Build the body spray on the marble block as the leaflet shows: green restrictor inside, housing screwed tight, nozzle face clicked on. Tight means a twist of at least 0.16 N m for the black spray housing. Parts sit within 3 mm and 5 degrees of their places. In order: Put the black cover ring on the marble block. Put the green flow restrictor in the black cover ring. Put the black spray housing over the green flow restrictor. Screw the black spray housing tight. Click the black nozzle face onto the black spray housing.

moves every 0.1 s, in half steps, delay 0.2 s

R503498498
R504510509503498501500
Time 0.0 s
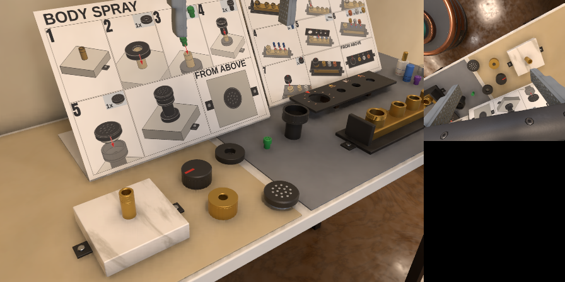C532 R508531355500600500406500466110

R506528524507494503500
R506552546514486507500
R508570564524480511500
R509580573530476514500
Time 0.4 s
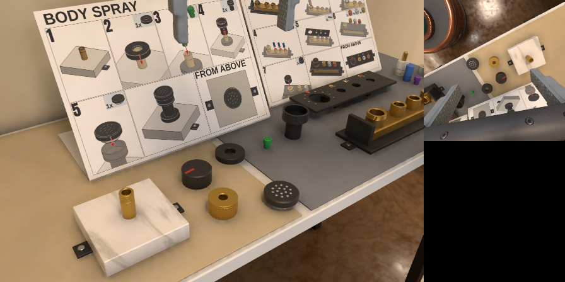C532 R509534358499600502407500464110

R508582574533474517500
R507578572532472520500
R505576571533470521492
R504574569531468522500
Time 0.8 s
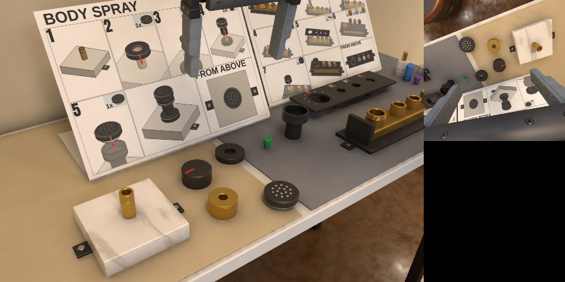C532 R510548370491598517413500452110

R503574567530468524493
R504578569527466523500
R505582571523466521492
R508590574515462516500
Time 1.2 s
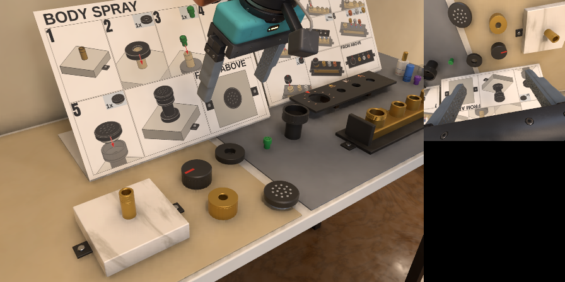C532 R510561382474592531423500436095

R510596577509460511491
R509602580503460505500
R509606580501462502500
R508606574501466502500
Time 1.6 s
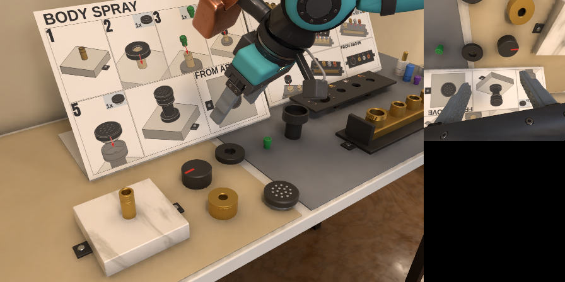C532 R511577395460586531439500421078

R508600567501470502500
R505586552501478502500
R499570534
R498546518
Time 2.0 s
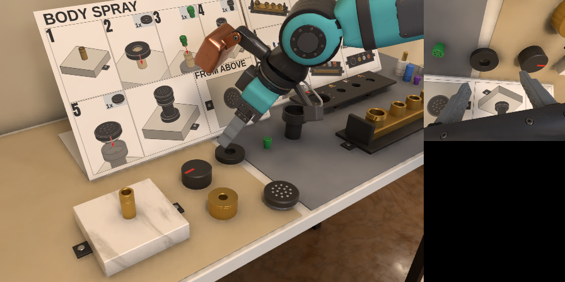C532 R512595407454586522457500410078

R498522508
hold
hold
hold
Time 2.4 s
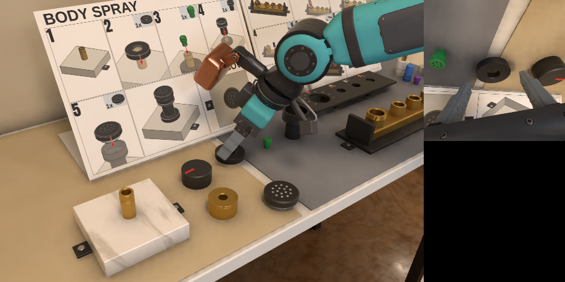C532 R511603411453586521460500409078

hold
hold
R503496498
R503494498
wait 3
R499510498
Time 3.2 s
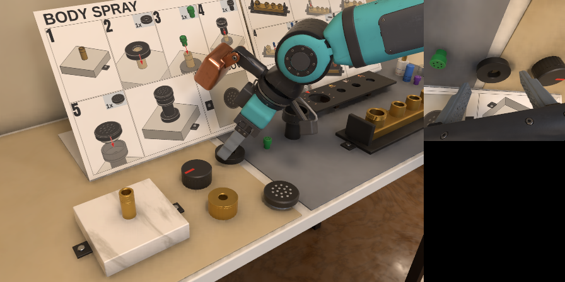C532 R511603410453586521459500409078

R496522501
R494528502
R494522502
R497512499
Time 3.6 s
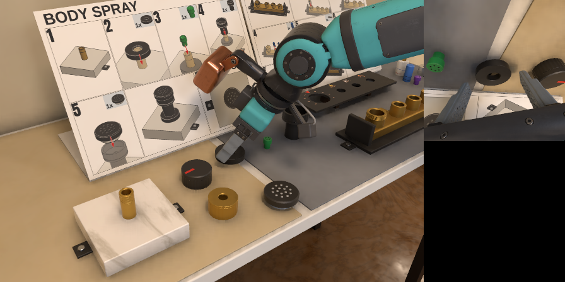C532 R511606411453586521459500409078

hold
hold
R502496499500500500460
R502496499500500500460
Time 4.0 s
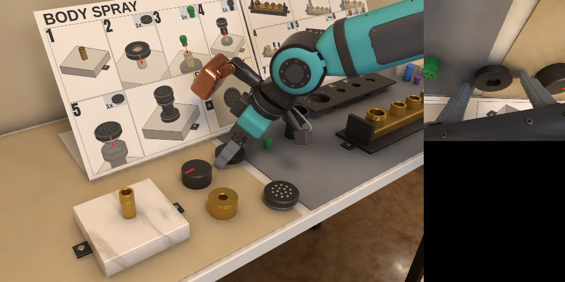C532 R510608411453586521459500409078

R502496499500500500460
R503498501500500500460
R503498501500500500490
R503498501500500500490
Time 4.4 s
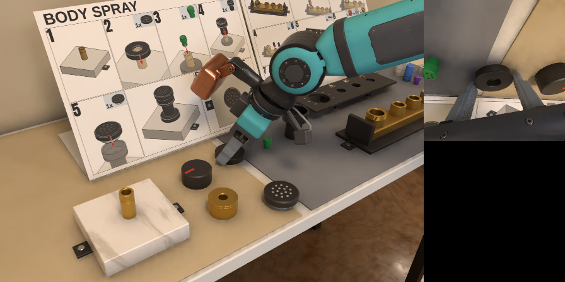C532 R510608411453586521459500409057

R502498499500500500490
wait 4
R499474496
R496448491500498500500
R480424470501494502500
R463418448501488502500
R442426423500484500500
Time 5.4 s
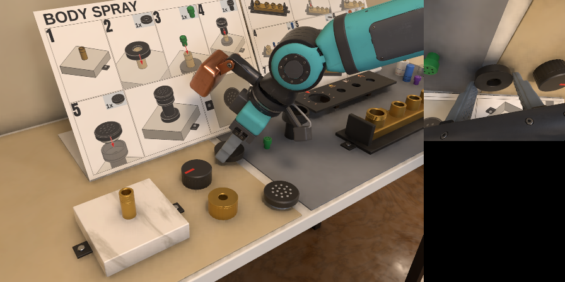C532 R509605410454586521460500408057

R431440409498480501500
R424454399498480501500
R422460396498478501500
R420464392498478501500
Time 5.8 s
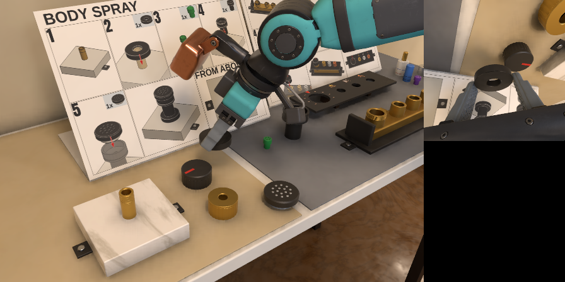C532 R501593400452586517467501406057

R418468393498480501500
R418472393498480501500
R421476394498480501500
R428486401498482501500
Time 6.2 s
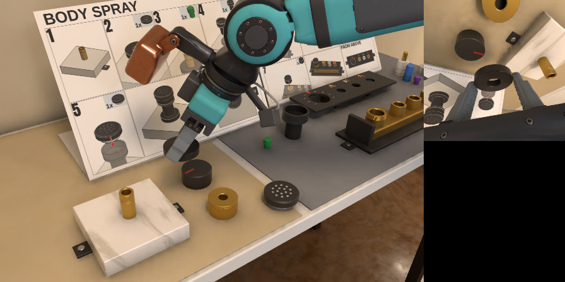C532 R487587382450586511479500402057

R436496413499486503500
R456510440499490503500
R475520466
R491516487
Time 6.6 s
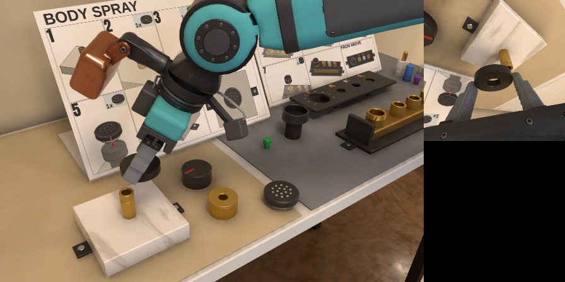C532 R474584365449586506489500401057

R498508494500498500500
hold
R503498498
hold
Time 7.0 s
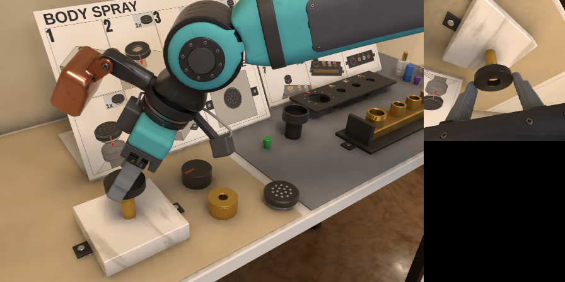C532 R470588361449586504492500400057

hold
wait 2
R502500499
R501504502
R501508502
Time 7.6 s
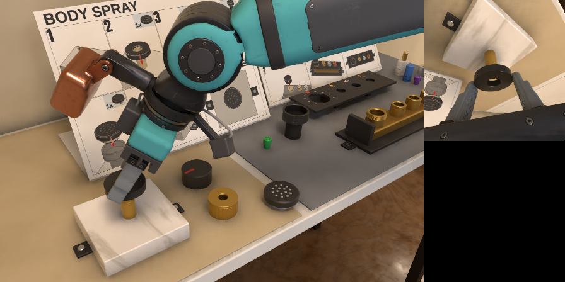C532 R470588361449586504492500400057

R503512501
R502512499
R503512498
R502512499
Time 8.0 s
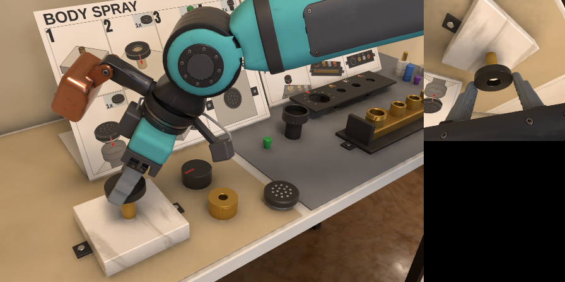C532 R470590361449586504492500400057

R502512499
R502510499
R502510499
R502510499
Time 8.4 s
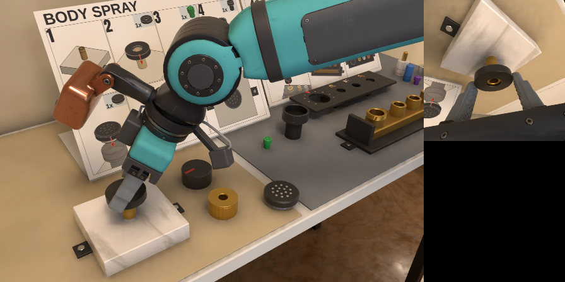C532 R470592361449586504492500400057

R502512499
R503512501
R503512501
R502512499
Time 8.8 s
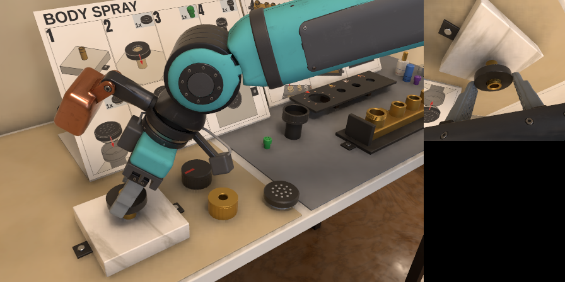C532 R470595361449586504492500400057

R502512499
R502512499
R503510498
R502510499
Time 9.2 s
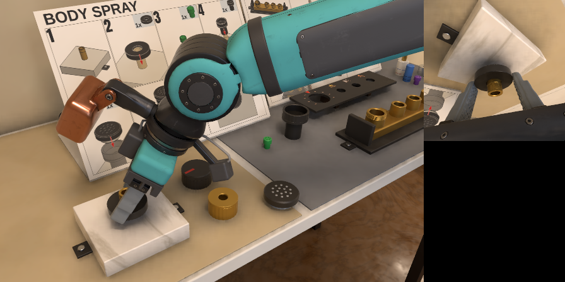C532 R470597361449586504492500400057

R502510499
R503510501
R503508501
hold
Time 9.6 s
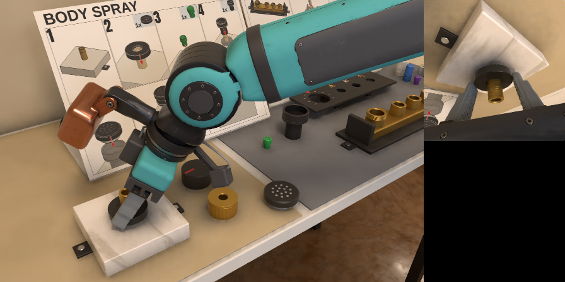C532 R470600361449586504492500400057

hold
hold
R502498499500500500517
hold
hold
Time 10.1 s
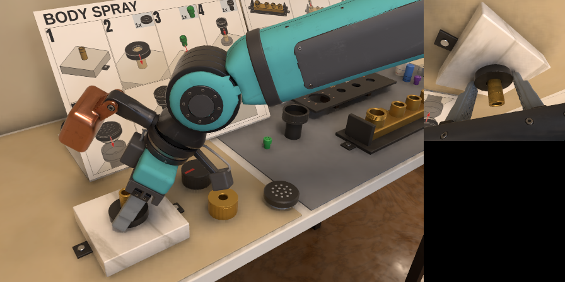C532 R470601361449586504492500400057

hold
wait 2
R515476497
R532456498
R567450500500502500500
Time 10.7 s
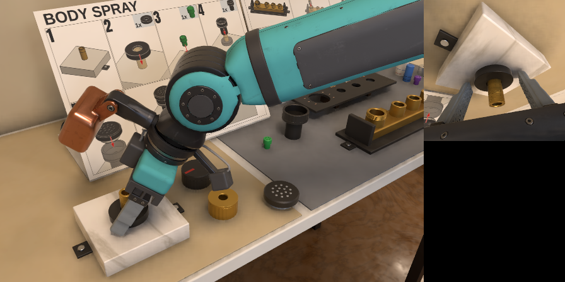C532 R470601361449586504492500400074

R598462508500504500500
R613480534500508500500
R614492562500512500491
R605500587499516498500
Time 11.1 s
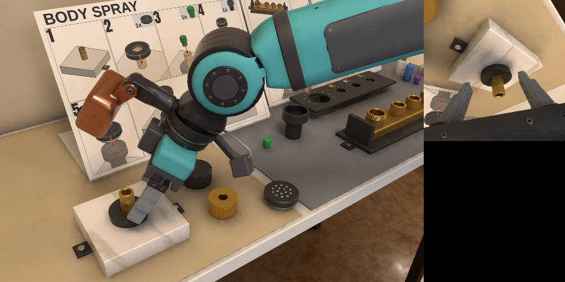C532 R479594361449586505491500400074

R599502600501520497487
R592500607501522497500
R589500611501524497488
R588500612501526497500
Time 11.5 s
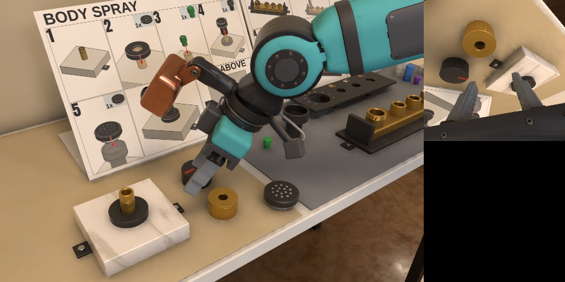C532 R497594374450586508483499401053

R589500614502526499489
R589502614502526499500
R587504615502526499500
R581510609502526499500
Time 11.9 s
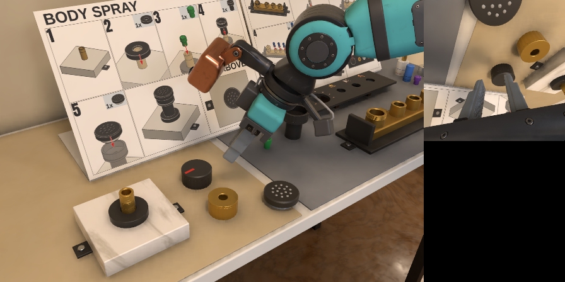C532 R512594393452587515469499405030

R570518600502524499500
R550526577502520499500
R528532551
R512524526
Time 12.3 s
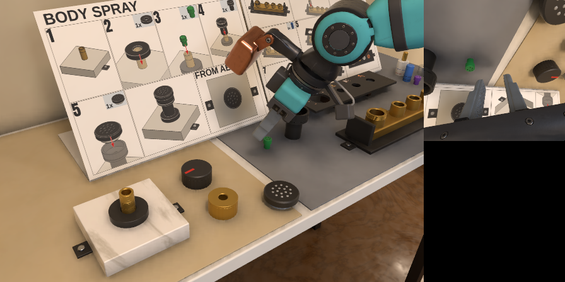C532 R526596411455586521456499410030

R502512511502502499500
R502502503
hold
hold
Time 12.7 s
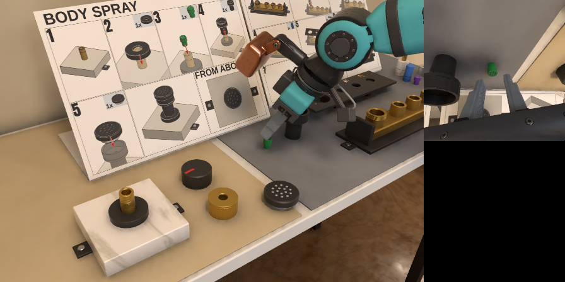C532 R530601418456587524451500413030

R502498499
R500504500
R497516499
R496524501
R496522501
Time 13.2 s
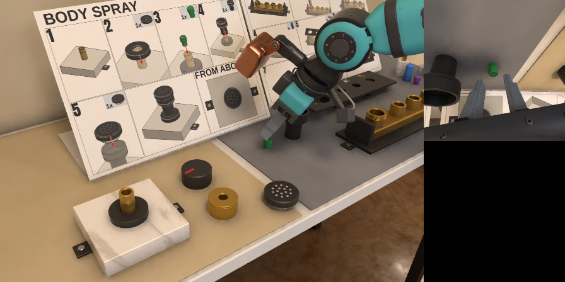C532 R530601418457587524451500413030

R498514501
hold
hold
R502498499
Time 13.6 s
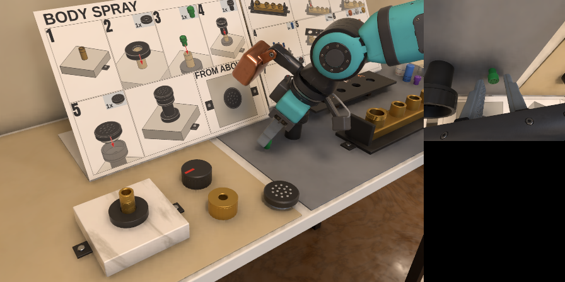C532 R529605419457587524451500413030

R502498499500500500470
hold
hold
hold
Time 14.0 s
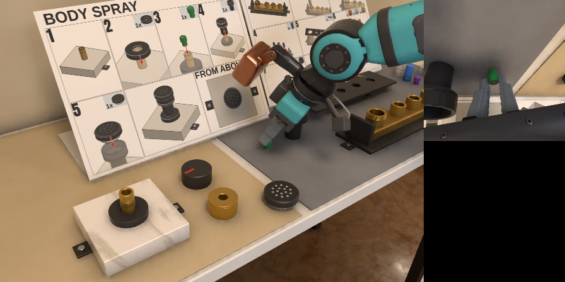C532 R529605419457587524451500413016

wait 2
R495474492
R486452483500496500500
R463436457500490500500
R440438437500484500500
R419444417500480500500
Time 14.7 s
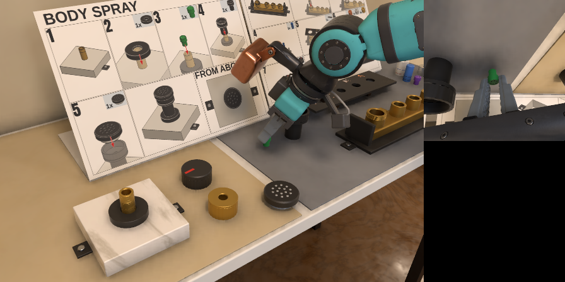C532 R528602418457587524451500413015

R408454407500476500500
R405460402498476501500
R404466400498476501500
R404466400499478503500
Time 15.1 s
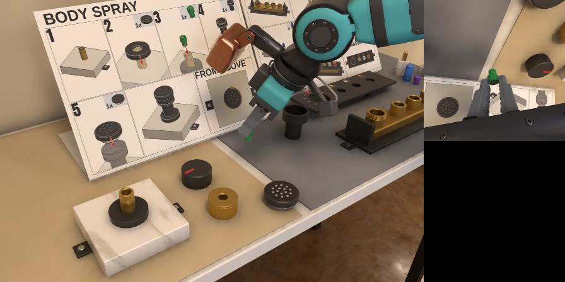C532 R515593406455587520461501408015

R404468400499478503500
R404468400498478501500
R404468400498480501500
R404470400498480501500
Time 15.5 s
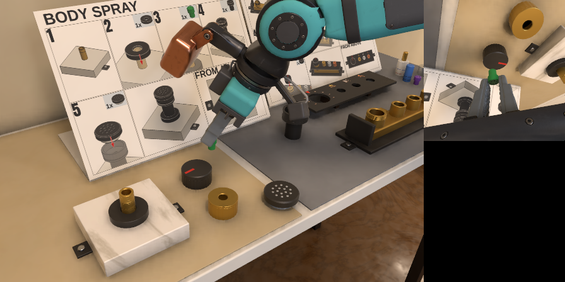C532 R499587389452587514473501404015

R405474402498482501500
R411482408498482501500
R420494418498484501500
R446510442
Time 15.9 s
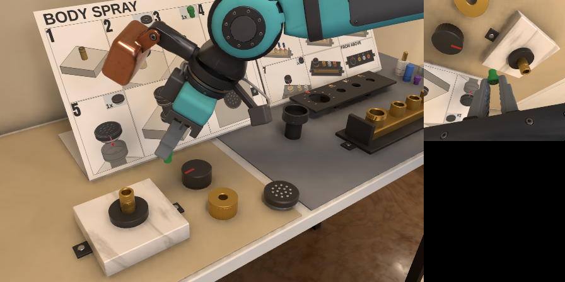C532 R482583373451587508485501401015

R468520466
R488516486
hold
hold
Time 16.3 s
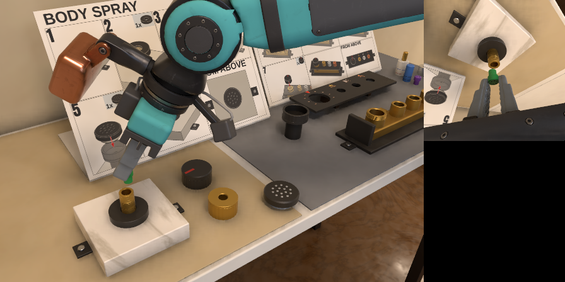C532 R471584362451587504491500400015

R502500499
hold
hold
hold
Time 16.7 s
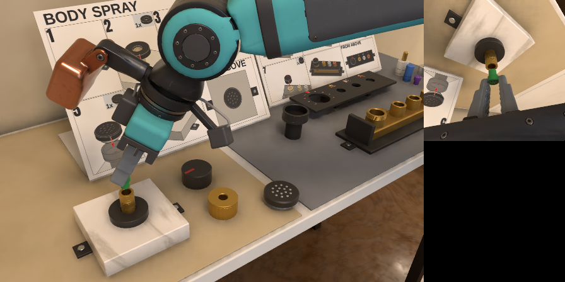C532 R470585361451587504491500400015

hold
R503500498
R503504498
R504508499
R503512501
R503512501
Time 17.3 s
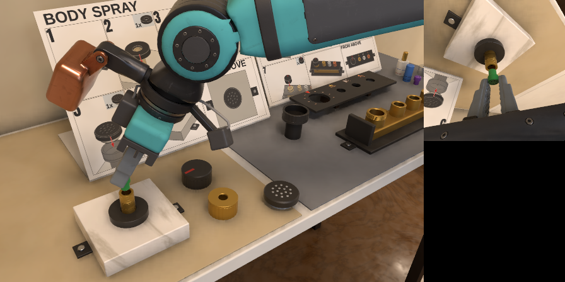C532 R470586361451587504491500400015

R502512499
R502510499
R502512499
R502508499
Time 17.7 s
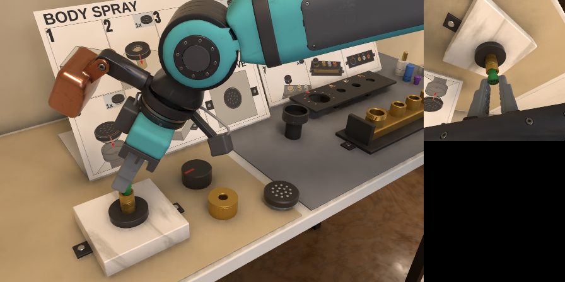C532 R470588361451587504491500400015

hold
hold
hold
R503498498500498500518
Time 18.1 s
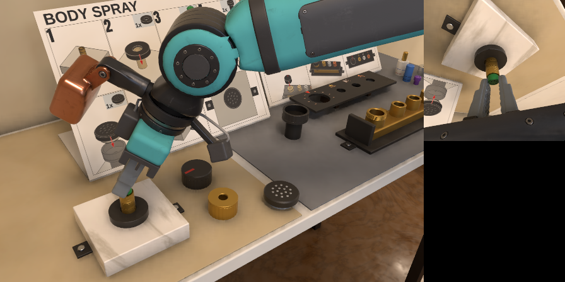C532 R470590361451587504491500400015

hold
hold
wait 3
R514478507501500502504
R532462520501500502511
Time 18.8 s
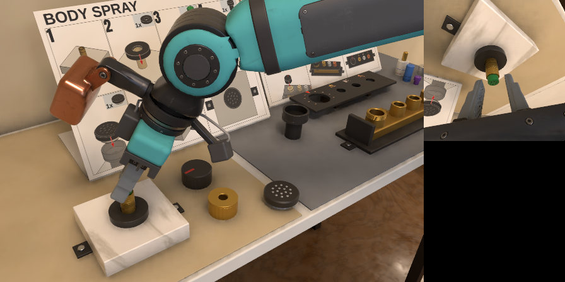C532 R470590361451587504492500400033

R559456543
R579464566500500500508
R592478583
R599488593500498500508
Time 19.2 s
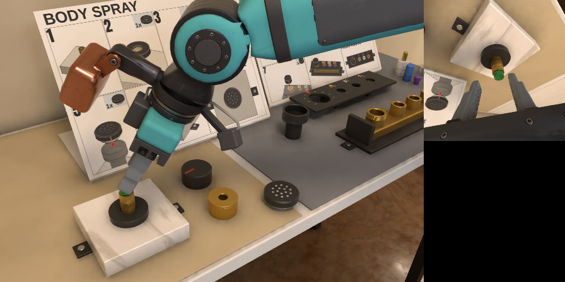C532 R475586364450587504492500400044

R601496596
R601498599502498499508
R599500597502498496500
R602502598502498492505
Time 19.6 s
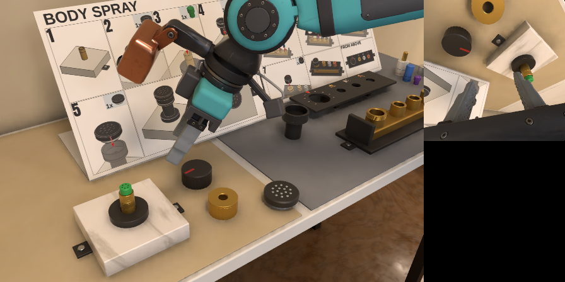C532 R491584379450587503493499400060

R604502597500498481500
R607504598499500469500
R609504598498500461500
R611504600499502455500
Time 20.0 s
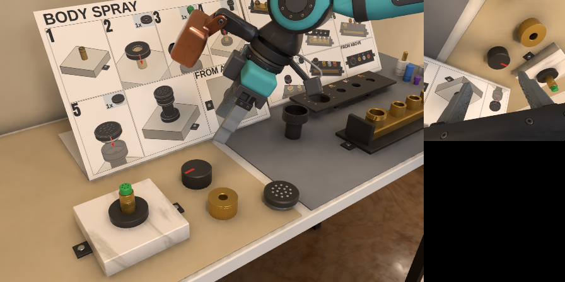C532 R508584396453588502495500400073

R612506599498504453500
R611508597498506453500
R606512593499506458500
R596518585499508462500
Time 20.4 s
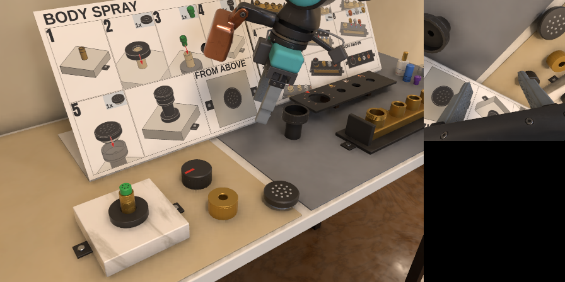C532 R526585413475597501494500400073

R572528563500508474500
R545532540501506483500
R524524518
hold
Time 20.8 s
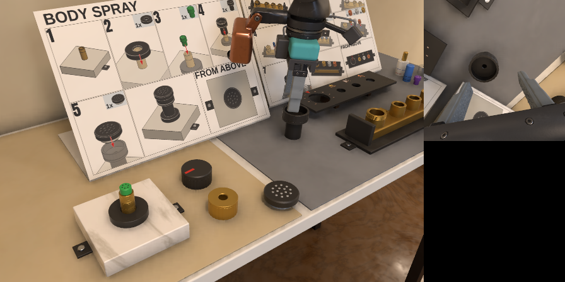C532 R542589427496600500490499401073

hold
R502500499
hold
hold
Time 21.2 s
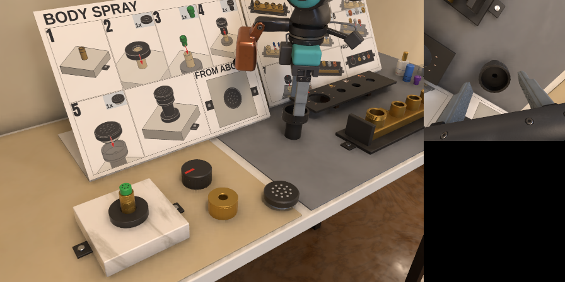C532 R545592429500600500489500401073

hold
R502514499
R502532499
R502540499
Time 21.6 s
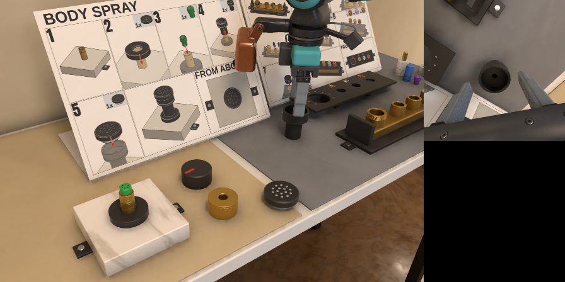C532 R545592429500600500489500401073

R500532500
R502518499
hold
hold
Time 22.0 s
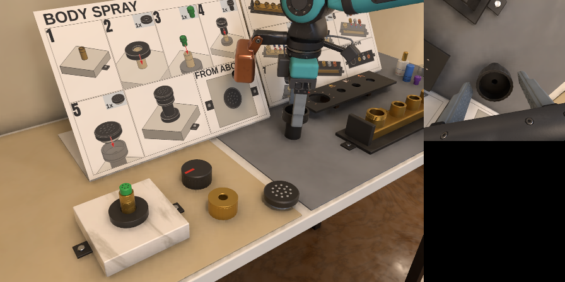C532 R545599429500600500489500401073

R502498499500500500460
R502498499500500500460
R502498499500500500460
R502496499500500500490
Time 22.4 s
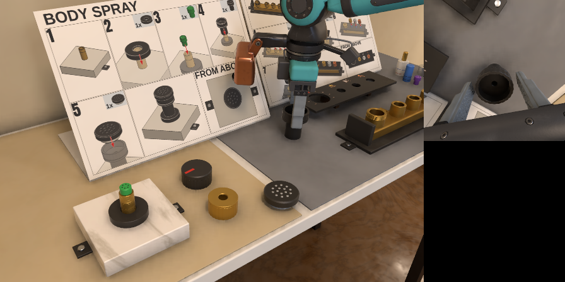C532 R545599429500600500489500401057

R502496499500500500490
R502496499500500500490
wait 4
R496474493
R486452483500494500500
R463438462500482500500
R441438438500470500500
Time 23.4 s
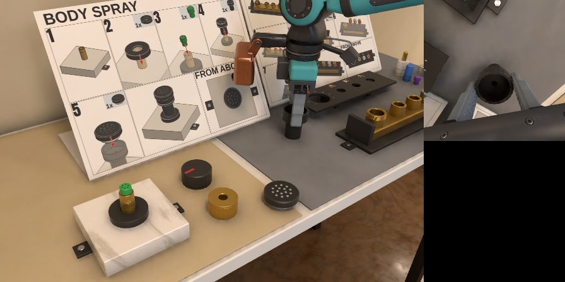C532 R545599429500600500489500401053

R421448423500460500500
R413456414498456501500
R412464412498454501500
R412468412498454501500
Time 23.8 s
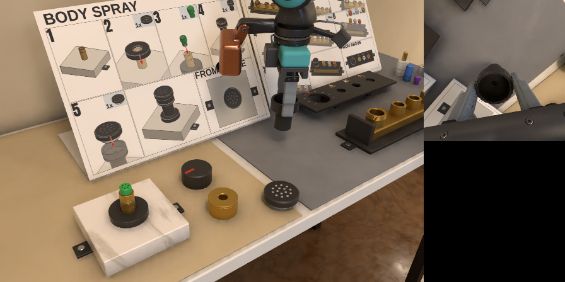C532 R536589421501600501503501400053

R412470412498452501500
R412472412498452501500
R412472412498452501500
R410472410498452501500
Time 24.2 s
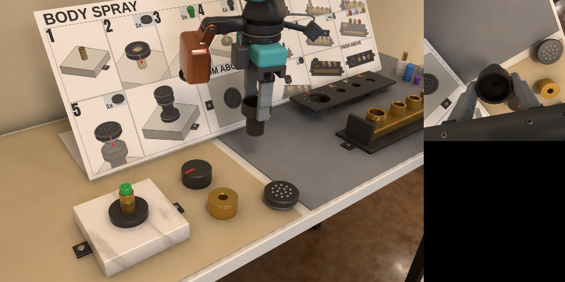C532 R520584406501600501530500405053

R408470410498454501500
R407470408498454501500
R405470406500454500500
R405472406500454500500
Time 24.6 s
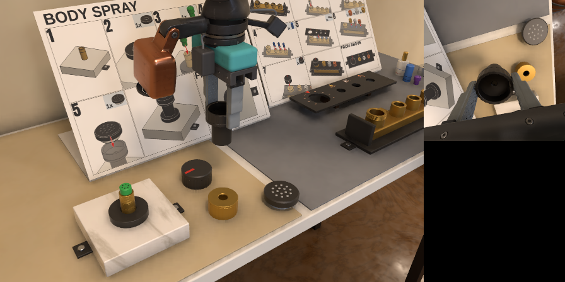C532 R504579391500600500556500417053

R404472405498456501500
R405476406498460501500
R412486412498466501500
R421496423500472500500
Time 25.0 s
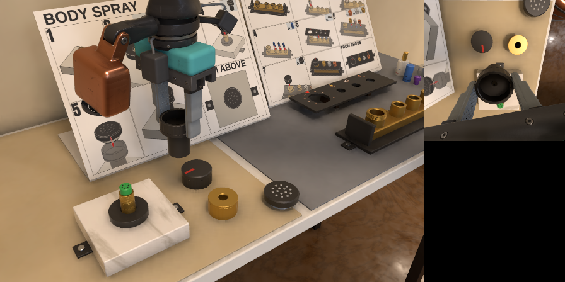C532 R488574376500600501576500435053

R445510445
R469520468498492501500
hold
R499506496499498503500
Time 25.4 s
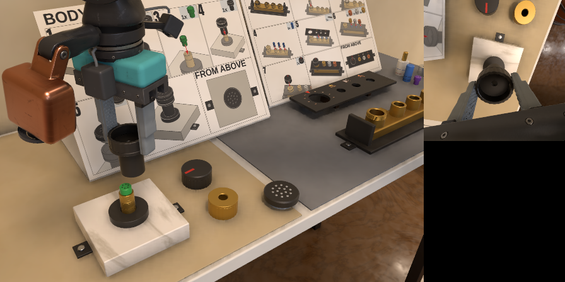C532 R473574363501600501586500449053

R502500499
hold
hold
hold
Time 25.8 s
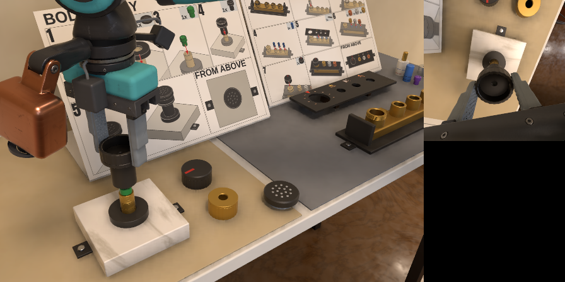C532 R472576361500600500587500451053

R502498499
R502502499
R502508499
R503510501
R503510501
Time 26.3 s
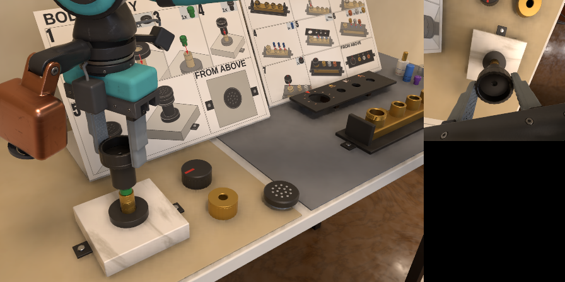C532 R472577361500600500587500451053

R502510499
R503510498
R503512498
R503510498
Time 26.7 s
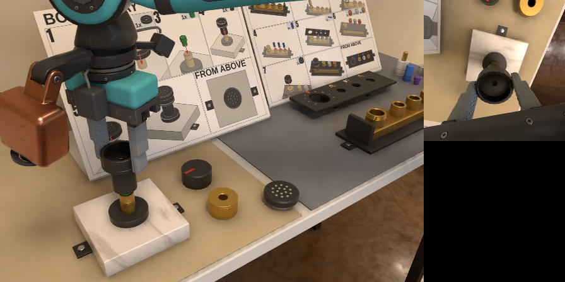C532 R472579361500600500587500451053

R502510499
R502510499
R502512499
R503510501
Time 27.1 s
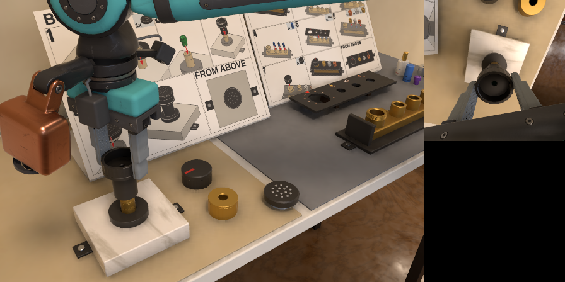C532 R472582361500600500587500451053

R503510501
R502510499
R503512498
R503512498
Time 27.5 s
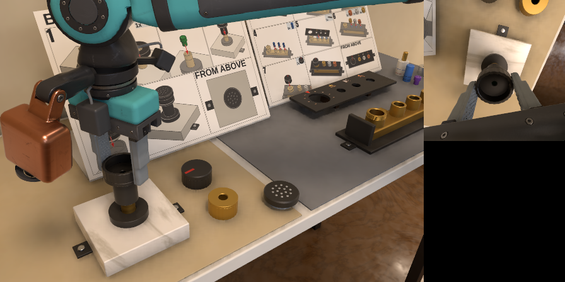C532 R472584361500600500587500451053

R503510498
R502506499
hold
hold
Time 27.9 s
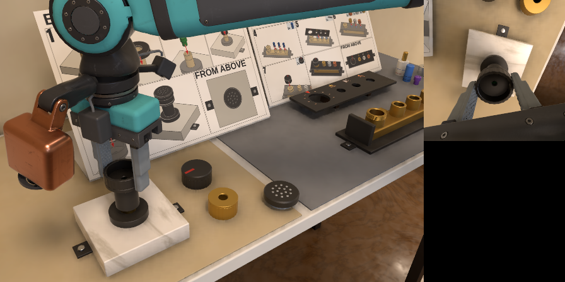C532 R472587361500600500587500451053

R502500499500544500500
R502500499500590500500
R502500499500624500500
R502500499500634500500
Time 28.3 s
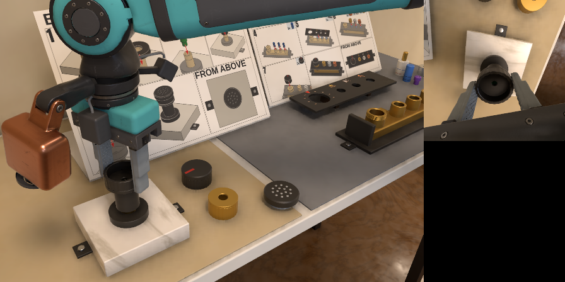C532 R472587361500600500580500440053

R502500499500636500500
R502500499500636500500
R502500499500636500500
R502500499500636500500
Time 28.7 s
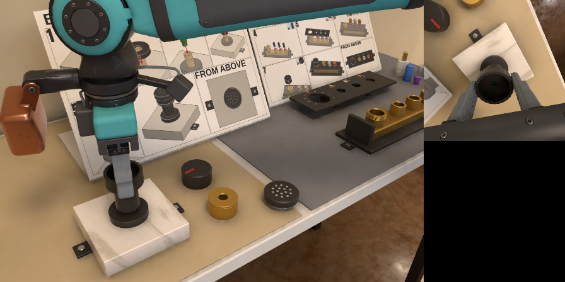C532 R472587361500600500515500401053

R502500499498636501500
R502500499498636501500
R502500499498636501500
R502500499500636500500
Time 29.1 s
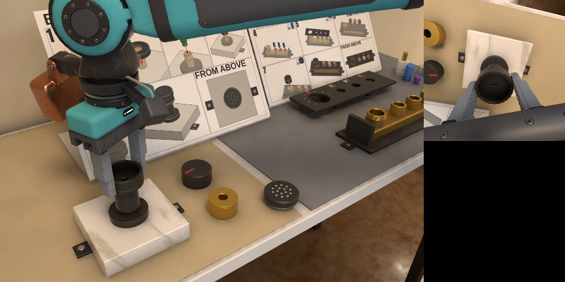C532 R472587361500600500440500420053

R502500499500636500500
R502500499500636500500
R502500499500636500500
R502500499500636500500
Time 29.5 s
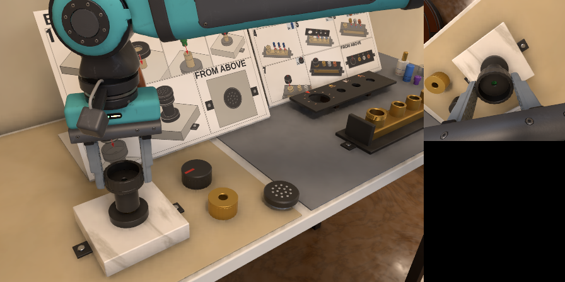C532 R472587361500600500401500488053

R502500499501636502500
R502500499501636502500
R502500499501636502500
R502500499500630500500
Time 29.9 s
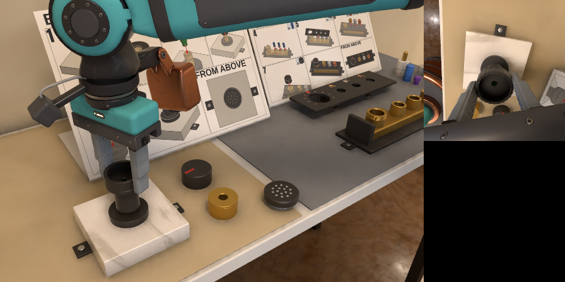C532 R472587361500600500422500563053

R502500499500592500500
R502500499500550500514
R502500499500516500513
hold
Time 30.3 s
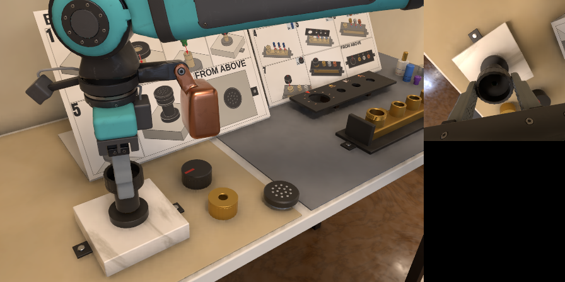C532 R472587361500600500478500598053

hold
R502496499501492502500
R502496499501456502500
R502496499500412500500
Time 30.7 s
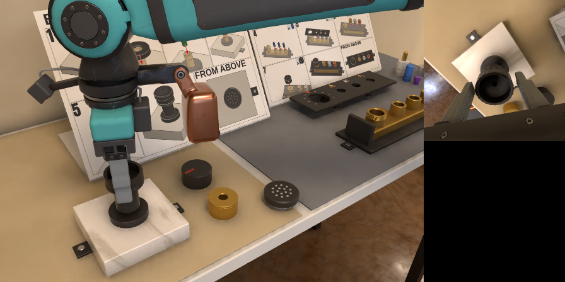C532 R472588361500600500482500598066

R504496499500378500500
R503498501500364500500
R503498498500362500500
R502498499500362500500
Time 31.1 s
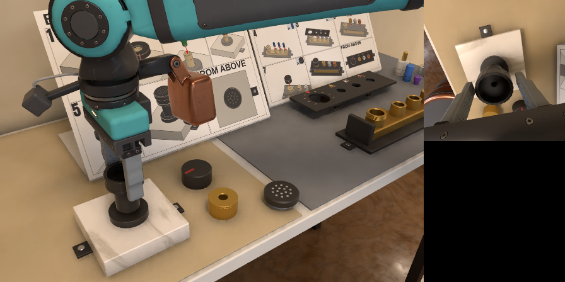C532 R472588361500600500436500577066

R502496499500362500500
R502496499501362502500
R503496498501362502500
R503498498501362502500
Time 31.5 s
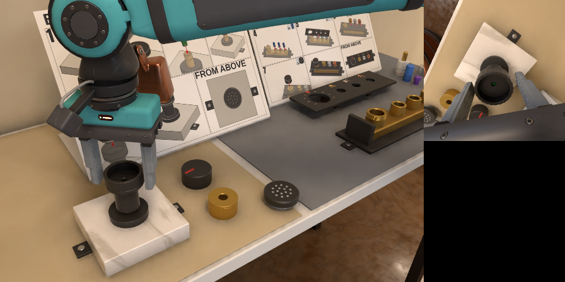C532 R472588361500600500400500505066

R503498498500362500500
R503496501500362500500
R503496501500362500500
R503496501500362500500
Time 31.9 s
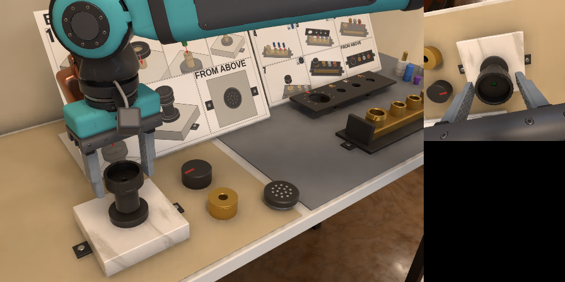C532 R472588361500600500428500430066

R502496499500362500500
R502498499500362500500
R502498499498362501500
R503498498498362501500
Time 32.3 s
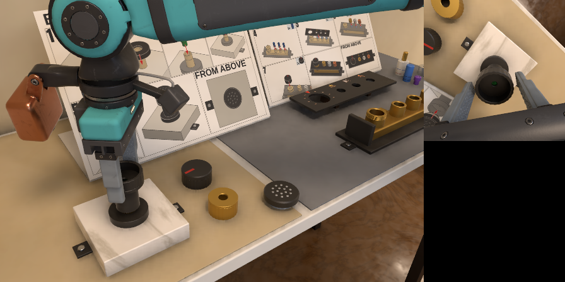C532 R472588361500600501502501400066

R502496499500362500500
R502496499500362500500
R502496499500362500500
R503496501500362500500
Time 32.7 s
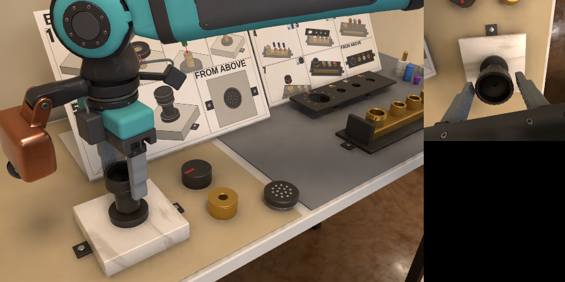C532 R472588361500600500575500433066

R504496499500362500500
R503498498500362500500
R502498499502362499500
R502498499502362499500
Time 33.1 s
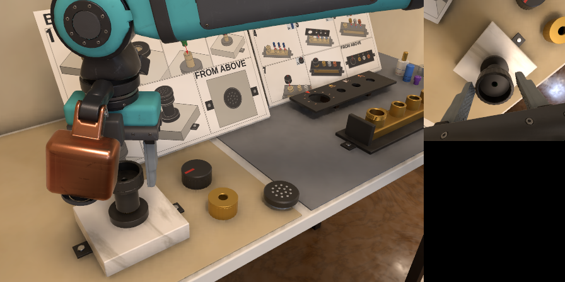C532 R472587361499600500600501509066

R502496499502360499500
R502496499500368500500
R502496499499408498500
R503498501501452497500
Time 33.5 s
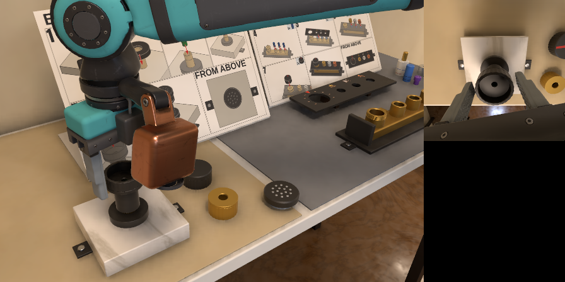C532 R472588361499600500561500580066

hold
R503498498
R503496498
R503496498500500500460
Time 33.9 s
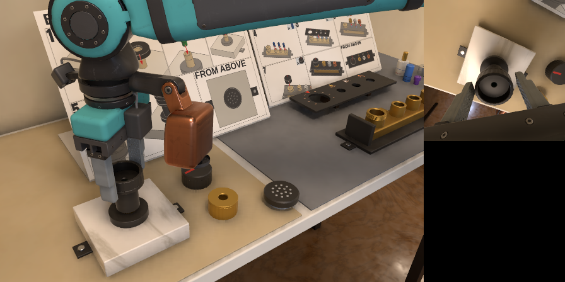C532 R472588361501600500533500594066

R502496499500500500460
R502496499500500500460
R502498499501500502490
R502498499501500502490
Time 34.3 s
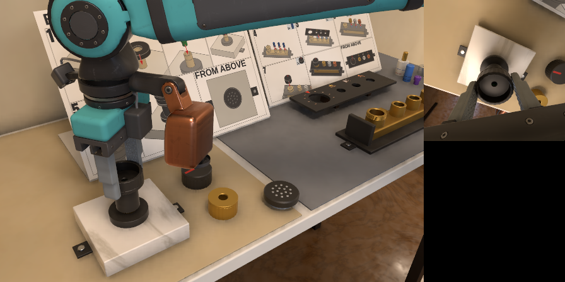C532 R472588361501600500533500594053

R502498499500500500490
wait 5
R502498499501546502500
R502498499501592502500
R502498499501626502500
R502498499501636502500
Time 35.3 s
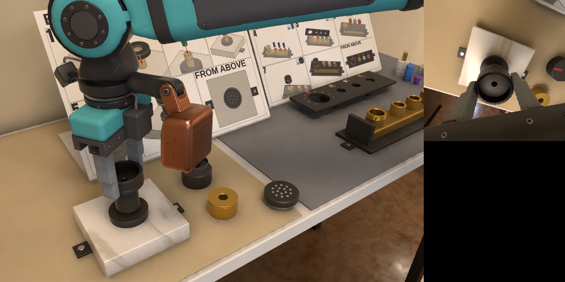C532 R472588361501600500545499589053

R502498499501638502500
R502498499500638500500
R502498499500638500500
R502498499500638500500
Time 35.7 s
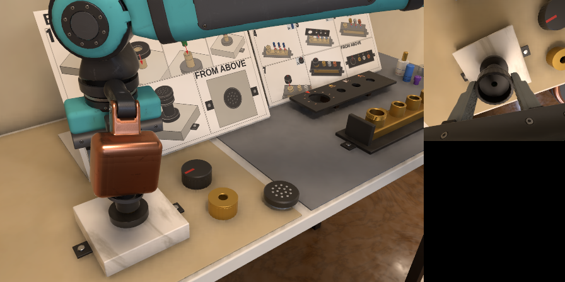C532 R472588361500600500596500530053

R502498499501638502500
R502498499501638502500
R502498499501638502500
R502498499501638502500
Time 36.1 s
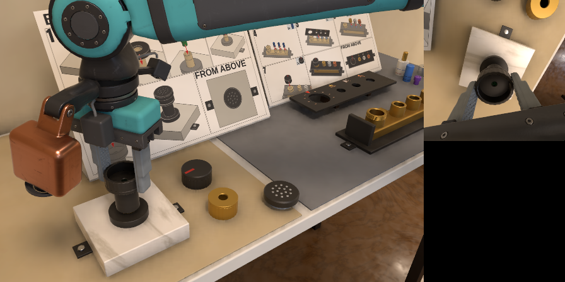C532 R472588361500600500587500450053

R502498499501638502500
R502498499500638500500
R502498499502638499500
R502498499502638499500
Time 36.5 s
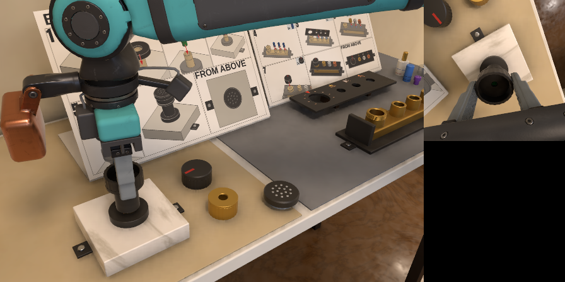C532 R472588361500600500523500403053

R502498499502638499500
R502498499503638501500
R502498499503640501500
R502498499503640501500
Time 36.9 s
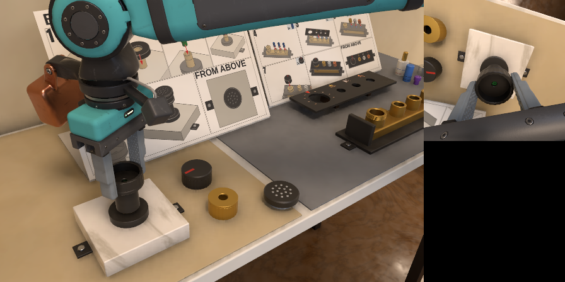C532 R472588361501600499444500417053

R502498499502638499500
R502498499502638499500
R502498499502638499500
R502498499502638499500
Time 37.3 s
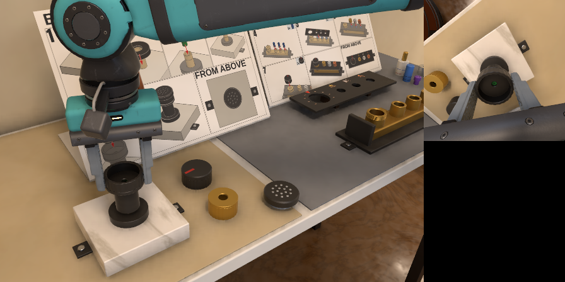C532 R472588361500600500401500485053

R502498499500638500500
R502498499500638500500
R502498499500638500500
R502498499500630500500
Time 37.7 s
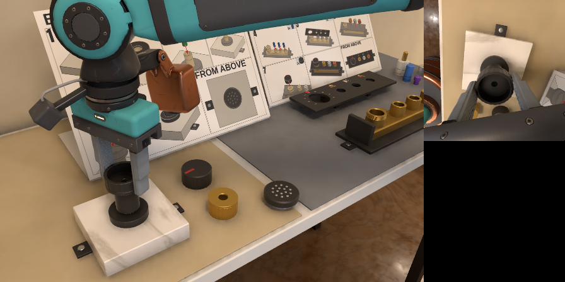C532 R472588361500600500422500562052

R502498499500592500500
R502498499500550500514
R502498499500516500513
hold
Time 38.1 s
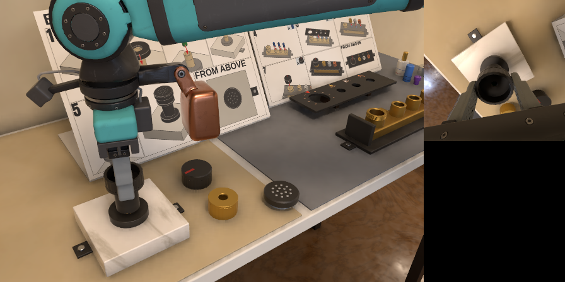C532 R472588361500600500478500598052

hold
R503496498500492500500
R502496499500454500500
R502496499498410501500
R503496501498378501500
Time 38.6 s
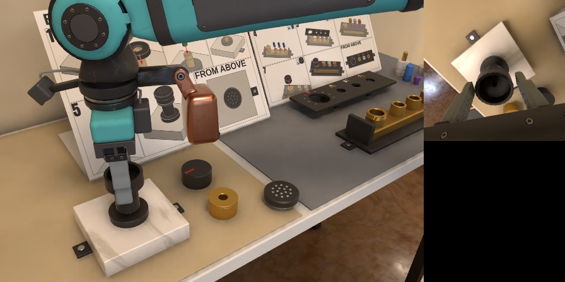C532 R472588361501600500481500598065

R504496499500366500500
R503496498500362500500
R502496499500362500500
R502498499500362500500
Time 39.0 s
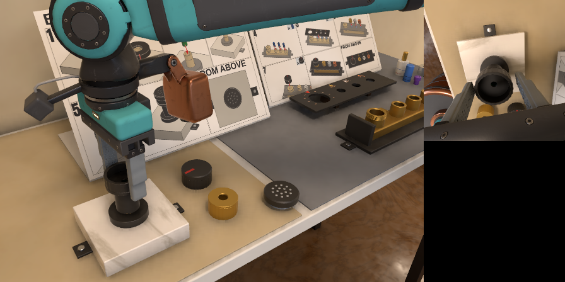C532 R472588361500600500428501570065

R502498499501362502500
R503498498501362502500
R503496498498362501500
R503496501500362500500
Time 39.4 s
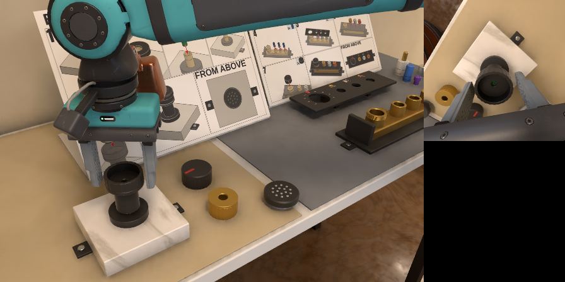C532 R472588361501600500400501495065

R503496501500362500500
R502498499500362500500
R503496498498362501500
R502498499498362501500
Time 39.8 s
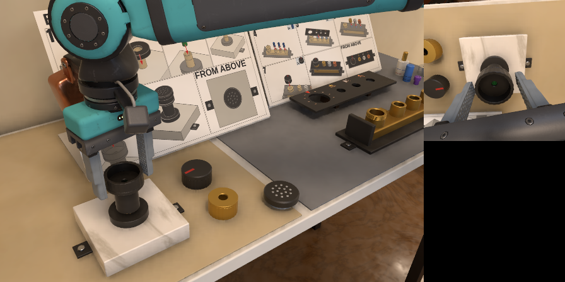C532 R472588361501600500436501423065

R503496501498362501500
R502496499500362500500
R502496499500362500500
R502496499500362500500
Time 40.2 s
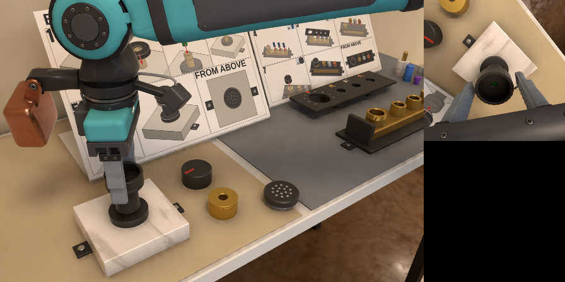C532 R472588361500600500512500401065

R503498501500362500500
R504498499499362498500
R503498498499362498500
R502496499499362498500
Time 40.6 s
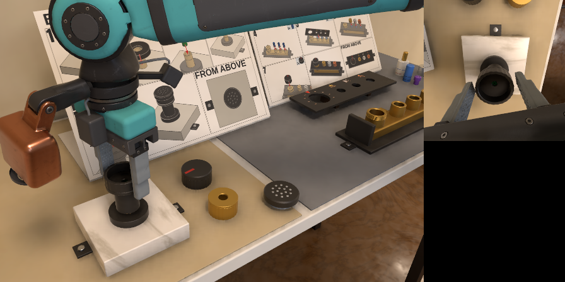C532 R472588361500600501581500442065

R502496499500362500500
R502496499500362500500
R502498499500362500500
R502498499499362498500
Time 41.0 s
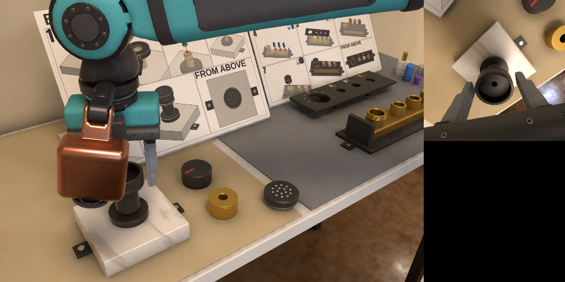C532 R472588361500600500598500520065

R502498499499368498500
R502496499500406500500
hold
hold
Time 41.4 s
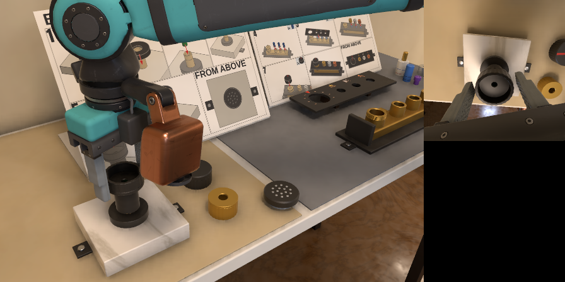C532 R472588361500600500553500585065

hold
hold
R503498498500500500460
R504498499500500500460
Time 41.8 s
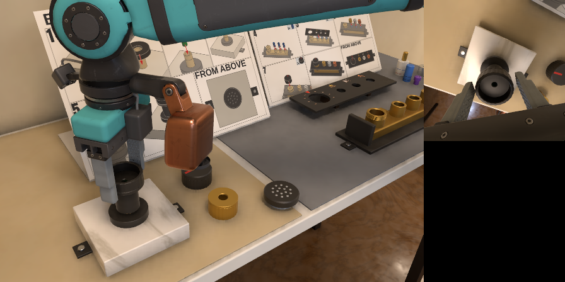C532 R472588361500600500534500594065

R504496499500500500460
R502496499500500500490
R503496498500500500490
R503496498500500500490
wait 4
R502496499500546500500
R502496499500592500500
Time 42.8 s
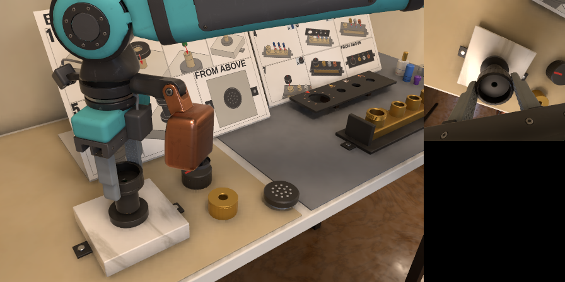C532 R472588361500600500534500594052

R502496499500626500500
R503496498500636500500
R503496498500638500500
R502496499500638500500
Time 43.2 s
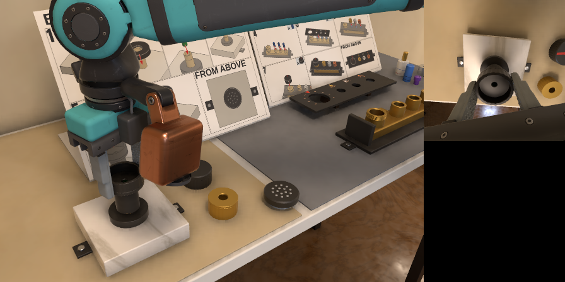C532 R472588361500600500569500573052

R502496499500638500500
R502496499500638500500
R502496499500638500500
R502496499500638500500
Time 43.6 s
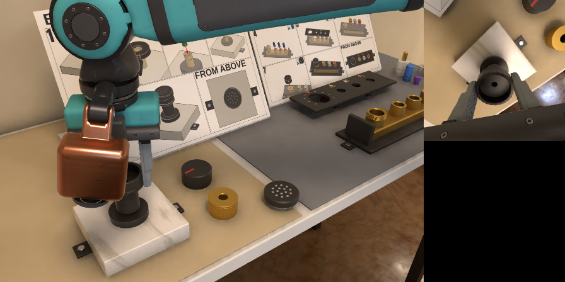C532 R472588361500600500600500499052

R502496499500638500500
R502496499502638499500
R502496499502638499500
R502496499502638499500
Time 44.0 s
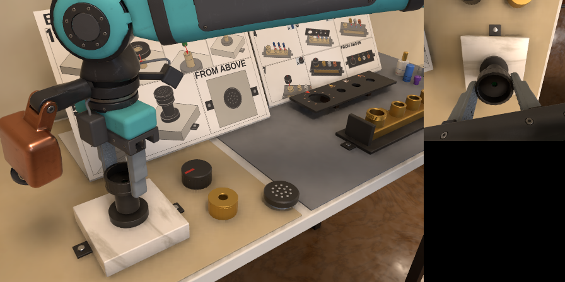C532 R472588361500600500568500426052

R502496499501638502500
R502496499501638502500
R502498499501638502500
R502498499503638501500
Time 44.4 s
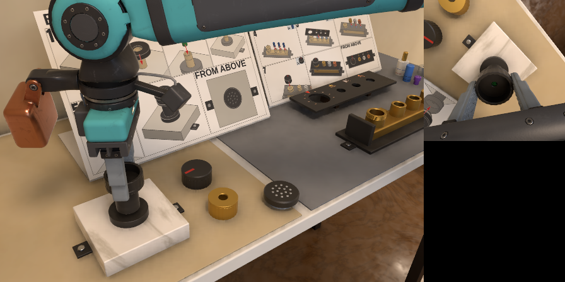C532 R472588361501600500492500400052

R502498499502640499500
R502498499502640499500
R502498499502638499500
R502498499502638499500
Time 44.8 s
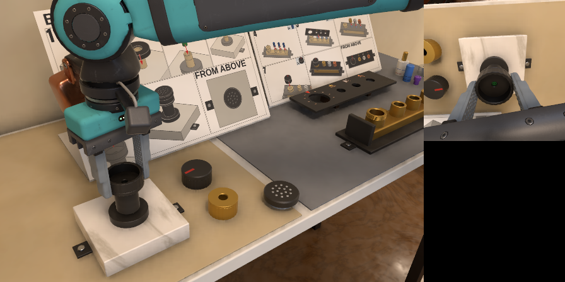C532 R472588361500600500422500438052

R502498499502638499500
R502496499502638499500
R502496499502638499500
R502496499500638500500
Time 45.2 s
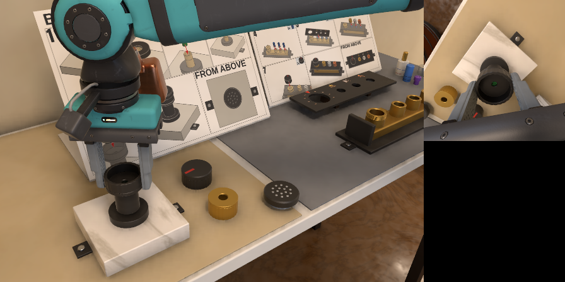C532 R472588361500600500401500516052

R502498499500638500500
R502498499500630500500
R502498499500592500500
R502496499500550500515
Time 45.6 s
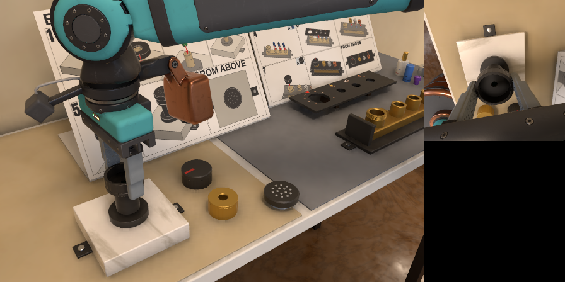C532 R472588361500600500444500583052

R502496499500516500514
hold
hold
R504498499500492500500
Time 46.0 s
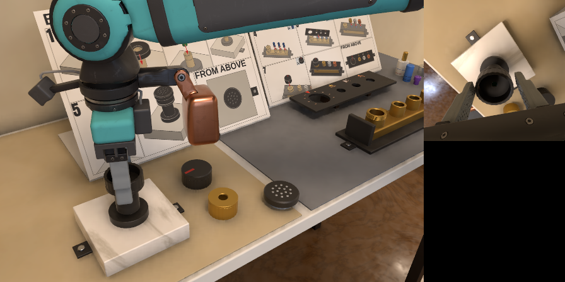C532 R472588361500600500482500598066

R504498499500454500500
R502498499500410500500
R502496499500378500500
R502496499500366500500
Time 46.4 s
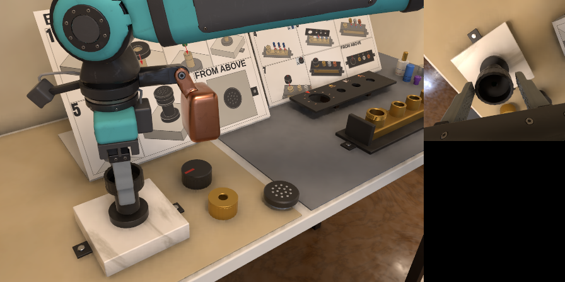C532 R472588361500600500469500595066

R503496498500362500500
R503496498500362500500
R502498499500362500500
R502498499500362500500
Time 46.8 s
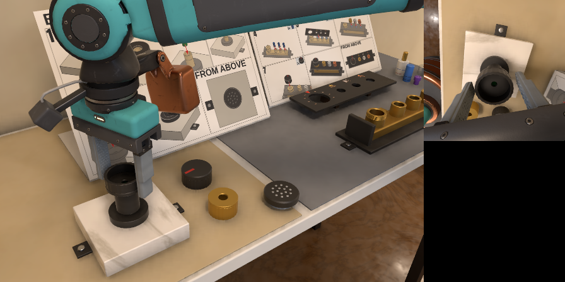C532 R472588361500600500411500545066

R502498499500362500500
R502496499500362500500
R503496501498362501500
R503496501498362501500
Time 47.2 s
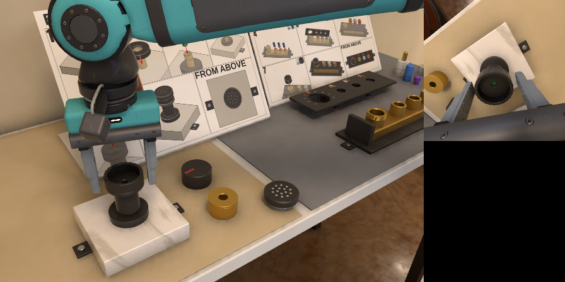C532 R472588361501600500406501465066

R504498499498362501500
R503498498500362500500
R503498498500362500500
R502496499498362501500
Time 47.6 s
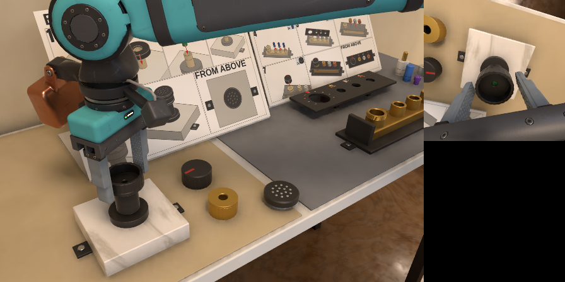C532 R472588361501600500462500408066

R502496499498362501500
R502496499498362501500
R502496499500362500500
R503496501500362500500
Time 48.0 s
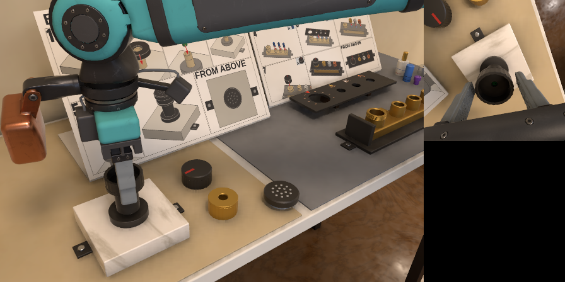C532 R472588361500600500542500409066

R503496501500362500500
R503498501500362500500
R502498499499362498500
R502498499499362498500
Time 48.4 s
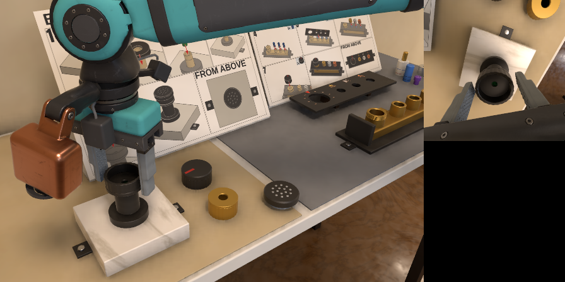C532 R472588361500600501595500469066

R502496499499362498500
R503496498500362500500
R503496498500362500500
R503498498500368500500
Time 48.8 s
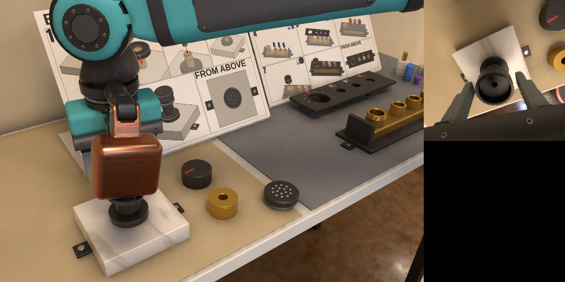C532 R472588361500600500587500548066

R502498499500406500500
hold
hold
hold
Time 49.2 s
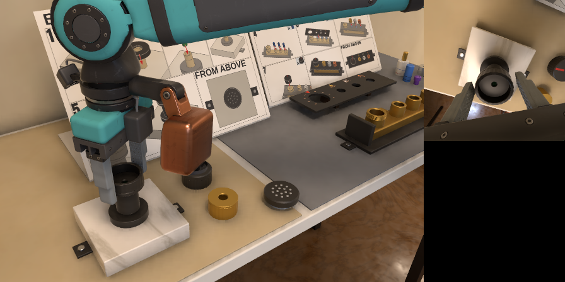C532 R472588361500600500536500593066

hold
R502496499500500500460
R502496499500500500460
R502496499500500500460
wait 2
R504498499500500500460
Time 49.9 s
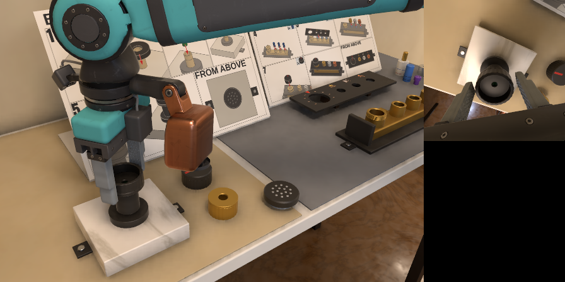C532 R472588361500600500534500594066

R503498498500500500490
R503498498500500500490
R503498498500500500490
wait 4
R504498499500546500500
R504498499500592500500
R503498498500626500500
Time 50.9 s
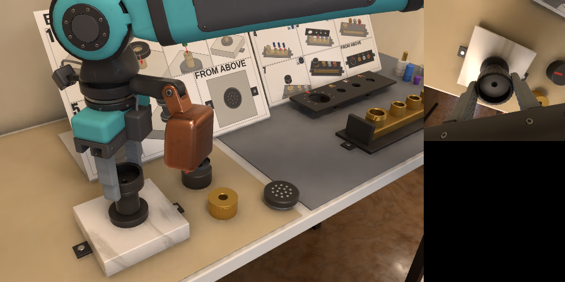C532 R472588361500600500534500594052

R503498498500636500500
R503498498500638500500
R503498498500640500500
R503498498500640500500
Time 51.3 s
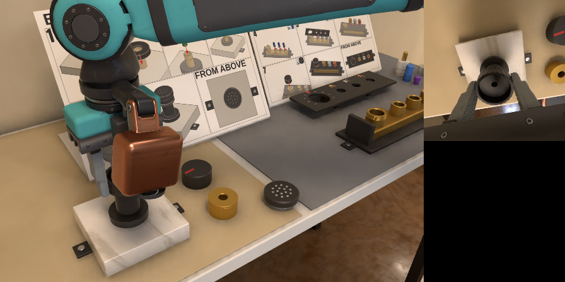C532 R472588361500600500587500549052

R502498499500640500500
R502498499500640500500
R502498499500638500500
R502498499500638500500
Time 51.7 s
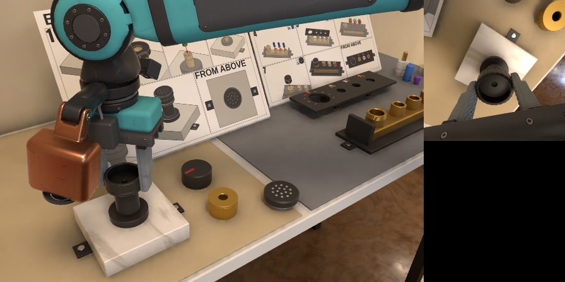C532 R472588361500600500595500469052

R502498499500638500500
R502498499500640500500
R502498499500640500500
R502498499500638500500
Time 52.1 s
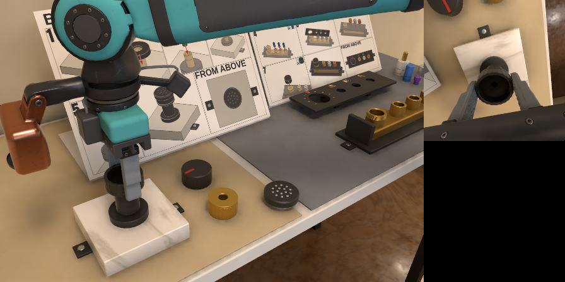C532 R472589361500600500542500409052

R502498499500638500500
R502498499500638500500
R502498499500638500500
R502498499500638500500
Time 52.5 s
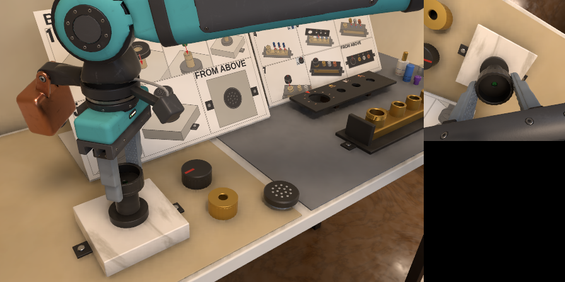C532 R472589361500600500462500407052

R502498499500640500500
R502498499500640500500
R502498499500638500500
R503498501500638500500
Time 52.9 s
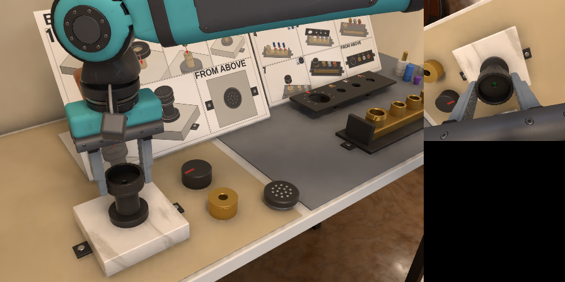C532 R472589361500600500406500465052

R503498501500638500500
R503498501500638500500
R503498501500638500500
R503498501500638500500
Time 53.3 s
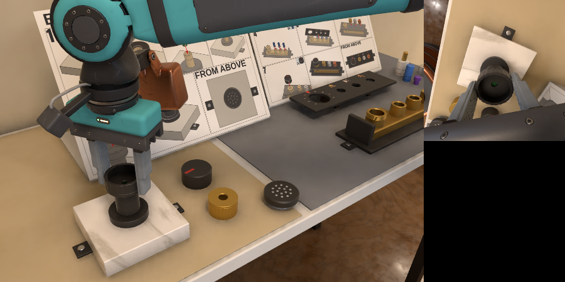C532 R472589361500600500411500545052

R503498501500632500500
R503498501500594500500
R503498501500550500514
hold
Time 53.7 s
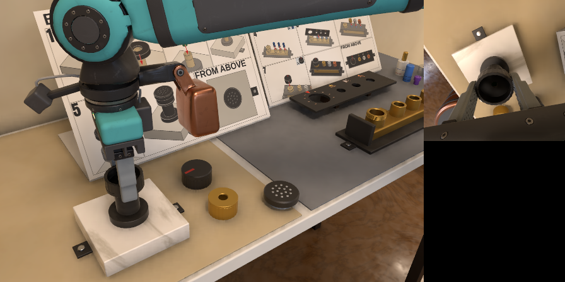C532 R472589361500600500470500595052

hold
hold
R503496498500490500500
R503496498500454500500
R503496498500410500500
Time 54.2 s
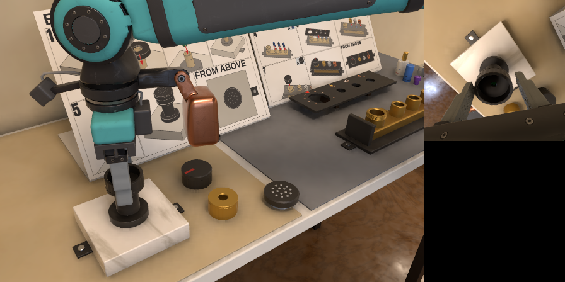C532 R472589361500600500483500598066

R502498499500378500500
R502498499500364500500
R502498499500362500500
R502496499500362500500
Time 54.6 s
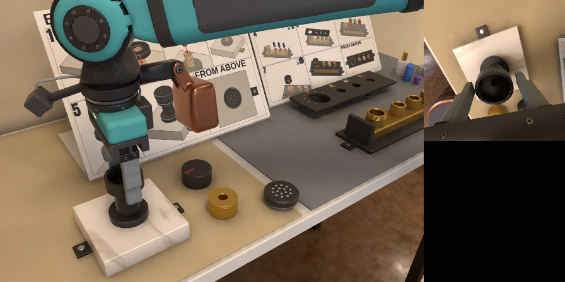C532 R472589361500600500444500583066

R502496499501362502500
R502496499501362502500
R503496498498362501500
R503496498500362500500
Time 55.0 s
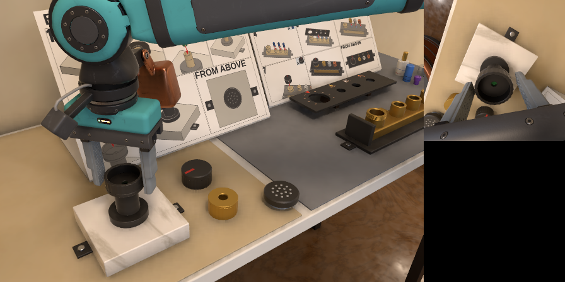C532 R472589361501600500401501516066

R502498499500362500500
R502498499500362500500
R503498501498362501500
R503496501498362501500
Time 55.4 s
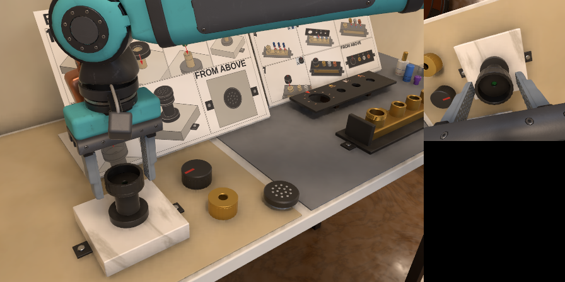C532 R472589361501600500421501438066

R504496499498362501500
R503496498500362500500
R503498498500362500500
R502498499500362500500
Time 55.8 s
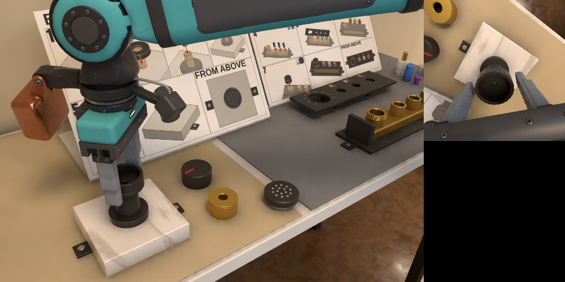C532 R472589361500600500492500400066

R502496499498362501500
R502496499498362501500
R503496501499362498500
R503498501500362500500
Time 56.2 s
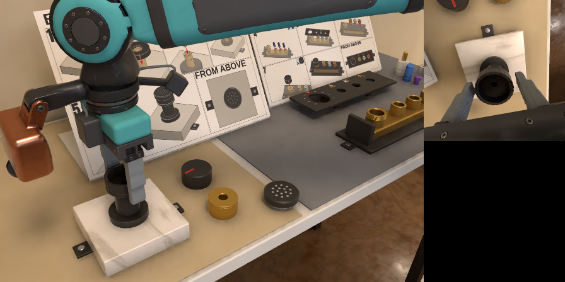C532 R472589361500600501567500426066

R502498499500362500500
R502496499500362500500
R503496498499360498500
R502496499499360498500
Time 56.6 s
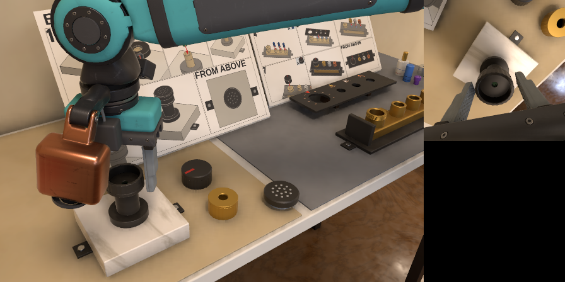C532 R472589361500600500600500499066

R502498499500362500500
R502498499500370500500
R503498498500408500500
R503496498502452499500
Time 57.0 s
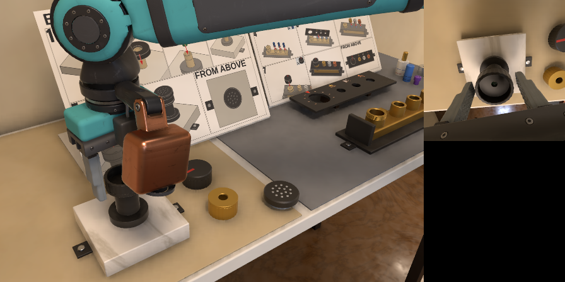C532 R472589361500600500568500573066

hold
R502496499
R502498499500500500500
R503498501500500500460
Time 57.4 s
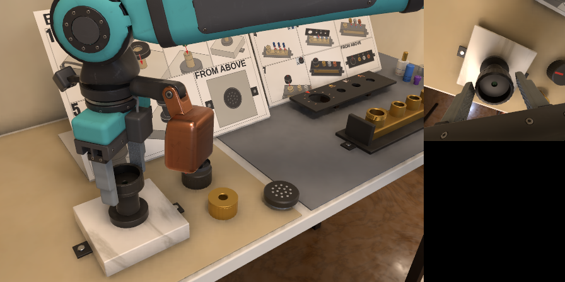C532 R472589361500600500534500594066

R503496501500500500460
R502496499500500500460
R502496499500500500490
R502496499500500500490
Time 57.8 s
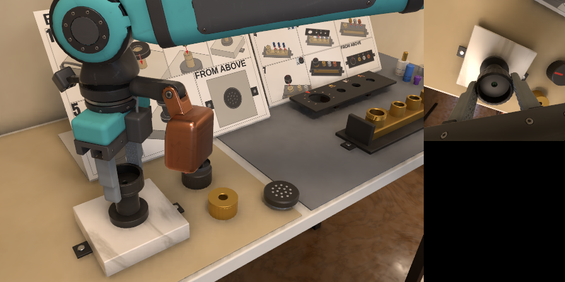C532 R472589361501600500533500594052

R502496499500500500490
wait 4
R502496499501546502504
R502496499501592502500
R502496499501626502500
R502496499500636500500
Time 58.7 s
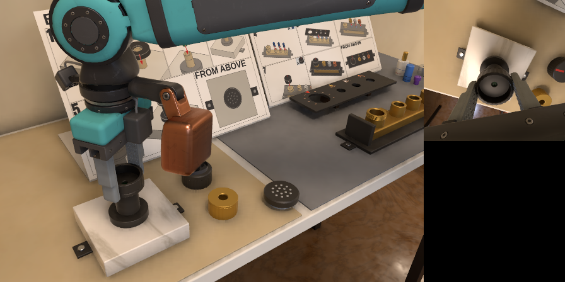C532 R472589361501600500545500589052

R502496499500638500500
R502496499500638500500
R502496499501638502500
R502496499501638502500
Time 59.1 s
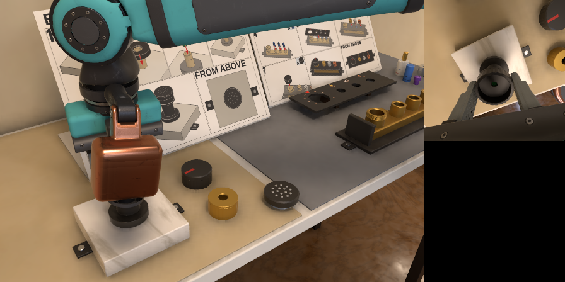C532 R472589361501600500596499530052

R502496499501638502500
R502496499501638502500
R502496499501640502500
R502496499501640502500
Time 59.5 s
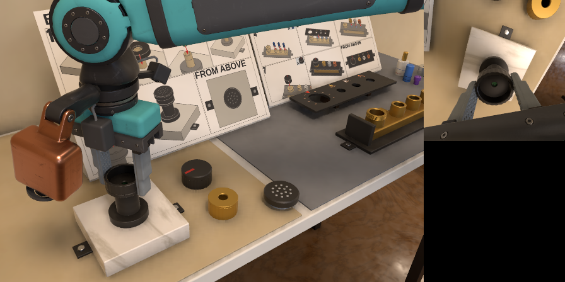C532 R472589361501600500587499450052

R502496499501638502500
R502496499501638502500
R502496499503638501500
R502496499503638501500
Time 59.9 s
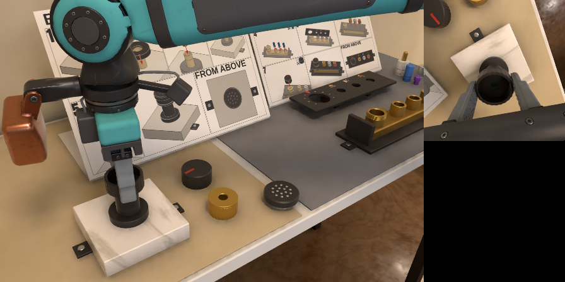C532 R472589361501600500522499403052

R502496499503638501500
R502496499502636499500
R502496499502622499500
R502496499502604499500
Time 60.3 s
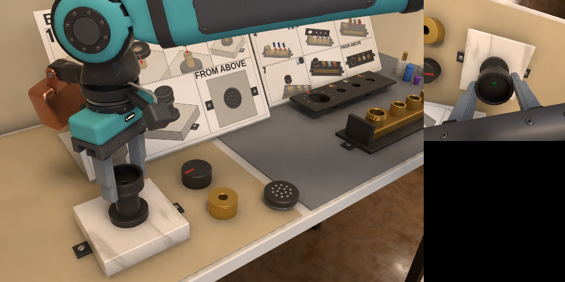C532 R472589361500600500444500417052

R502496499502580499500
R502496499502562499500
R502496499502544499500
R502496499500530500504
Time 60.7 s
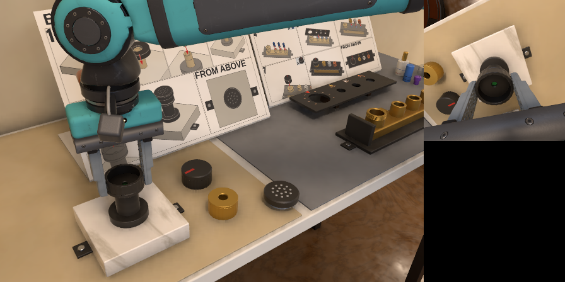C532 R472589361500600500407500462053

R502496499500518500500
hold
R503498498500504500504
hold
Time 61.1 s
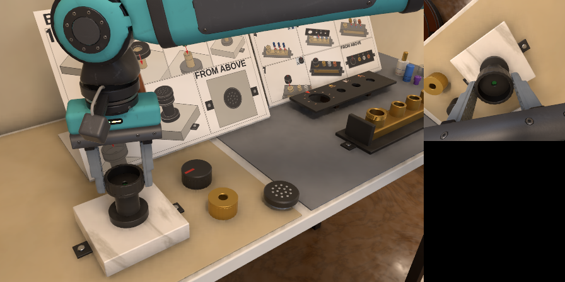C532 R472589361500600500403500478054

hold
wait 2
R503498498500502500516
hold
hold
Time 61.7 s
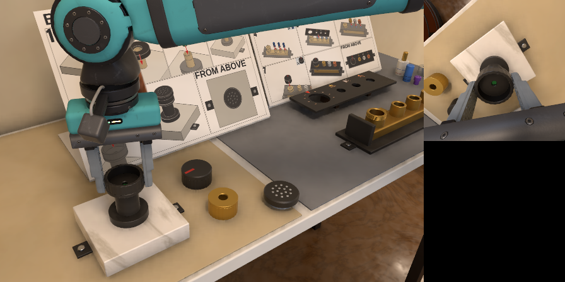C532 R472589361500600500402500479064

R502496499
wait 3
R504474499503494501500
R508450502508488502503
R527432509515478505500
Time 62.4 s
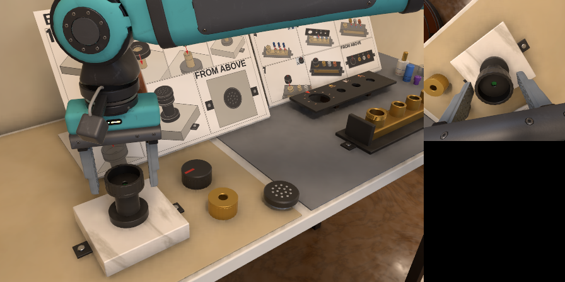C532 R472589361500600500402500479070

R549432516519470507500
R571452521520464509500
R581474521523462509500
R582494523522462512500
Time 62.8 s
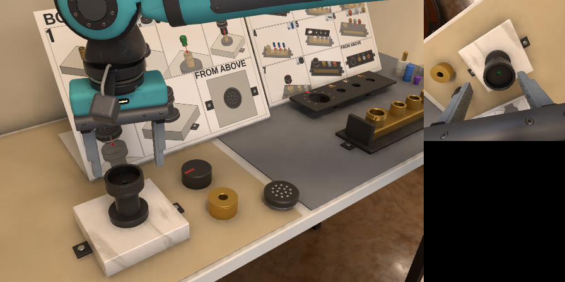C532 R475580362498600507405500469073

R579506522522462512503
R576512522520462513500
R575516520521462515500
R575516520520462516500
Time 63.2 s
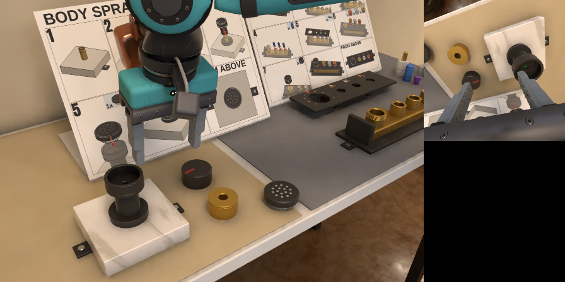C532 R488578366489598518414500448076

R574516518518460517500
R576518517515460516500
R576518517513460516503
R580520517511460517500
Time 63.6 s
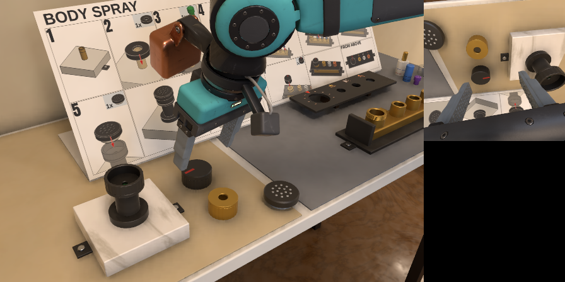C532 R501581370476594525428500430076

R584522519510460515500
R591530519507458510500
R596538519503456505500
R591552519501458502500
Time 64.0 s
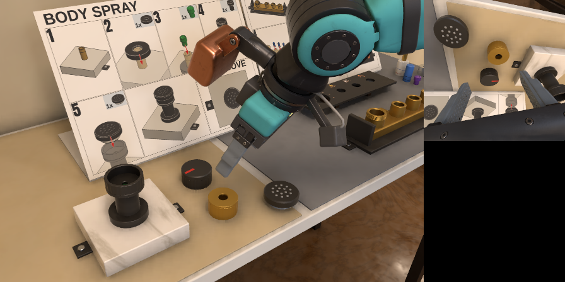C532 R514585373461589524447500415079

R579562518498464501500
R549564513500476500500
R522554507500486500500
R504534502
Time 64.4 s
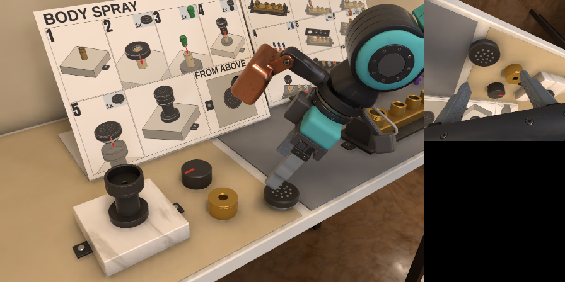C532 R529593376454588515470500405079

hold
hold
R502498499
hold
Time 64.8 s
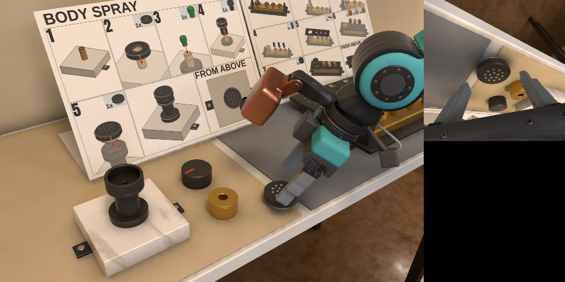C532 R531601377454588512476500403079

hold
R497514499
R493528500
R493534500
R493528500
R497516499
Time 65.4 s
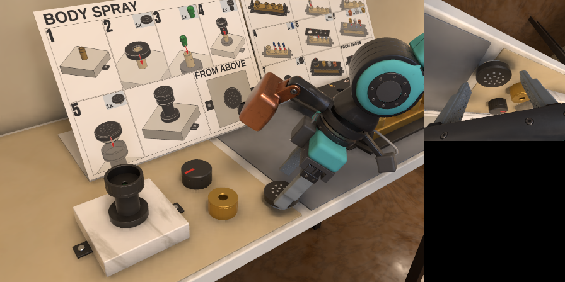C532 R531604378454588512476500403079

hold
R502500499
R502498499500500500460
R502498499500500500460
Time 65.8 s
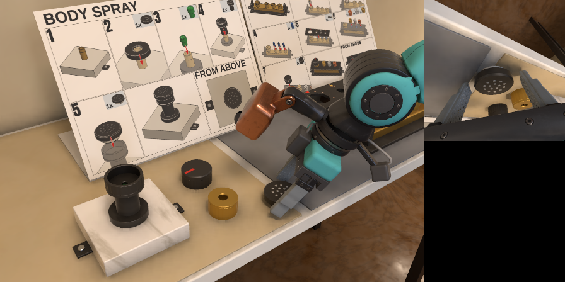C532 R530607378454588512476500403079

R502498499500500500460
R502498499500500500490
R502498499500500500490
R502498499500500500490
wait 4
R495474496
R484450494500498500500
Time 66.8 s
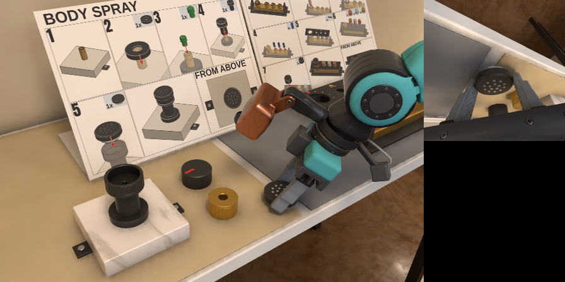C532 R530607378454588512476500403056

R457426485500496500500
R429420479500492500500
R405420471500490500500
R392426466500490500500
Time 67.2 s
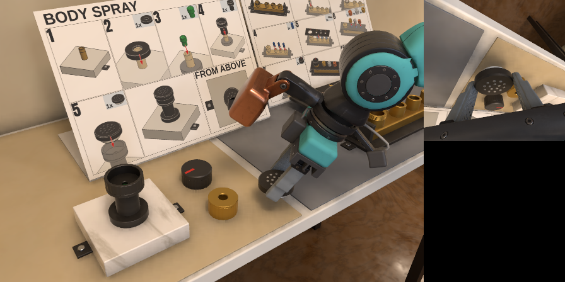C532 R526599377454588511477500403056

R385430463499490503500
R382434462499490503500
R382436465499490503500
R382438465500490500500
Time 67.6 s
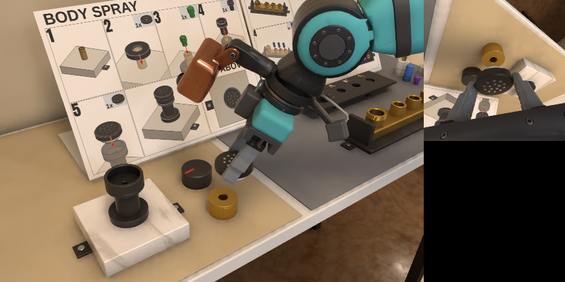C532 R507587371454588508483500401056

R381440463500490500500
R381448463498492501500
R390470467499492503500
R407496470
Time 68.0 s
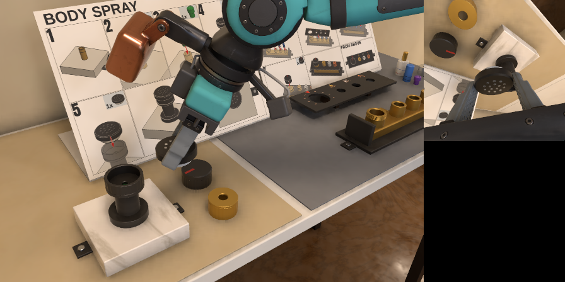C532 R486577365453588506489500401056

R439518480
R471526488
R493522497
hold
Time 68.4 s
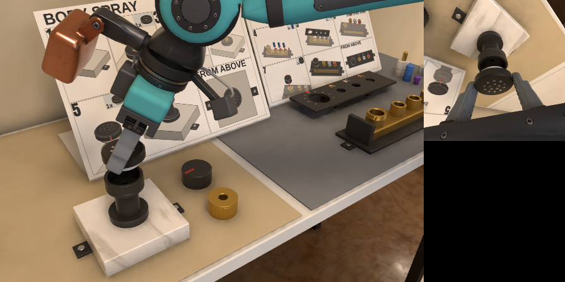C532 R471577361453588504491500400056

hold
hold
hold
hold
R502500499
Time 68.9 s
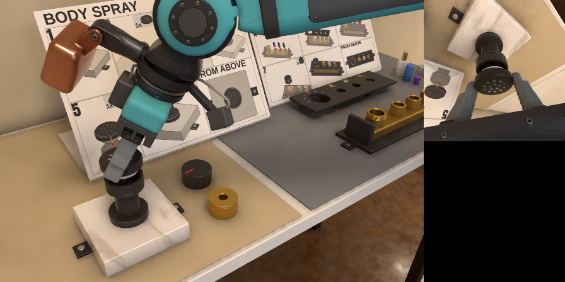C532 R471579361452588504491500400056

R503506498
R503510498
R503510498
R503510501
R503512501
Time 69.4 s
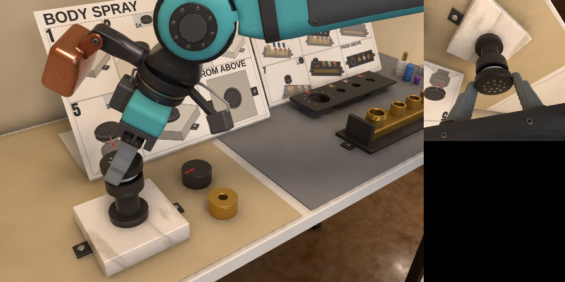C532 R471580361452588504491500400056

R503512501
R502512499
R502512499
R503508498
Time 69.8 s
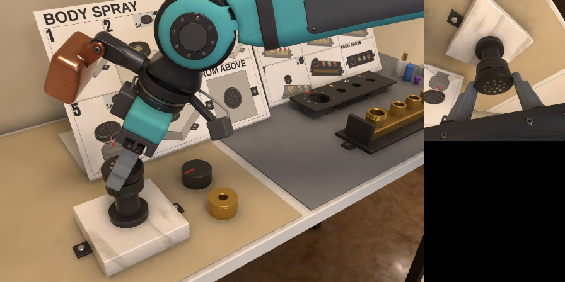C532 R471583361452588504491500400056

hold
R502506499
hold
hold
R502500499
R502494499
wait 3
R502494499500500500520
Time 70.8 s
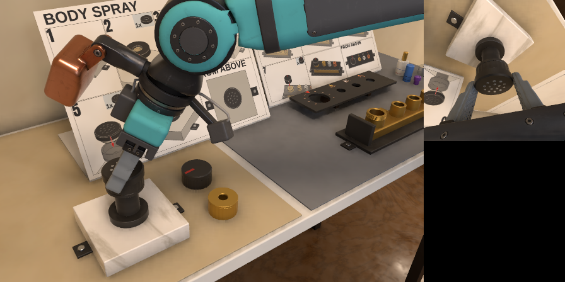C532 R471583361452588504492500400056

hold
hold
hold
R506486498
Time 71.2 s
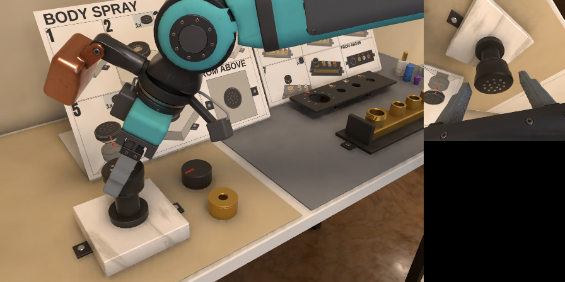C532 R471583361453588504492500400076

R511468498
R518442498
R522420497
R525408498
R525406498
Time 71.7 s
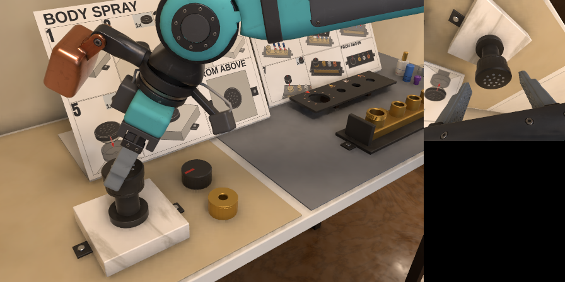C532 R472579361453588504492500400076

R522418497
R518434498
R512454497
hold
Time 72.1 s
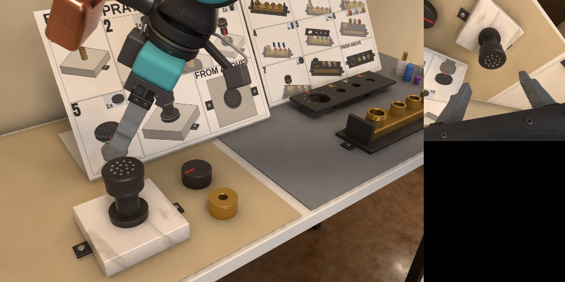C532 R475564361453588504492500400076

hold
hold
R504496499
hold
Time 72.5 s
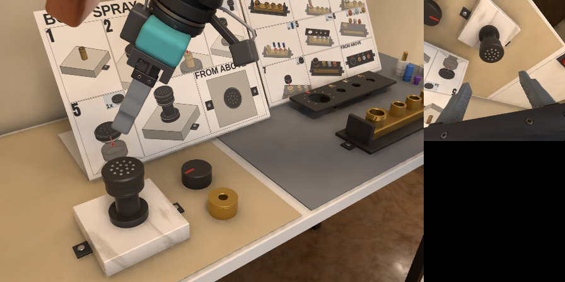C532 R477559361453588504492500400076

hold
hold
hold
hold
hold
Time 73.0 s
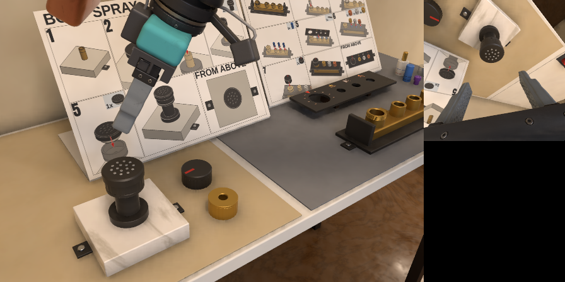C532 R477559361453588504492500400076

hold
hold
hold
hold
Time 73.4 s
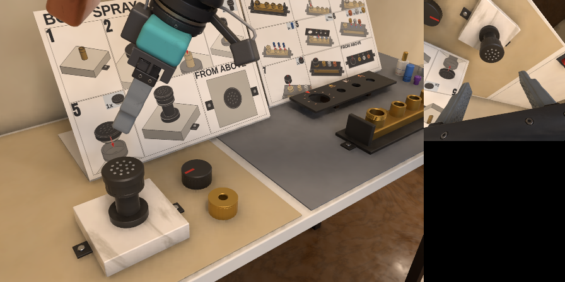C532 R477559361453588504492500400076

hold
hold
hold
hold
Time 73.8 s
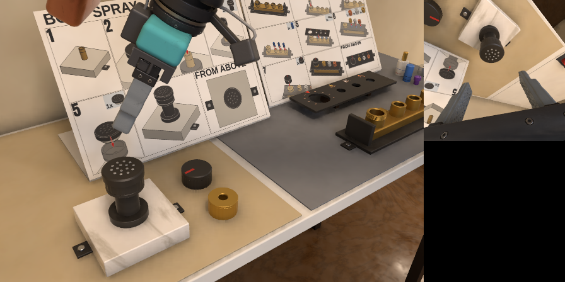C532 R477559361453588504492500400076

done
